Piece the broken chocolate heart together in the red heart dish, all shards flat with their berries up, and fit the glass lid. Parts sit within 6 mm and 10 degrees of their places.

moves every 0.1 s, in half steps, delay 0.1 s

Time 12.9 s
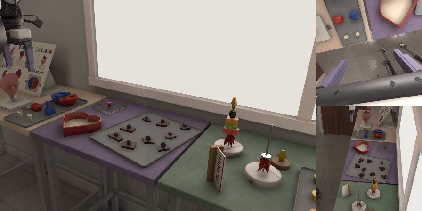C522 R384554473500600501586500449110e328506402

hold
R504500500500502500500
R513502499498506501500
R542504496497516502500
R576506494493528504500
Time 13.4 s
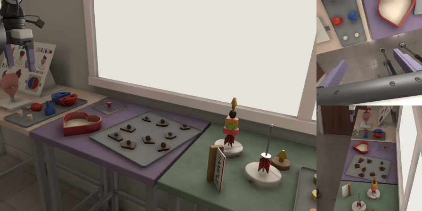C522 R386554473500600500584500446110e329506403

R613510493492542507500e546488593
R642514492491554508500e569484619
R657514490490560511500e592486634
R660514491491562512500e611488634
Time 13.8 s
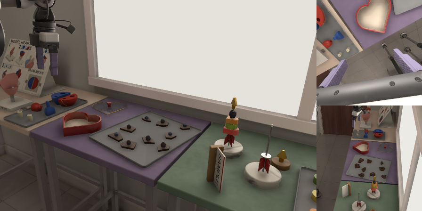C522 R411556472493600495562500422110e338504421

R661516492494562513500e633490628
R662514494496564512500e648472612
R664514493496564512500e663458594
R662514494498562513500e672472577
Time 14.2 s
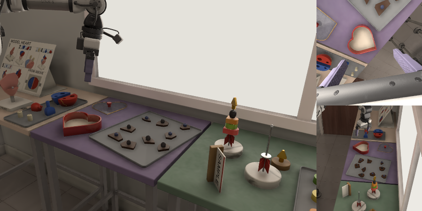C522 R441559470482598495526500403110e365500448

R663514496501562513500e676494560
R661514497503562512500e676506541
R648512498503556512500e662508522
R627510498503548510500e636504505
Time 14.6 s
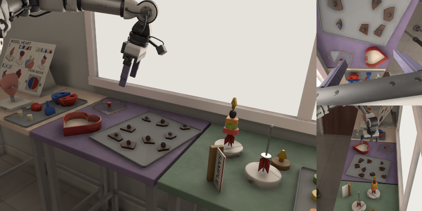C522 R480562469471595507475500403110e402497461

R589508500503534505500
R549506501503518501500
R520502502502508499500
hold
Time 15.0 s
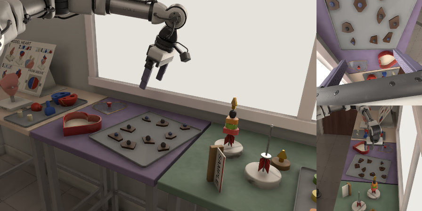C522 R496564468469594515456500410110e424498461

hold
R498500501500498500460
R497504499500496500460
R492508495499490498460
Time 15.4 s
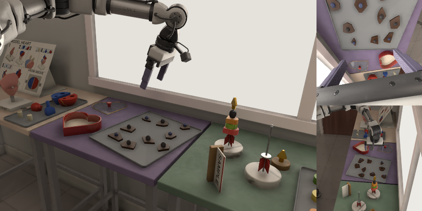C522 R496564469469594515455500410110e424498461

R478518490498474492460
R463530485497456488460
R450544479497440483460e430530507
R442552474496428481461e413530503
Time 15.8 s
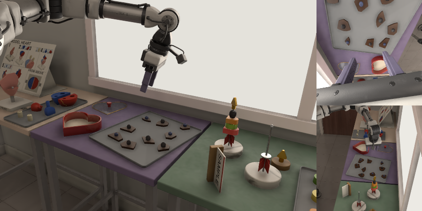C522 R491569466473596507477501403055e418501462

R440554473499422479500
R439554476502422480500
R440552478507422480500
R441552479508424481500e402532477
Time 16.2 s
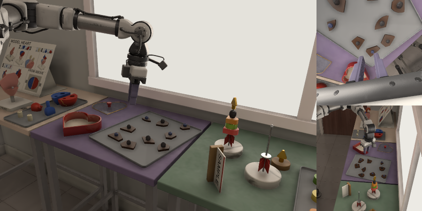C522 R478580461487599496533500406023e398509462

R449546481510434485500e416524476
R459536485507446489500
R473524490505466492500
R486510497503482498500
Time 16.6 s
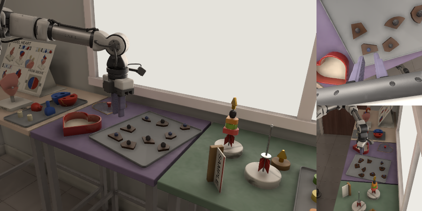C522 R468589457499600499571500429023e380515457

R495504499
R498502501500498500500
hold
hold
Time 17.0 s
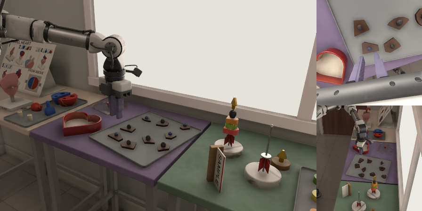C522 R467590457500600500574500433023e378516456

R499512498
R499528498
R498546497e503518501
R498556497e507524500
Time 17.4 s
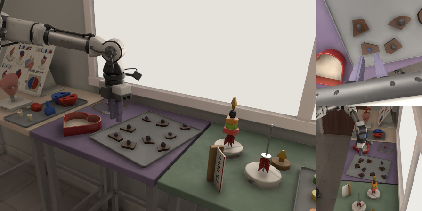C522 R467594457500600500574500433023e378518456

R499556498e504528500
R499548498e504524500
R500534500
R500520500
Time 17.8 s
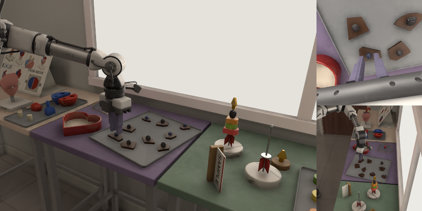C522 R466605456500600500574500433023e379523456

R500510500
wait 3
R500500500500500500492
R500502500
hold
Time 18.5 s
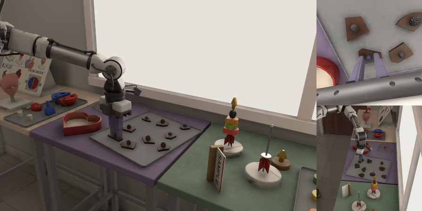C522 R466607457500600500574500433023e379524456

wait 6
R500500500500500500497
hold
hold
hold
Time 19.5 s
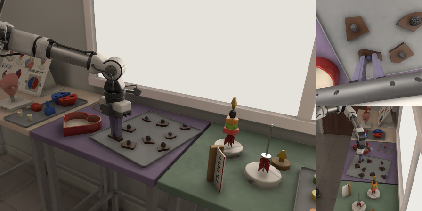C522 R466607457500600500574500433015e379524456

hold
hold
hold
R500494500
R500484500
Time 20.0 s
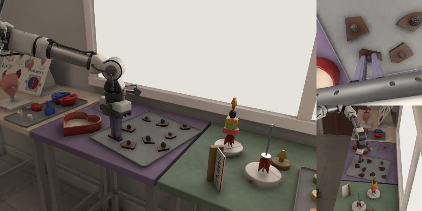C522 R466607456500600500574500433013e379524456

R498468501
R494454501500502500500
R478452506500508500500
R458460511500514500500
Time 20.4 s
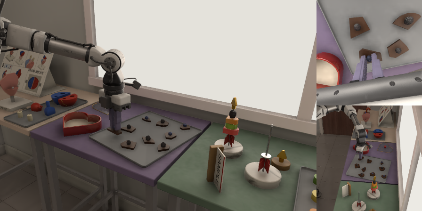C522 R466601457500600500574500432013e378521456

R423476520500524500500e433464466
R395492528500534500500
R376504534500540500500
R373510534500542500500
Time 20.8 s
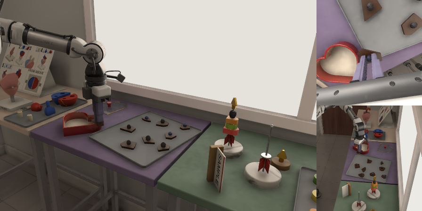C522 R448595462500600500558500419013e364515449

R387512530500538500500e425476433
R408512525500532500500
R440508517498520501500
R470504509498510501500
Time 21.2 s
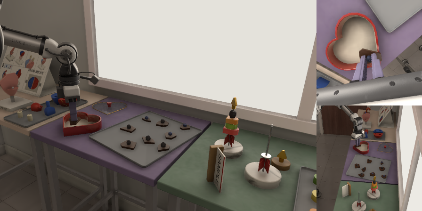C522 R425598468500600500536500407013e347511434

R490502503
hold
hold
R498500501500502500500
R496502500
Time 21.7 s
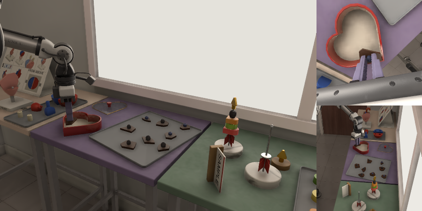C522 R423598468500600500534500406013e345511432

R496504500500502500500
R496506500
R498510501
R500514500
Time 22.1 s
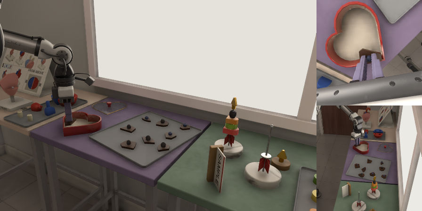C522 R422599468500600500532500405013e345511432

R502518499
R500520500
R500520500
R500520500
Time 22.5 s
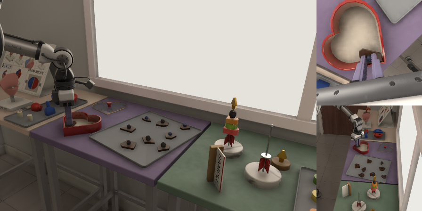C522 R422602468500600499532499405013e345513432

R499516498
R498510497
R498506497
R499504498
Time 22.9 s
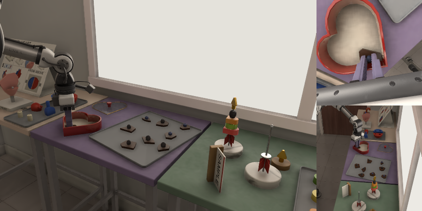C522 R422606468500600500532500405013e345515432

hold
hold
R500500500
hold
R500500500500500500511
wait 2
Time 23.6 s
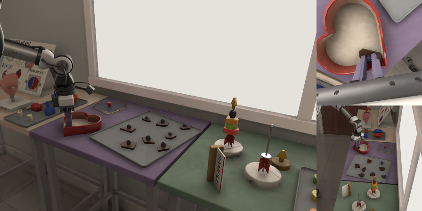C522 R422607468500600500532500405013e345516432

hold
hold
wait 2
R500494500
R500486500
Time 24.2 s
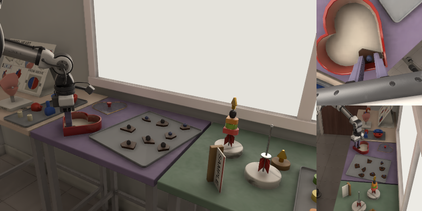C522 R422607468500600500532500405024e345516432

R500472500
R504460500
R519458500500494500500e508470509
R539464502500486500500e522480524
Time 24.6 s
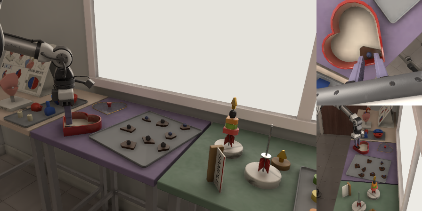C522 R423600468500600500533500405024e345513432

R573478505500476500500e545502548
R600492508500466500500e571516567
R617500509501460502500
R623502510501456502500
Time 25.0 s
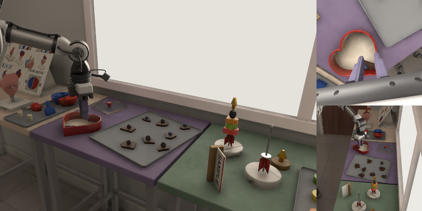C522 R440596469500600500551500414024e354512441

R625508507500456500500
R623512508500458500500e606530556
R606514506502462499500e596520543
R585514505502470499500
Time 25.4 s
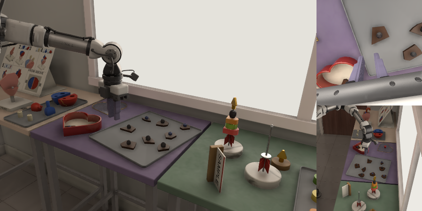C522 R466598471499600500575500434024e376518455

R554510505502480499500
R528504504500490500500
R510502501
hold
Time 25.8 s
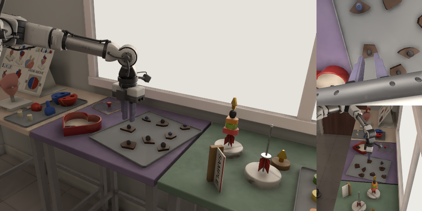C522 R476600471499600500583500444024e388521460

hold
hold
R498508501
R498518501
R500528500
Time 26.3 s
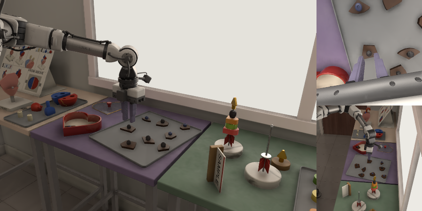C522 R476601471500600500583500444024e389521460

R499532498
R499526498
R498516501
hold
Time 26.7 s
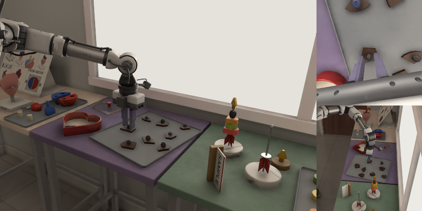C522 R476606471500600500583500444024e389525459

R500502500
hold
hold
R500500500500500500493
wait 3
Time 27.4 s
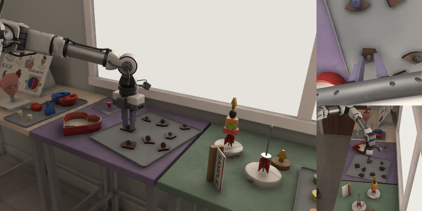C522 R476607471500600500583500444019e389525459

hold
hold
hold
hold
R500500500500500500497
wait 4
R500494500
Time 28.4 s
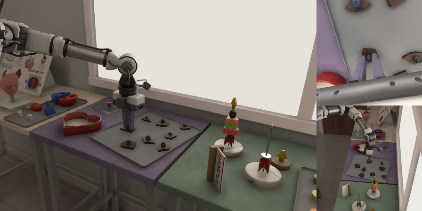C522 R476607471500600500583500444014e389525459

R500484500
R500466500e496478500
R496452500500496500500e488466500
R478450499500488500500
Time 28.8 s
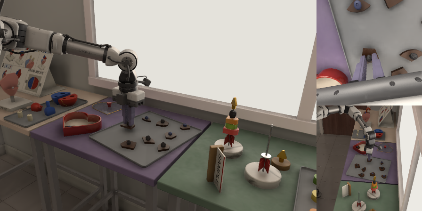C522 R476602471500600500583500444014e389523459

R456460496500476500500
R422474495500456500500
R392492490500438500500
R373504487500428500500e384496439
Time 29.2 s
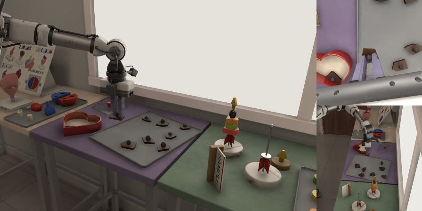C522 R466595471500600500592500460014e379518456

R370510489500426500500e388492429
R384512490500434500500
R406512491498446501500
R440508494498466501500
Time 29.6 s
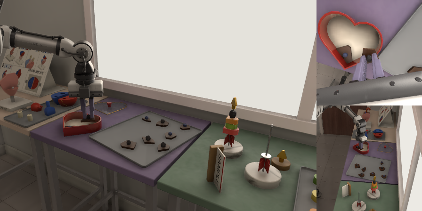C522 R438597468501600500599499515014e355518442

R468504498500484500500
R490502499500494500500
hold
hold
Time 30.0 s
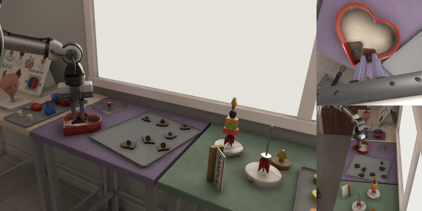C522 R431598468500600500596500527014e349519436

R500500500
hold
R500508500
R503516501
R503524501
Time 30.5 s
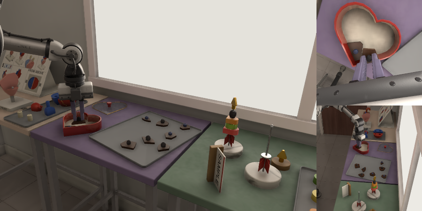C522 R431598468500600500596500527014e349519436

R502526499
R500526500
R500524500
R497518499e504502502
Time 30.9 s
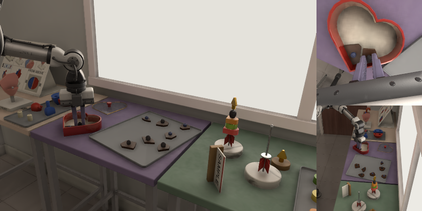C522 R432603468500600500596500527014e350522436

R498510497500502500500
R496504498
R498504497
R499504498
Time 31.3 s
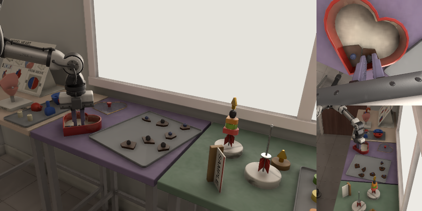C522 R431606467500600500597500526014e350522436

hold
hold
R500500500500500500509
hold
hold
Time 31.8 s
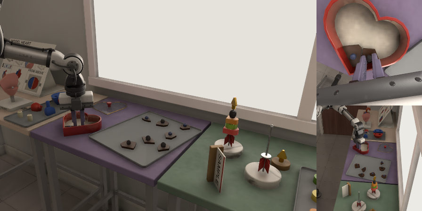C522 R431607467500600500597500526015e350523436

hold
hold
R500494500
R500486500
R500470500
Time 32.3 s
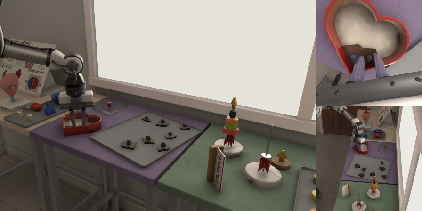C522 R431606467500600500597500526023e350523436

R505460501500498500500
R522458506500492500500
R546464510500486500500
R581478519500476500500e563502555
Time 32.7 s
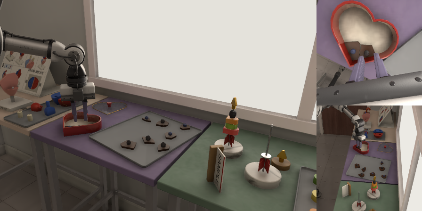C522 R434598468500600500595500530023e350520437

R611492527501466502500e592512573
R632500530501460502500e616520577
R640502531500458500500e628520570
R645500532500458500500e633520558
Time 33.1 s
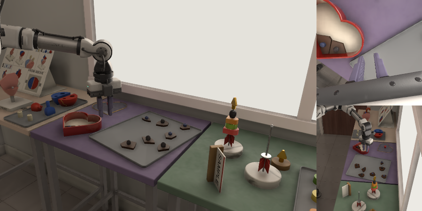C522 R458596473500600500585500553023e368522451

R645502532502456499500e637518546
R643508533502456499500e639518533
R638514532502458499500e636518521
R621514528502464499500e623512510
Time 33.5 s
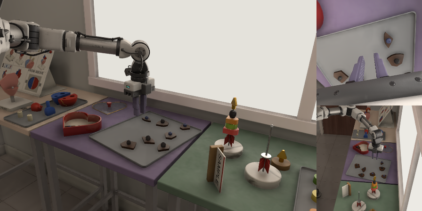C522 R489597480499600500564501577023e397526461

R599514522502470499500
R563508516502482499500
R531504509502492499500
R510502506502496499500
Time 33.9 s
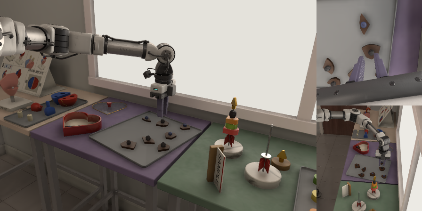C522 R507599483499600500549501587023e420528462

hold
hold
R498500501
hold
hold
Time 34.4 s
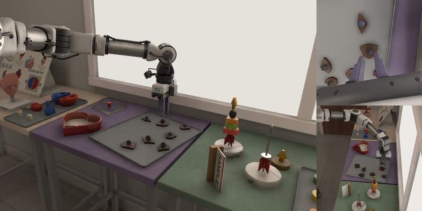C522 R508600484500600500548500588023e421528462

R500510500
R498520501
R498528501
R498530501
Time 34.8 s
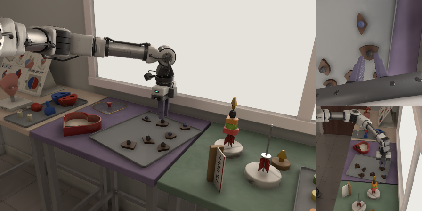C522 R507602484500600500548500588023e421529462

R500524500
R500516500
R500508500
hold
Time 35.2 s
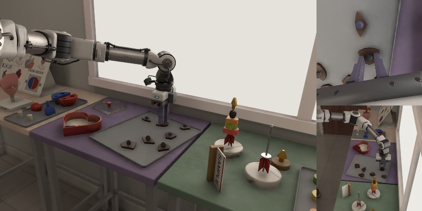C522 R507607484500600500548500588023e421532461

hold
R500500500500500500493
hold
hold
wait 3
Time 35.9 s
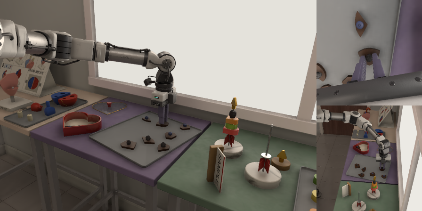C522 R507607484500600500548500588016e421533461

hold
hold
R500500500500500500497
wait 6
R500494500
R500484500
R500466500e496476505
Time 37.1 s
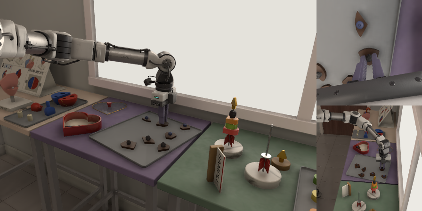C522 R507607484500600500548500588014e421532461

R497452499500504500500
R488450500500516500500
R477460497499532498500
R460476496500556500500e455482503
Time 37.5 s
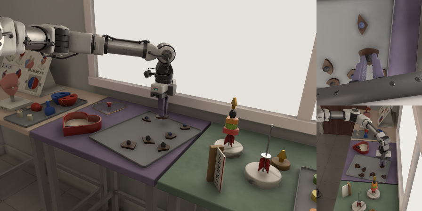C522 R506598484500600500552500585014e419527462

R445490491500578500500e445484502
R436498490498590501500e436490499
R433500489498596501500e432490496
R430500488500600500500e431486494
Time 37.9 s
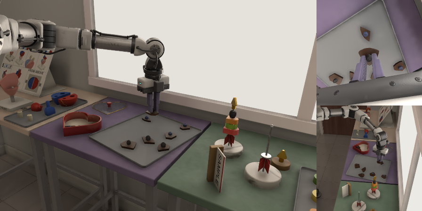C522 R496595482500600500588500548014e408524463

R430500488500602500500e432486492
R430498488498600501500e435490488
R430500488498600501500e435488485
R430502488498600501500e434482483
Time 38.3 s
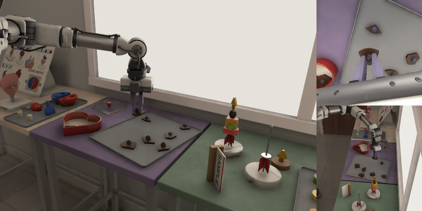C522 R481595480500600501597500477014e393522461

R431500490498600501500e435486481
R430498488498602501500e436484478
R430498488500602500500e439482476
R430502488499600498500e439482471
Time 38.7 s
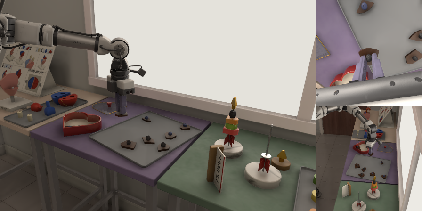C522 R466595478500600500557500418014e380519457

R431502490499600498500e439486469
R431506490500600500500e441484468
R433512489500598500500e448490468
R441510491498586501500e455486471
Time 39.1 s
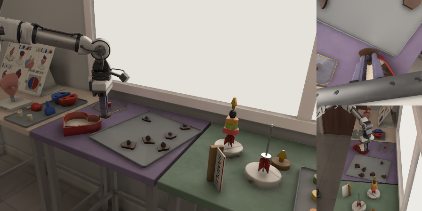C522 R451596475501600500487500401014e367515450

R453510491500568500500e465490477
R471508494500544500500
R485506498500524500500
R496502500
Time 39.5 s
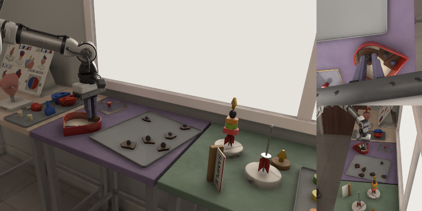C522 R442597474500600500443500418014e359513445

R498500501
hold
hold
R500508500
R500516500
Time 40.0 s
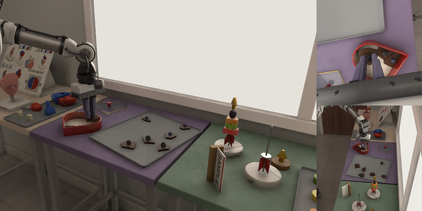C522 R440598474500600500438500422014e358513445

R500524500
R500526500
R500526500
R500524500
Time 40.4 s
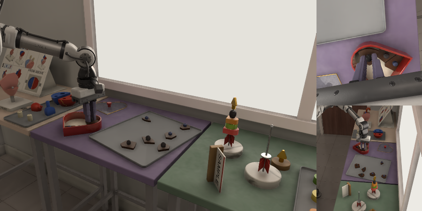C522 R440602474500600500438500422014e359516445

R501516497
R500510493
R500506493
R501506495
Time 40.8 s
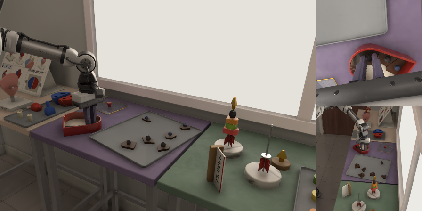C522 R440606473500600500438500422014e359519445

hold
hold
hold
R500500500500500500510
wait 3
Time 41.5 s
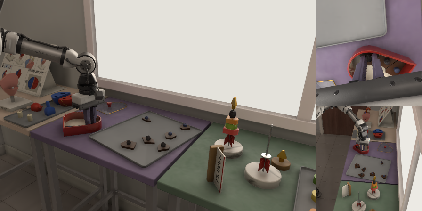C522 R441607472500600500438500422014e359519445

hold
hold
R500498500
R500492500
R500478500
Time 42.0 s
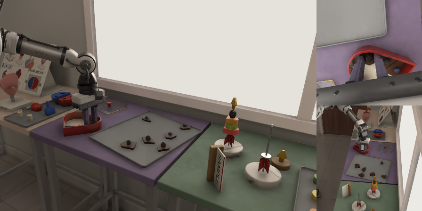C522 R441607472500600500438500422024e359519445

R501462502
R511456498e509470507
R529460494500498500500
R561472489
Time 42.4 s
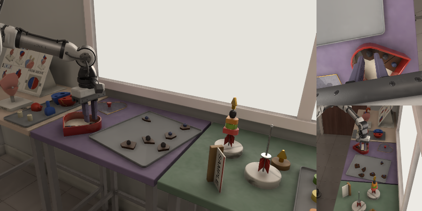C522 R441600472500600500438500422024e359515445

R593486484500496500500
R616496480498494501500e599510557
R631498478500494500500e614512555
R636500477500496500500e622516548
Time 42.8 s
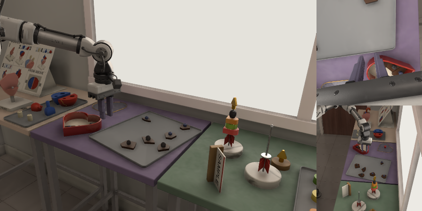C522 R459596469500600500440500420024e373515454

R636502477500496500500e630518539
R637508476500494500500e631518529
R636510477502494499500e634518518
R624514477502496499500e621520507
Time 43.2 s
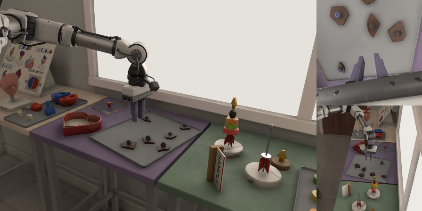C522 R488596464500600500443499418024e400518462

R605514481502496499500e604520498
R576510487e574512495
R543506493
R518502499
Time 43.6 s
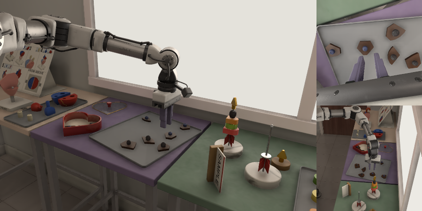C522 R511599460499600500446500416024e422522463

hold
hold
R500500500500498500500
hold
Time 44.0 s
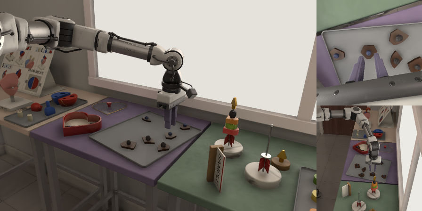C522 R513599459500600500446500416024e424522462

hold
R501510502
R501522502
R500530500
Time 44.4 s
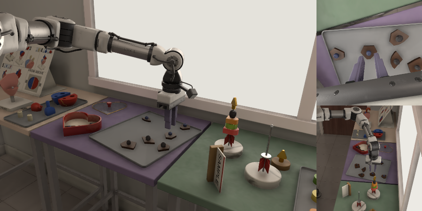C522 R513600460500600500446500416024e425523462

R500532500
R500526500
R500516500
R500508500
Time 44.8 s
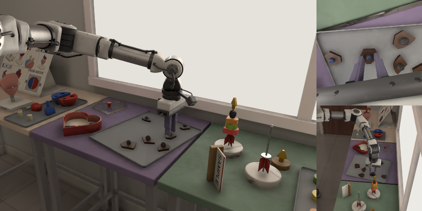C522 R513606460500600500446500416024e425526462

hold
hold
hold
R500500500500500500491
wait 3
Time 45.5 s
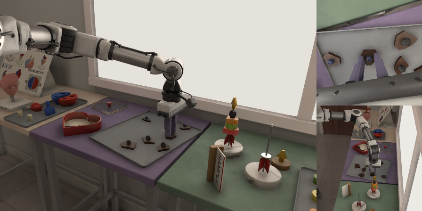C522 R513607460500600500446500416024e425527462

hold
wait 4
R500498500500500500497
hold
R500500500
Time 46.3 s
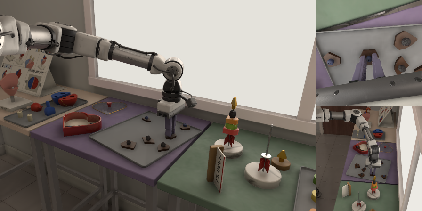C522 R513607460500600500446500416015e425527462

hold
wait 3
R500494500
R500484500
R498468501e495480503
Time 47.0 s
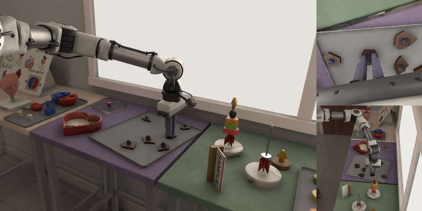C522 R513607460500600500446500416013e425527462

R494456501500498500500e489472504
R475452505500488500500e474470506
R451460511500474500500e446474507
R414474519500456500500e407484504
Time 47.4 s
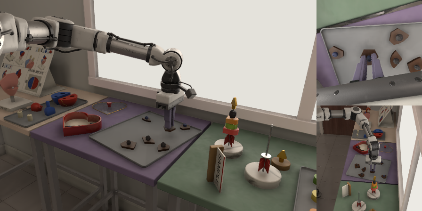C522 R511599460500600500449500414012e422522463

R380490525500440500500e380492497
R355498531498428501500e359496486
R347500533498422501500e356492474
R345502532500420500500e354494459
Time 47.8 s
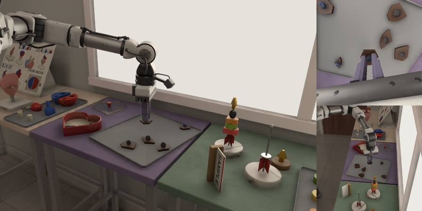C522 R488595465500600500488500401012e399519462

R345502532500420500500e359492447
R345506532498420501500e366496436
R349512532498424501500e381502429
R370512529501434502500e404502434
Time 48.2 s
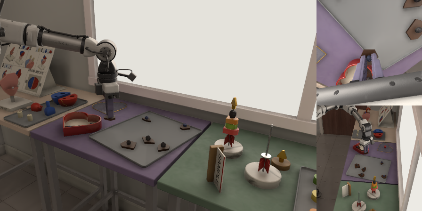C522 R455596472501600500545500411012e368518451

R396512520499446503500e430498446
R434506514498464501500
R466504509500482500500
R489502504
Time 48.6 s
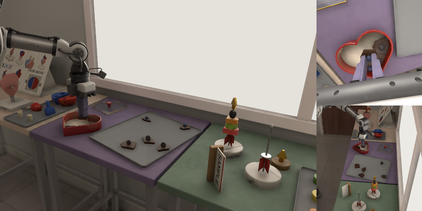C522 R432598477500600500577500436012e352518439

hold
R500500500
hold
hold
R500508500
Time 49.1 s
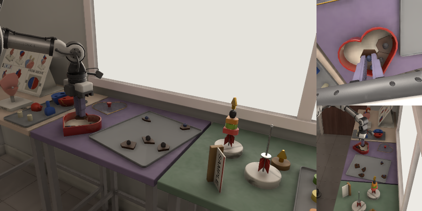C522 R430598478500600500578500438012e351518438

R500516500
R500522500
R500526500
R500526500
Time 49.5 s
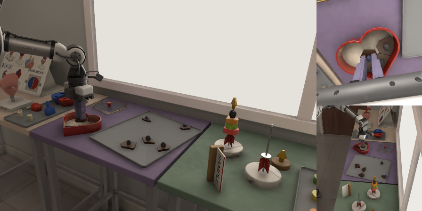C522 R430602478500600500578500437012e352520438

R500524500
R501516497
R501510495
R500506496
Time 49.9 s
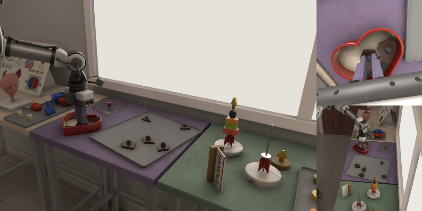C522 R431606477500600500578500437012e352523439

R499504498
R500502500
hold
hold
R500502500500500500511
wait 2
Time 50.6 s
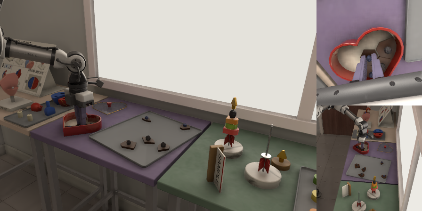C522 R431607477500600500578500437012e352524438

hold
hold
R500500500
R500496500
R500490500
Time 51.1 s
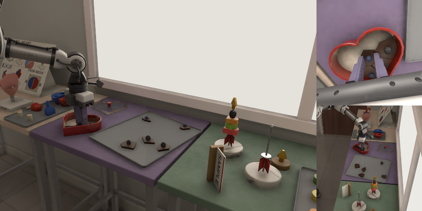C522 R431607477500600500578500437023e352524438

R500478500
R500464500
R514456503500498500500e509470511
R534458510500496500500e523476523
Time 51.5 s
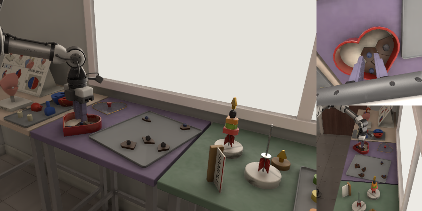C522 R431601477500600500578500438023e351521438

R564470518498492501500e549490543
R598486528498488501500
R624496536500486500500
R637502539500484500500
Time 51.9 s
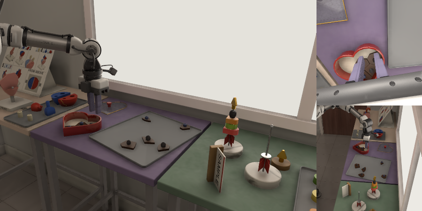C522 R447596481500600500582500443023e362519447

R643504540502484499500e635514562
R643510540502484499500e639514550
R632512538502484499500e630516534
R613516533502486499500e616514522
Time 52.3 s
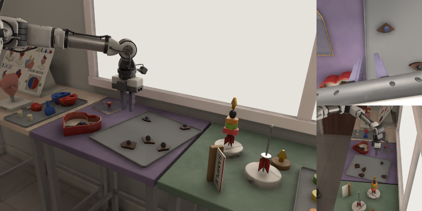C522 R473597489500600499588500452023e389523460

R582514523502490499500
R546508514
R519502508502498499500
hold
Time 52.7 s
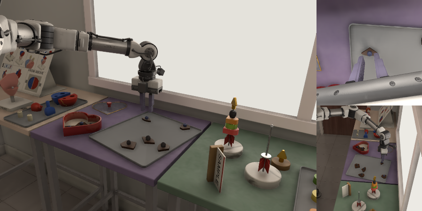C522 R491600493500600499591500458023e407525462

hold
hold
R498510501
R498520501
R498530501
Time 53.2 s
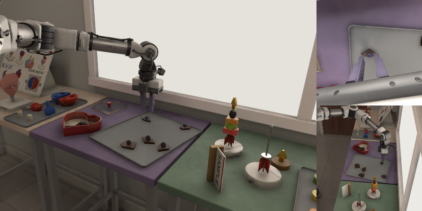C522 R492600494500600500591500459023e408526462

R500532500
R500526500
R500516500
R500508500
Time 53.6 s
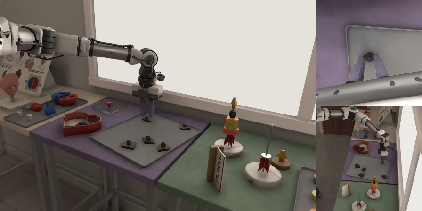C522 R492606494500600500591500459023e409529462

hold
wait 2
R500500500500500500492
hold
hold
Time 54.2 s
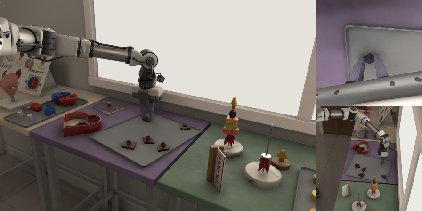C522 R492607494500600500591500459023e409530462

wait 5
R500500500500500500497
hold
hold
hold
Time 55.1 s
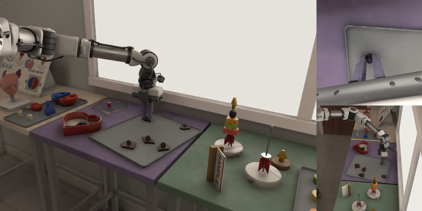C522 R492607494500600500591500459015e409530462

hold
hold
R500492500
R500482500
R500466500e498478504
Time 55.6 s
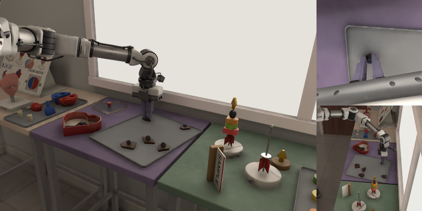C522 R492606494500600500591500459013e409529462

R497456499500504500500e493472504
R492452498500516500500e489468504
R484460496500534500500
R472474491500562500500
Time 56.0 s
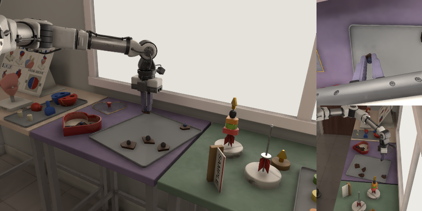C522 R491597494500600500587500452013e407524463

R461490486498584501500
R454498486500598500500e455490494
R451500485500606500500e451488492
R449500484500610500500e447488490
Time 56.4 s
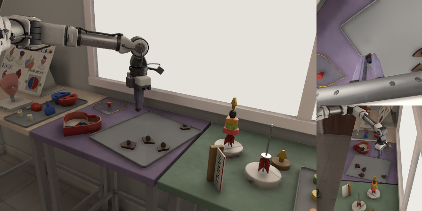C522 R482595491500600501543500409013e399522462

R449502484498610501500e449490489
R449502484498610501500e451490488
R450500483497610499500e452488487
R451498485499610498500e451484485
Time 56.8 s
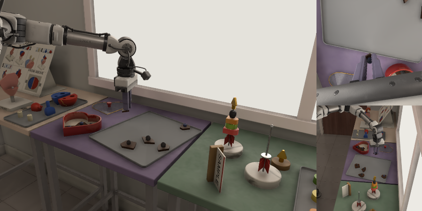C522 R471595487500600500464500407013e388520460

R450500486500608500500e453486484
R449500484500608500500e451490480
R449500484500610500500e454490481
R450502483500610500500e458488481
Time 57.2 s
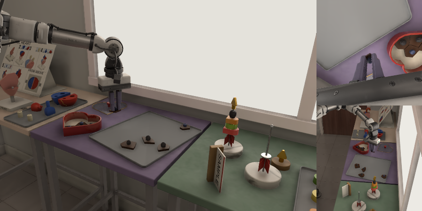C522 R461595484500600500408500460013e378517456

R450504483498610501500e457488479
R451502485500610500500e458486476
R451510485499606498500e461492477
R457512486497592499500
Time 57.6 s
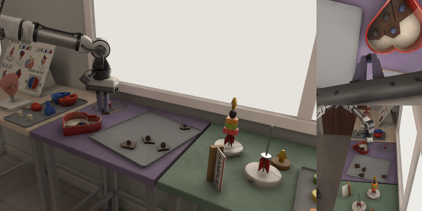C522 R450596481500600501408500538013e369514451

R465512488498574501500
R480508493500548500500
R489504497500526500500
R495502499500510500500
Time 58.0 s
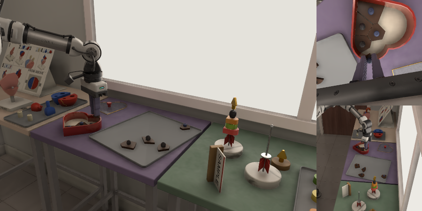C522 R444598479500600500435500576013e363514448

hold
hold
hold
R501508502
R499516503
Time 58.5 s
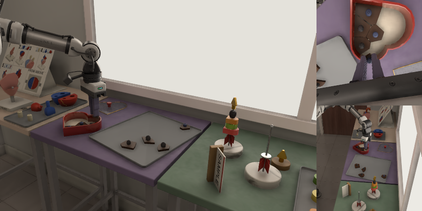C522 R443598479500600500437500577013e362514447

R498524504500502500500
R499526503
R500524500e504508502
R500520500e504506502
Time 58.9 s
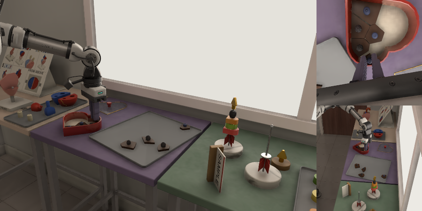C522 R443603479500600500437500578013e363516448

R500514500e504502502
R500510500e500506500
R500506500e500502500
hold
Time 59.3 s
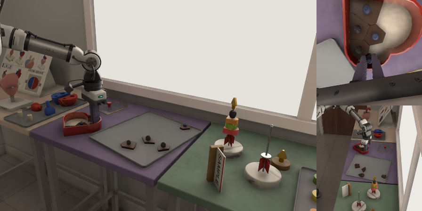C522 R443606479500600500437500578013e363517448

hold
hold
R501500497
R502502496
hold
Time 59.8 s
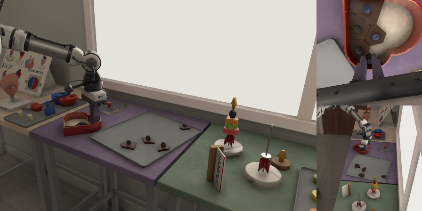C522 R443606479500600500437500578013e363518448

R502504499
hold
hold
R500500500500500500503
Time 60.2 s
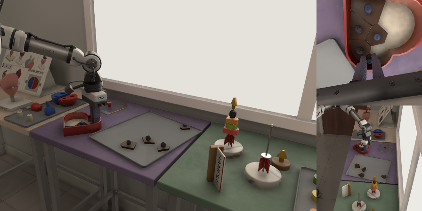C522 R443607479500600500437500578013e364518448

hold
hold
R500494500
R499486498
R499470498
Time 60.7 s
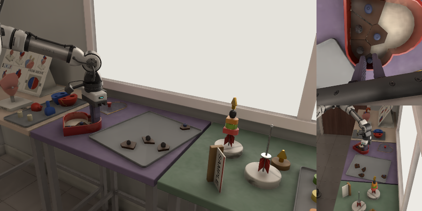C522 R444606479500600500437500578016e364518448

R502458499500498500500
R519456500500488500500
R542464500500474500500
R577478500500454500500
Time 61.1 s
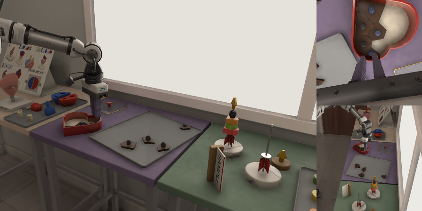C522 R446598478500600500433500574016e363514448

R604492498500438500500e586508546
R623498499500426500500e607510550
R632500498500420500500
R634498499500418500500
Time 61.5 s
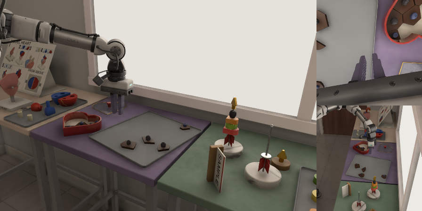C522 R469596478500600500407500536016e380515457

R632498498501418502500
R631502496501418502500e627516517
R633504497502418499500e626510508
R632510498502418499500e625514498
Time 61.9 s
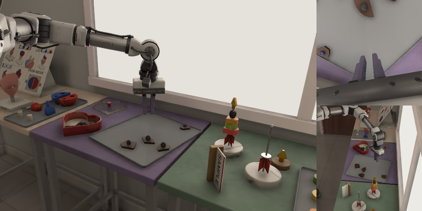C522 R497596478499600499403499477016e406520463

R627514498502420499500e624520489
R613514498502430499500e615516482
R590514498502444499500
R557510501502464499500
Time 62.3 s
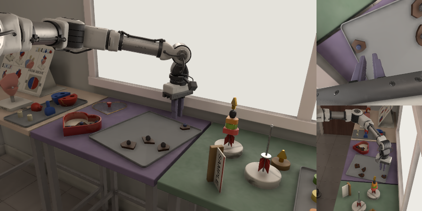C522 R522598477500600499429499430016e432523461

R529506501502482499500
R510500501502492499500
hold
R499500503
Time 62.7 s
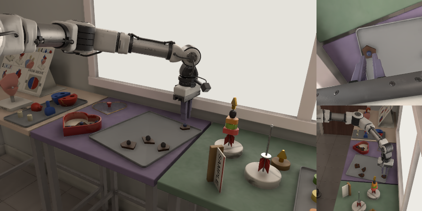C522 R528599477500600500439500421016e441525459

hold
R500502500500502500508
R500510500
R500520500500500500500
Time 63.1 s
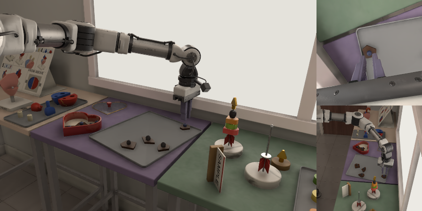C522 R528600477500600500438500421016e441525459

R500528500
R500532500
R500528500
R500518500
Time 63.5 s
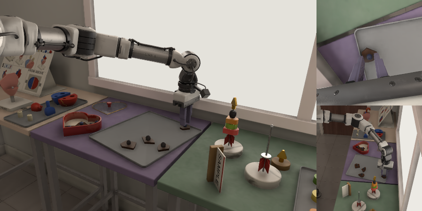C522 R528606477500600500438500421024e441528458

hold
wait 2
R500500500500500500491
hold
hold
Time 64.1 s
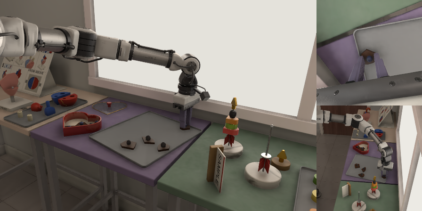C522 R528607477500600500438500421024e442529458

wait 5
R500500500500500500497
hold
hold
hold
hold
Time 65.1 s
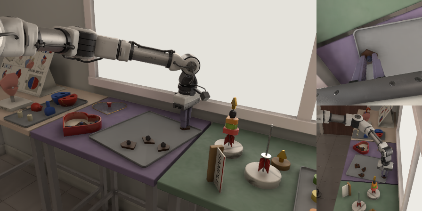C522 R528607477500600500438500421015e442529458

hold
hold
R498494501
R498484501
R498468501e499478505
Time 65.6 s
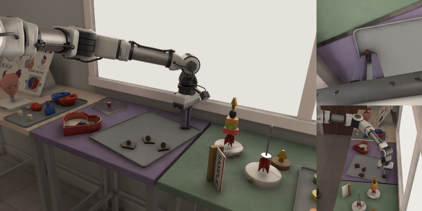C522 R528606477500600500438500421013e441529458

R500474500
R500488500
hold
hold
R500496500
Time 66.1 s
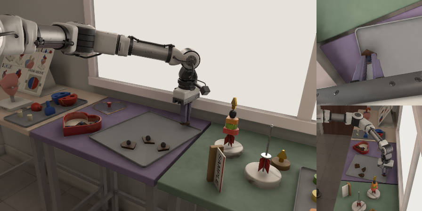C522 R528602477500600500438500421013e441526458

R500492500
R500484500
R498474501
R484470500500506500500
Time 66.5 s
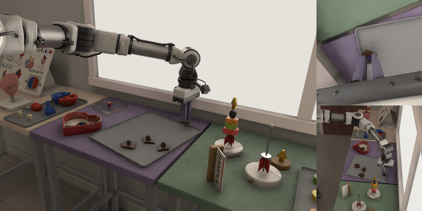C522 R528601477500600500438500421013e440525459

R464472503500514500500
R430482504500526500500e430484519
R396492506500536500500e396484520
R372498509498546501500e376488516
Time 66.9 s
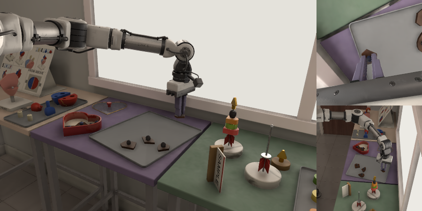C522 R520595478500600501431501428013e432522461

R362500508498550501500e369490506
R358500508498552501500e362486496
R358500508498552501500e365488485
R358500508498552501500e368490474
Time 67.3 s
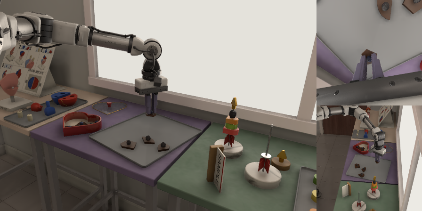C522 R492595479500600501410500456013e404519463

R358502508498552501500e375484465
R358508508498552501500e378486456
R361508509498552501500e382486447
R374510508500546500500e401486447
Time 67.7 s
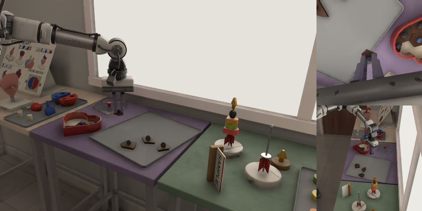C522 R462596481500600500400500493013e377517456

R396512506500538500500e423490453
R429510503498526501500
R460504503498516501500
hold
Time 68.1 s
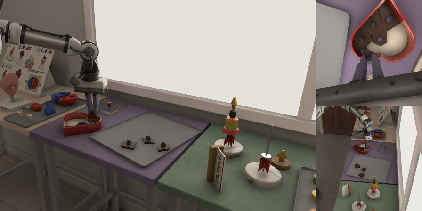C522 R440598482500600500402500521013e360515446

R497502502
hold
hold
R500506500
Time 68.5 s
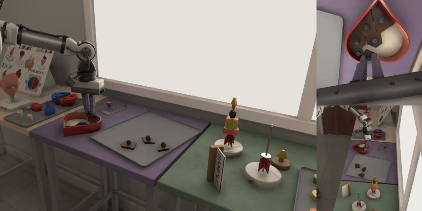C522 R438598483500600500403500524013e359515445

R499516498
R499524498
R500526500
R502524499
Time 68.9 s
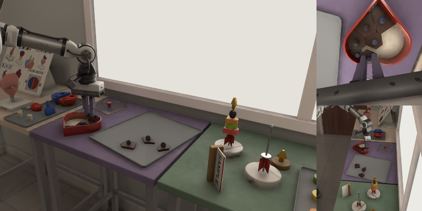C522 R437601482500600500403500524013e359517445

R500520500
R500514500
R500510500
hold
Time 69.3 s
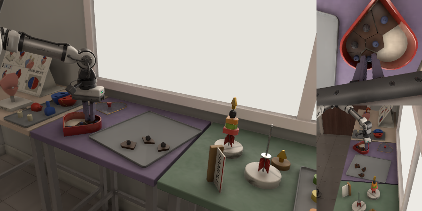C522 R437605482500600500403500524013e360519445

hold
hold
R500502500
R500506500
hold
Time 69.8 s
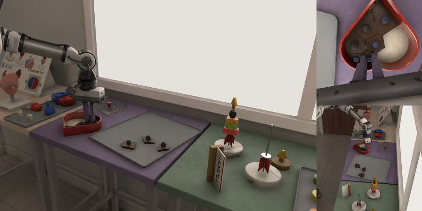C522 R437606482500600500403500524013e360520445

hold
hold
R500500500500502500504
hold
hold
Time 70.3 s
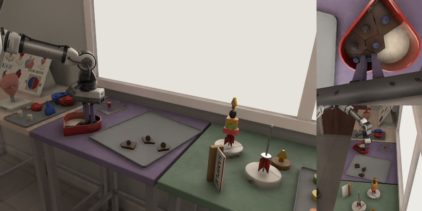C522 R437607482500600500403500524013e360520445

hold
R500496500
R500490500
R500478500
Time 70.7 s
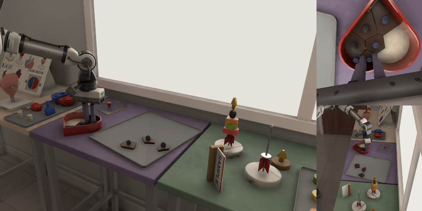C522 R437607482500600500403500525017e360520445

R502464499500498500500e495472499
R510458494500492500500
R524458486500484500500
R550470470500468500500
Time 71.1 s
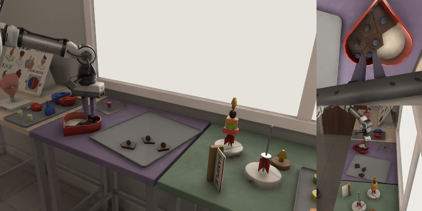C522 R438601482500600500403500523017e360516445

R573486454500450500500
R593496442500436500500e557512536
R604500436501428502500e574516542
R609500433501426502500e587518544
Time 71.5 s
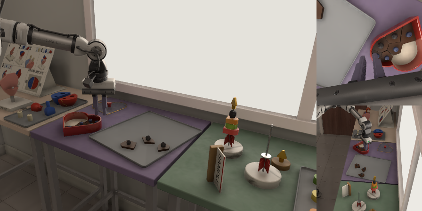C522 R452596473500600500401500489017e367516451

R612500433500424500500e596524540
R609502433500424500500e598526535
R610502434500424500500
R609506433500424500500
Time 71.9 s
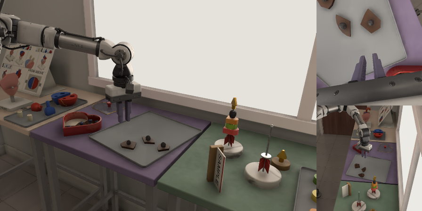C522 R476596459500600500421500439017e387521459

R609510433500424500500
R599512439500432500500e606526506
R584514450502442499500
R560510464502456499500
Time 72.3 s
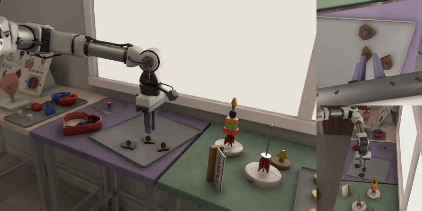C522 R498598445499600499462499407017e410528462

R534508479500474500500
R515504491500488500500
hold
hold
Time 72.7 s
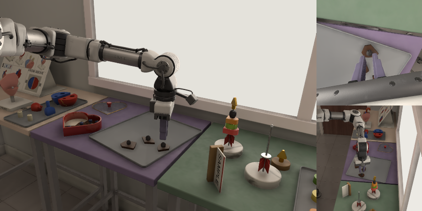C522 R507600439499600500484500401017e420531462

hold
R500510500500500500507
R500520500
R503528501
R503530501
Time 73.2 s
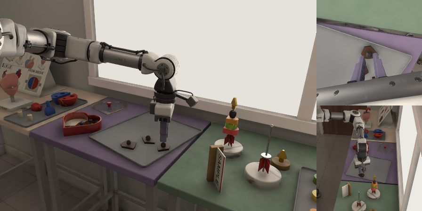C522 R507602439499600500484500401023e420532461

R500524500
R499516498
R500508500
hold
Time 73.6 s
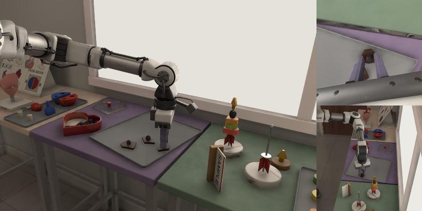C522 R507607439499600500484500401024e421534461

R500500500
hold
R500500500499500498493
hold
hold
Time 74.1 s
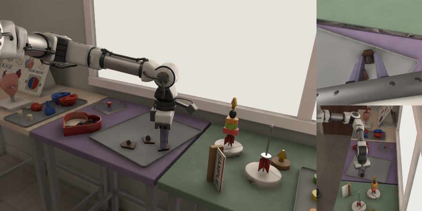C522 R507607439500600500484500401024e421535461

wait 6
R500500500500500500497
hold
hold
hold
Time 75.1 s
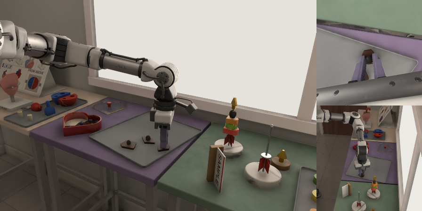C522 R508607439500600500484500401017e420535461

hold
hold
R500492500
R500484500
R498468501500502500500e499476505
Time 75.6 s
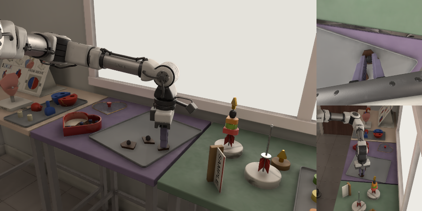C522 R508606439500600500484500401014e420535461

R495454503501504502500
R483452510501512502500
R466460521500526500500
R440476536499546498500
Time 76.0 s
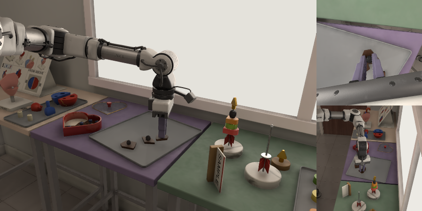C522 R505597441500600500477500403014e419529462

R418490549499562498500e409472501
R401498557500574500500
R393500562498580501500
R391500563498582501500
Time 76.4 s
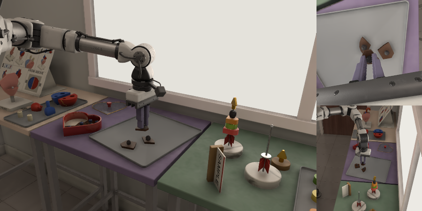C522 R487595451500600500436500423014e401524462

R391500563500582500500e399470472
R393500562500582500500e403468467
R394500564500582500500e407468462
R394502564500582500500
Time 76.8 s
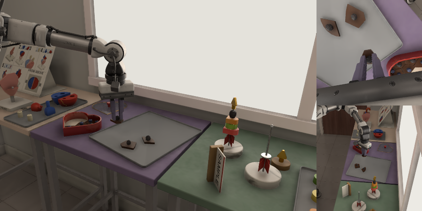C522 R464595465500600500404500473014e378518456

R392502565500582500500
R393506562500582500500
R396510560500580500500e440488459
R409512554500570500500e454490467
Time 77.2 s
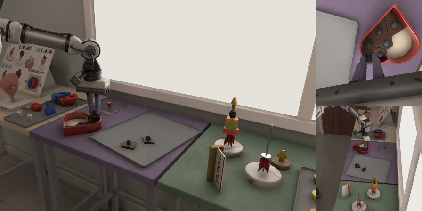C522 R441596478500600500405500531014e361515447

R426510544500558500500e468494475
R454508528500538500500e481496484
R478504513500520500500
R493502504
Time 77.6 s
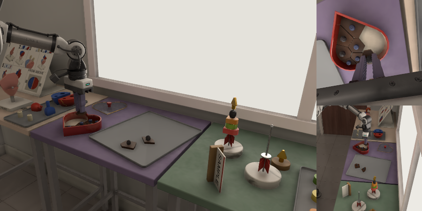C522 R428598486500600500422500562014e354513441

R498500501
hold
hold
R500508500
R500516500
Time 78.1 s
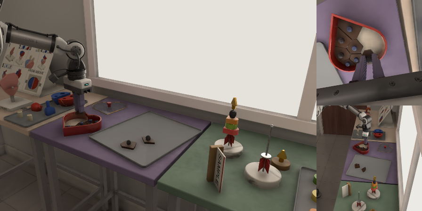C522 R427598487500600500423500564014e354513441

R500522500
R500526500
R500526500
R500524500
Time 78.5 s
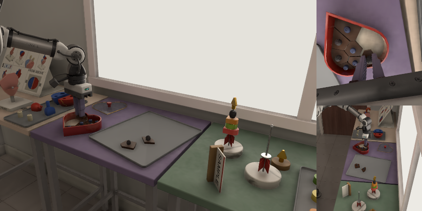C522 R427603487500600500423500564014e354516441

R503516501
R505510501
R505506501
R503504501
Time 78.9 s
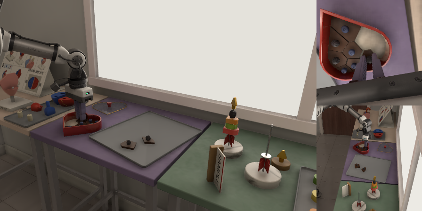C522 R428606487500600500423500564014e355518441

R502502499
hold
hold
hold
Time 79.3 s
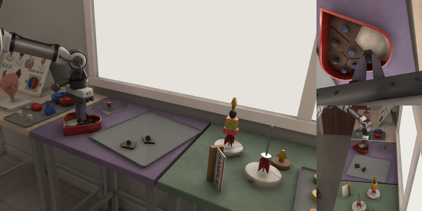C522 R428607487500600500423500564014e355518442

R500502500500500500509
hold
hold
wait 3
R500496500
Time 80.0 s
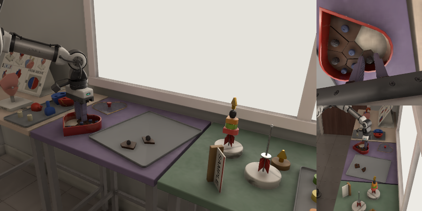C522 R428607487500600500423500564023e355519442

R500490500
R500478500
R500464500
R511456496e502470503
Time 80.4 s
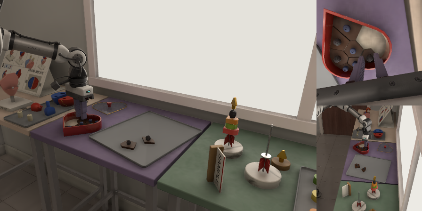C522 R428604487500600500423500564023e355517442

R528458485
R554470470500498500500
R583484452500496500500
R606496439500496500500e562504545
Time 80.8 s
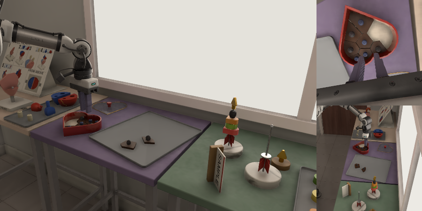C522 R436596482500600500422500563023e357513443

R619500434500496500500e577504552
R622502432500494500500e589510552
R624502431500494500500e597516549
R623504429500494500500e606522544
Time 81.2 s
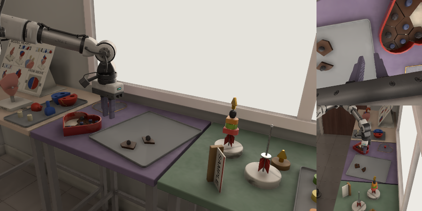C522 R461596468500600500420500560023e372514453

R621510430e616524538
R612512438500496500500e608522529
R595516445499496498500e599524518
R568512462499496498500
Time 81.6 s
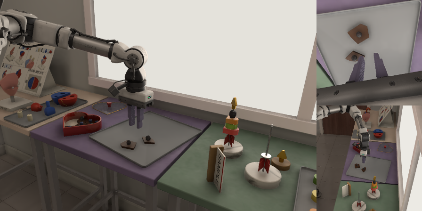C522 R486598454499600500418499557023e396519462

R539506479
R518502491
hold
hold
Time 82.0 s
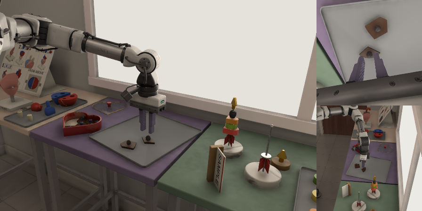C522 R494600449500600500417500556023e406521463

hold
R500510500
R500520500
R500528500
R500530500
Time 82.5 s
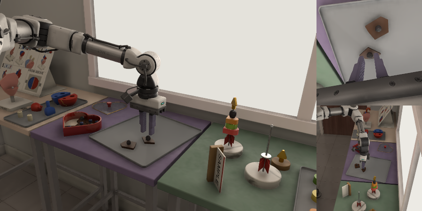C522 R494601449500600500417500556023e406523463

R500526500
R500516500
R500508500
hold
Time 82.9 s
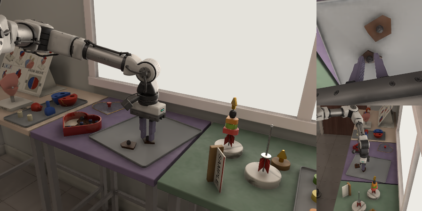C522 R494607450500600500417500556023e407526462

hold
hold
R500500500500500500493
hold
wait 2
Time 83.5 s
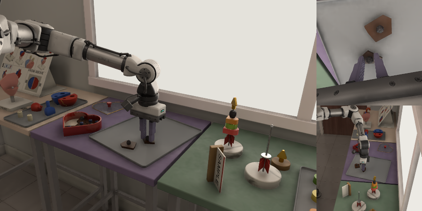C522 R494607450500600500417500556019e407526462

hold
hold
hold
hold
R500500500500500500497
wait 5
R498492501
R498484501
R498468501e499474503
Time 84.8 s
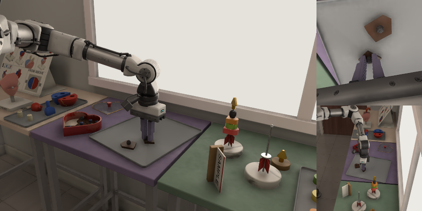C522 R494607450500600500417500556014e407526462

R496456500500496500500e492472502
R480452510500488500500e472470500
R456460524500476500500e450480495
R422474542500456500500e417486486
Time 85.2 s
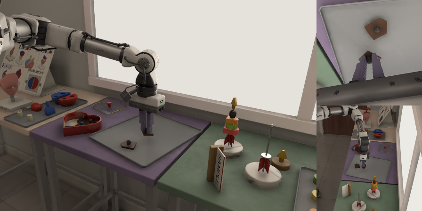C522 R493600450500600500416500554014e404520463

R393490555500440500500e390492475
R373498564500430500500e375492463
R364500569500426500500e378494452
R361502571499424503500e383496444
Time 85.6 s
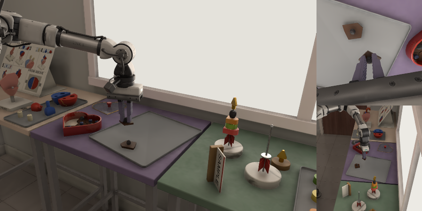C522 R471595461501600500401501516014e382518458

R363504570499424503500e394496440
R365506571501424502500e407496439
R367508570501426502500e423500441
R383512561500436500500e439504448
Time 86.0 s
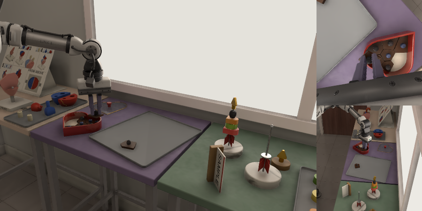C522 R442596477500600500408500460014e359517445

R408512548500448500500e459502462
R441508530501468502500
R470504516501484502500
R490502506500494500500
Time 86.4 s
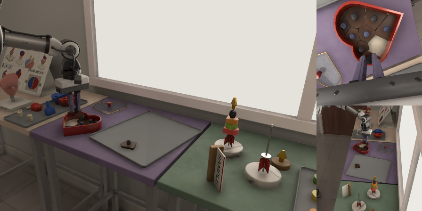C522 R422598487500600500430500429014e349518437

hold
hold
hold
hold
R499508498
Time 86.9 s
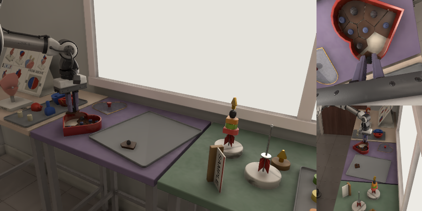C522 R420598488500600500432500427014e349518436

R499516498
R500524500
R500526500
R500524500
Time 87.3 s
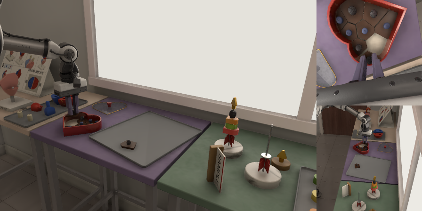C522 R420602487500600500432500427014e349520436

R500518500
R500514500
R500512500
hold
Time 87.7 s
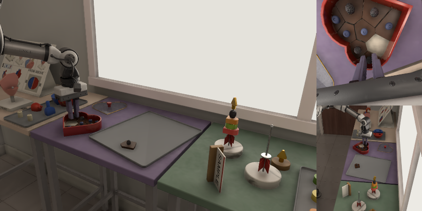C522 R420606487500600500432500427014e350522436

R500502500
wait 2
R500502500
R500504500
R500504500
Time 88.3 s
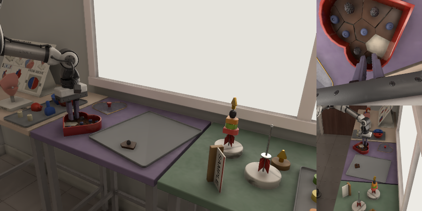C522 R420607487500600500432500427014e350523436

hold
hold
R500502500500500500505
hold
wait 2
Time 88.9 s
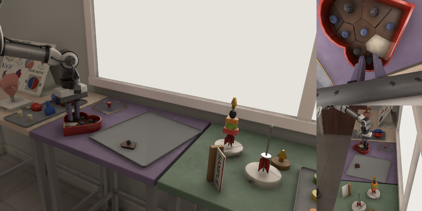C522 R420607487500600500432500427019e350523436

R500496500
R500490500
R500478500
R500462500
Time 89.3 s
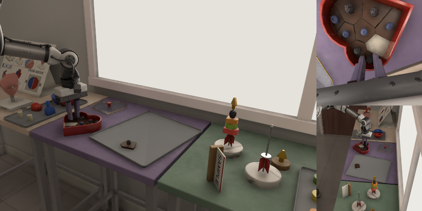C522 R420606487500600500432500427019e350523436

R510456494500494500500e499472503
R525458483500486500500
R547470462500472500500
R573486442498456501500
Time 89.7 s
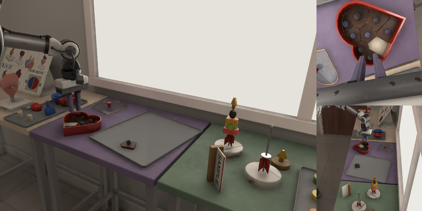C522 R424597485500600500437500422019e349518436

R594496427498444501500e537510534
R605500419501438502500e554516544
R607500415501434502500e563526546
R609502414500434500500e574530549
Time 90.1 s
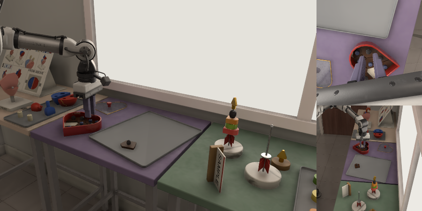C522 R444596469500600500473500404019e357520443

R607506415500434500500
R607510415500434500500
R600512422500440500500
R585514435500448500500
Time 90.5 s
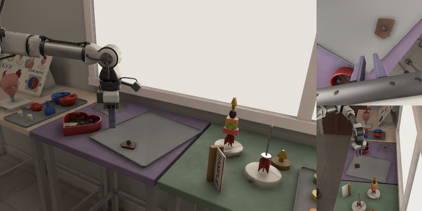C522 R467597451500600500520500402019e374528453

R561512454500462500500e564528518
R535508472499478498500e537514508
R514504489499490498500
hold
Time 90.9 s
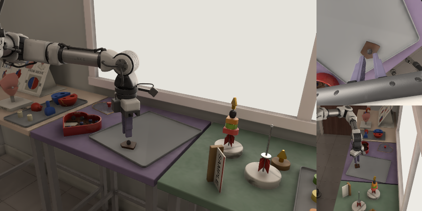C522 R478599442500600500543500409019e389534457

hold
R500500500
hold
R500504500500500500505
R500514500
R500524500
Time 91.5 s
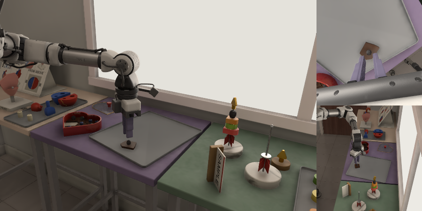C522 R478600442500600500543500410019e389535457

R500530500
R500528500
R500522500
R499512498
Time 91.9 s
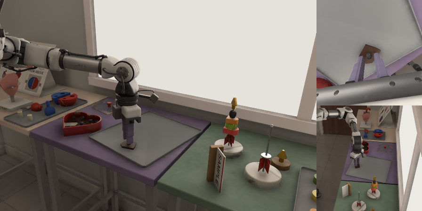C522 R478605442500600500543500410024e389537457

hold
R500500500
hold
hold
R500500500500500500491
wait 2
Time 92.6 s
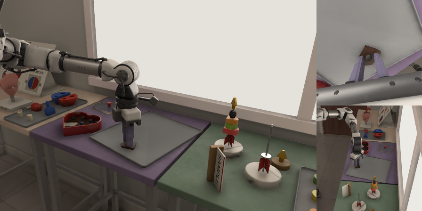C522 R478607442500600500543500410024e389538456

hold
hold
hold
hold
hold
R500500500500500500497
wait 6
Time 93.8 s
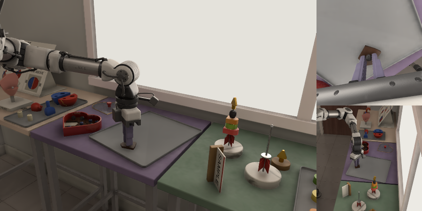C522 R478607442500600500543500410014e389538456

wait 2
R500494500
R500484500
R500466500
R497454502500504500500
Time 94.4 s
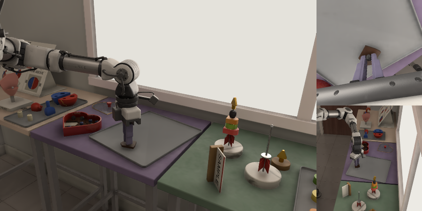C522 R478605442500600500543500410012e389538457

R490452506500514500500e490464506
R479458515500528500500
R462474525500552500500
R446490535500572500500
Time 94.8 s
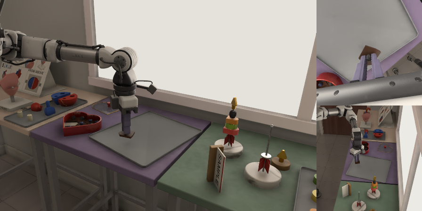C522 R476596444500600500533500406012e387531457

R438498540500584500500
R435500543500590500500e435462476
R432500543500592500500e437462472
R431500544500592500500e440462470
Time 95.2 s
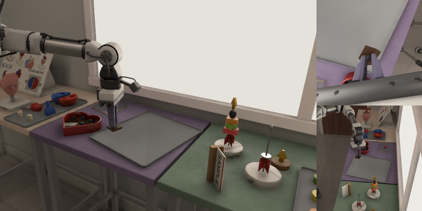C522 R463595452500600500476500403012e374524453

R431500544497592499500e444468468
R432500546499592498500e447470466
R433500544500594500500e450470467
R432500543500594500500e458472469
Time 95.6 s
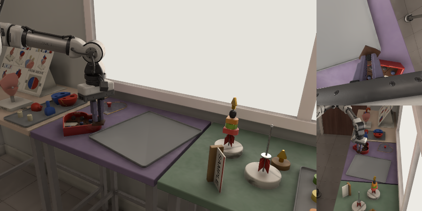C522 R449595461500600499421500438012e361517447

R433502544500594500500e460478468
R433504544500592500500e463478469
R433504544500592500500
R434508542499590498500
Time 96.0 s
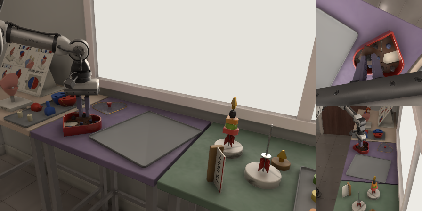C522 R436595469500600500400500494012e353512440

R441512538499580498500
R453512530502564499500
R471508517500542500500
R485504509500522500500e498490497
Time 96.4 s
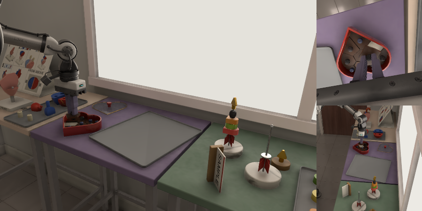C522 R423597478500600499414501552012e348511435

Re500490500
hold
hold
hold
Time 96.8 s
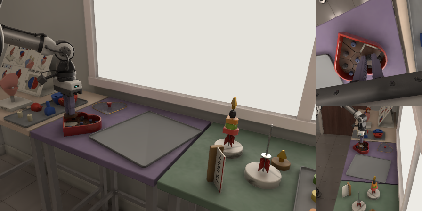C522 R420598480500600500423500564012e347510434

hold
R500508500500502500500
R500516500500504500500
R500524500
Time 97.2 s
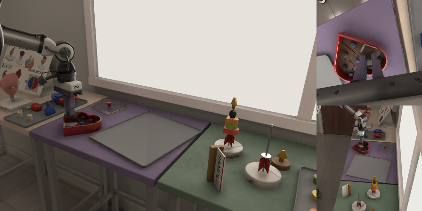C522 R420599480500600500423500564012e347511434

R500526500
R500524500
R500520500
R500516500
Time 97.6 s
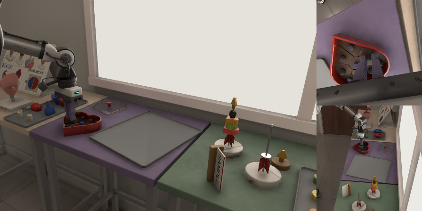C522 R420604480500600500424500565012e348514435

R500512500
hold
hold
hold
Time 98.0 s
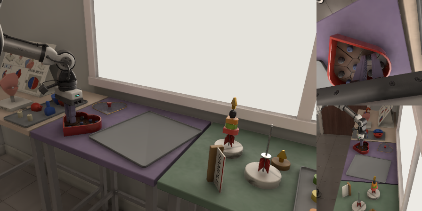C522 R420606480500600500424500565012e348515435

R500502500
R500504500
R500504500
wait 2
R500502500500500500511
hold
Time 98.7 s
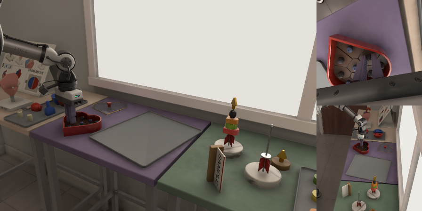C522 R420607480500600500424500565012e348516435

hold
hold
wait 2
R500496500
R500488500
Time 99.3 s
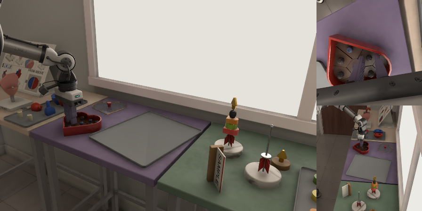C522 R420607480500600500424500565023e348516435

R500474500
R500458500
R502448503500496500500
R504452507500486500500
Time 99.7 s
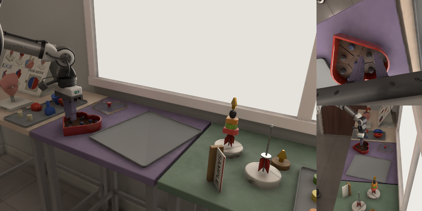C522 R420602480500600500424500565023e347513435

R510464517500468500500e511478510
R518482526498446501500
R524496537499426503500
R529502545501414502500
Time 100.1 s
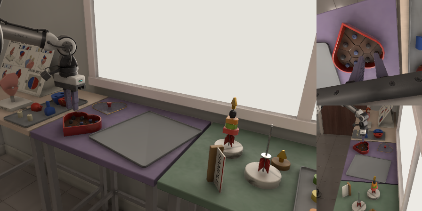C522 R422594483500600500411500546023e349509436

R530500550503406501500e536508532
R530500550500404500500e538504533
R531500549500404500500e541510534
R531500549501404502500e539514530
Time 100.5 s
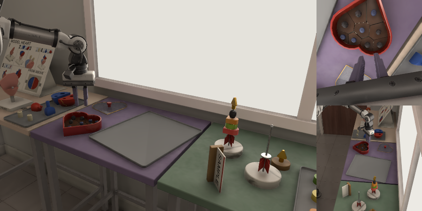C522 R428594493500600500402500481023e357512443

R531500549501402502500e541508529
R531500549501402502500e544504530
R530498550503404501500e545504529
R530500550503404501500
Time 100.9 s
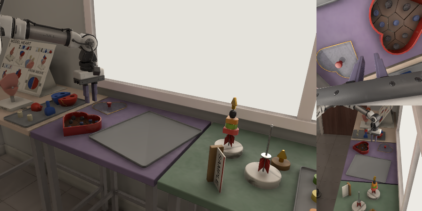C522 R435594503500600499438499422023e366514450

R531500549500404500500
R531502549500404500500e549506524
R531504549501404502500e550506521
R531504549501404502500e556506523
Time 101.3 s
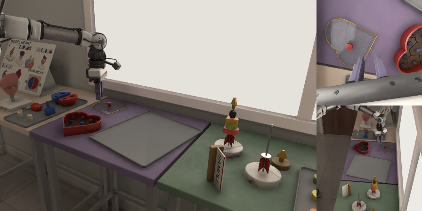C522 R442594514500600499504499400023e376516455

R528506544500412500500e551508519
R523506538503424501500
R516506527503446501500
R509502515500468500500
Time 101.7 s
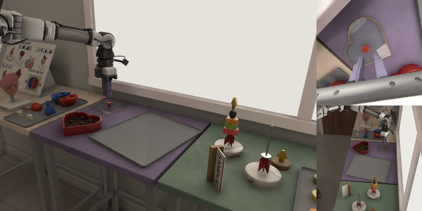C522 R448595523500600499562500422023e387517459

R504500507500486500500
hold
hold
R500502500500500500509
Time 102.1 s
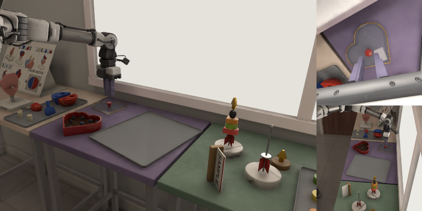C522 R449595525500600500573500432023e389518460

R497506499
R497512499
R496518500
R496526500
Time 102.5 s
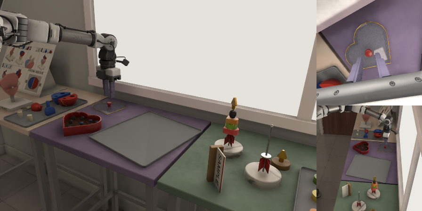C522 R449597525500600500574500432032e389519460

R497532499
R499534498
R500532500e508510502
R500524500
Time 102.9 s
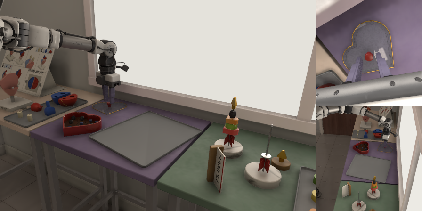C522 R448604525500600500574500432032e389523460

R500514500
R500506500
hold
hold
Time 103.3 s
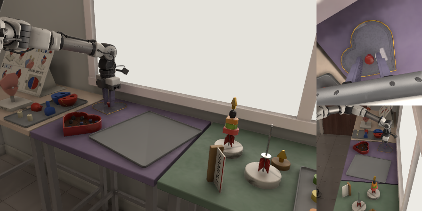C522 R448606525500600500574500432032e390524460

hold
R500500500500500500494
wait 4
R500500500500500500494
hold
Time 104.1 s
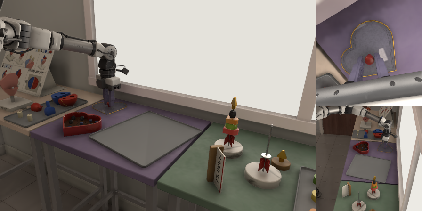C522 R448607525500600500574500432026e390524460

R500500500500500500494
hold
hold
R499496498
R497490495
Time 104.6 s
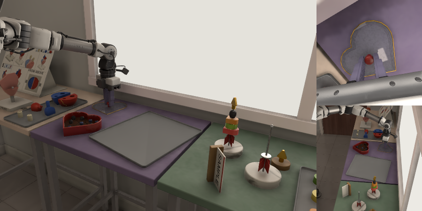C522 R448607525500600500574500432021e390524460

R494474490
R491454485
R490444483
R492446484500502500500
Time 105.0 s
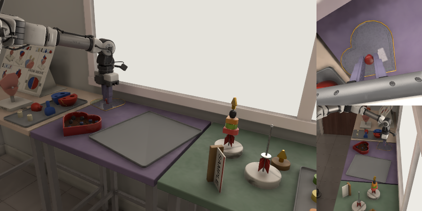C522 R447600523500600500574500432021e387521459

R489462474500508500500e468470489
R482482455500514500500e455474483
R473494435500520500500e442482477
R468498419497526499500e432488468
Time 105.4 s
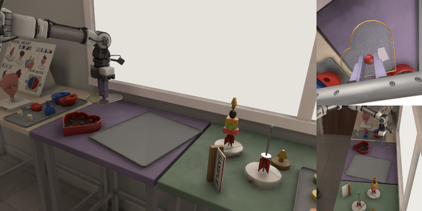C522 R444593517500600501570501428021e379515457

R464498409497530499500e428488466
R465500407500530500500e431484459
R465504407500530500500e439490460
R466506408498532501500e443492459
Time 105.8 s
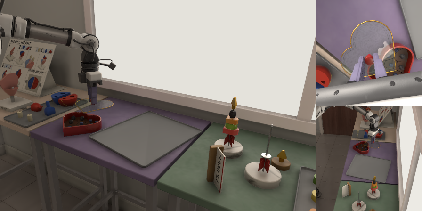C522 R437594499500600500554500416021e365512449

R469510416497528499500e451494462
R474512429499524498500e462496467
R481508449500518500500
R489504469500510500500
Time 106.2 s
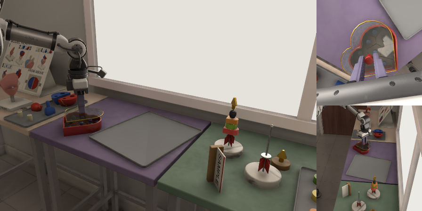C522 R430596480500600500534500406021e354511441

R496504486
hold
R500498500498500501500
hold
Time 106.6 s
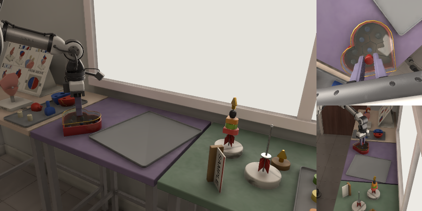C522 R429597477500600500531500405021e352511439

R500498500500500500500
R500500500
R500502500
R500504500
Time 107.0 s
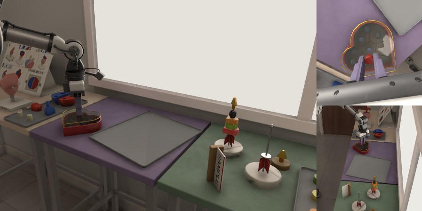C522 R429596477500600500531500405021e352511439

R500506500
R500506500
R500506500
R500506500
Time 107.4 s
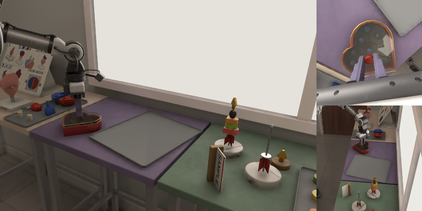C522 R429598477500600500531500405021e352511439

R500508500
R500506500
R500504500
R500502500
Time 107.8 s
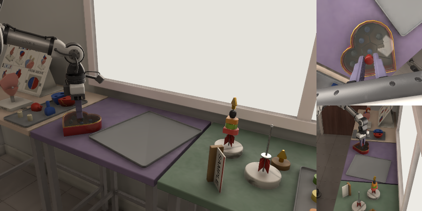C522 R429599477500600500531500405021e352512439

hold
hold
R500500500
hold
hold
hold
R500500500500500500530
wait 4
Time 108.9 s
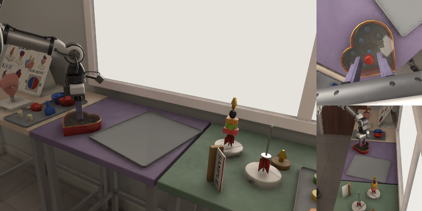C522 R429599477500600500531500405043e352512439

hold
R500494500
R500478500
R499448498
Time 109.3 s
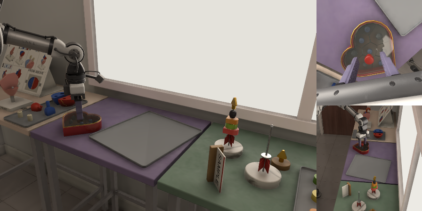C522 R429598477500600500531500405051e352512439

R497404499e493446488
R494374494e487428478
R485374479e479430466
R475402462e471446455
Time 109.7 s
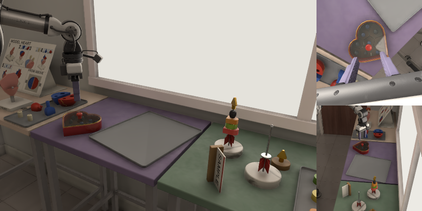C522 R428577476500600500531500405051e350502436

R465446449e465468449
R465482449e463486450
R474498464
R489500481
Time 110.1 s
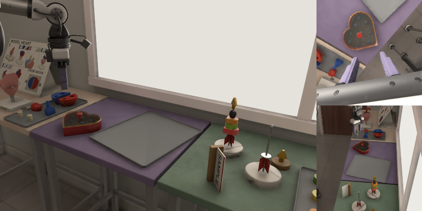C522 R422567466500600500531500405051e343494426

R496500493
hold
hold
hold
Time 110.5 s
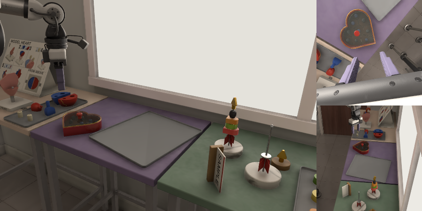C522 R421567465500600500531500405051e341494424

hold
hold
hold
hold
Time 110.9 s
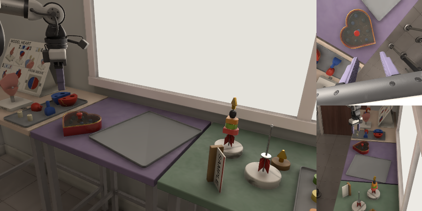C522 R421567465500600500531500405051e341494424

hold
hold
hold
hold
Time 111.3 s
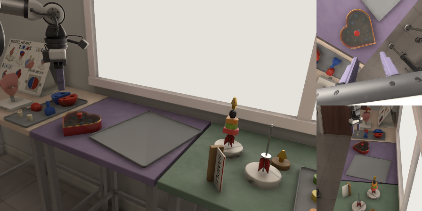C522 R421567465500600500531500405051e341494424

done
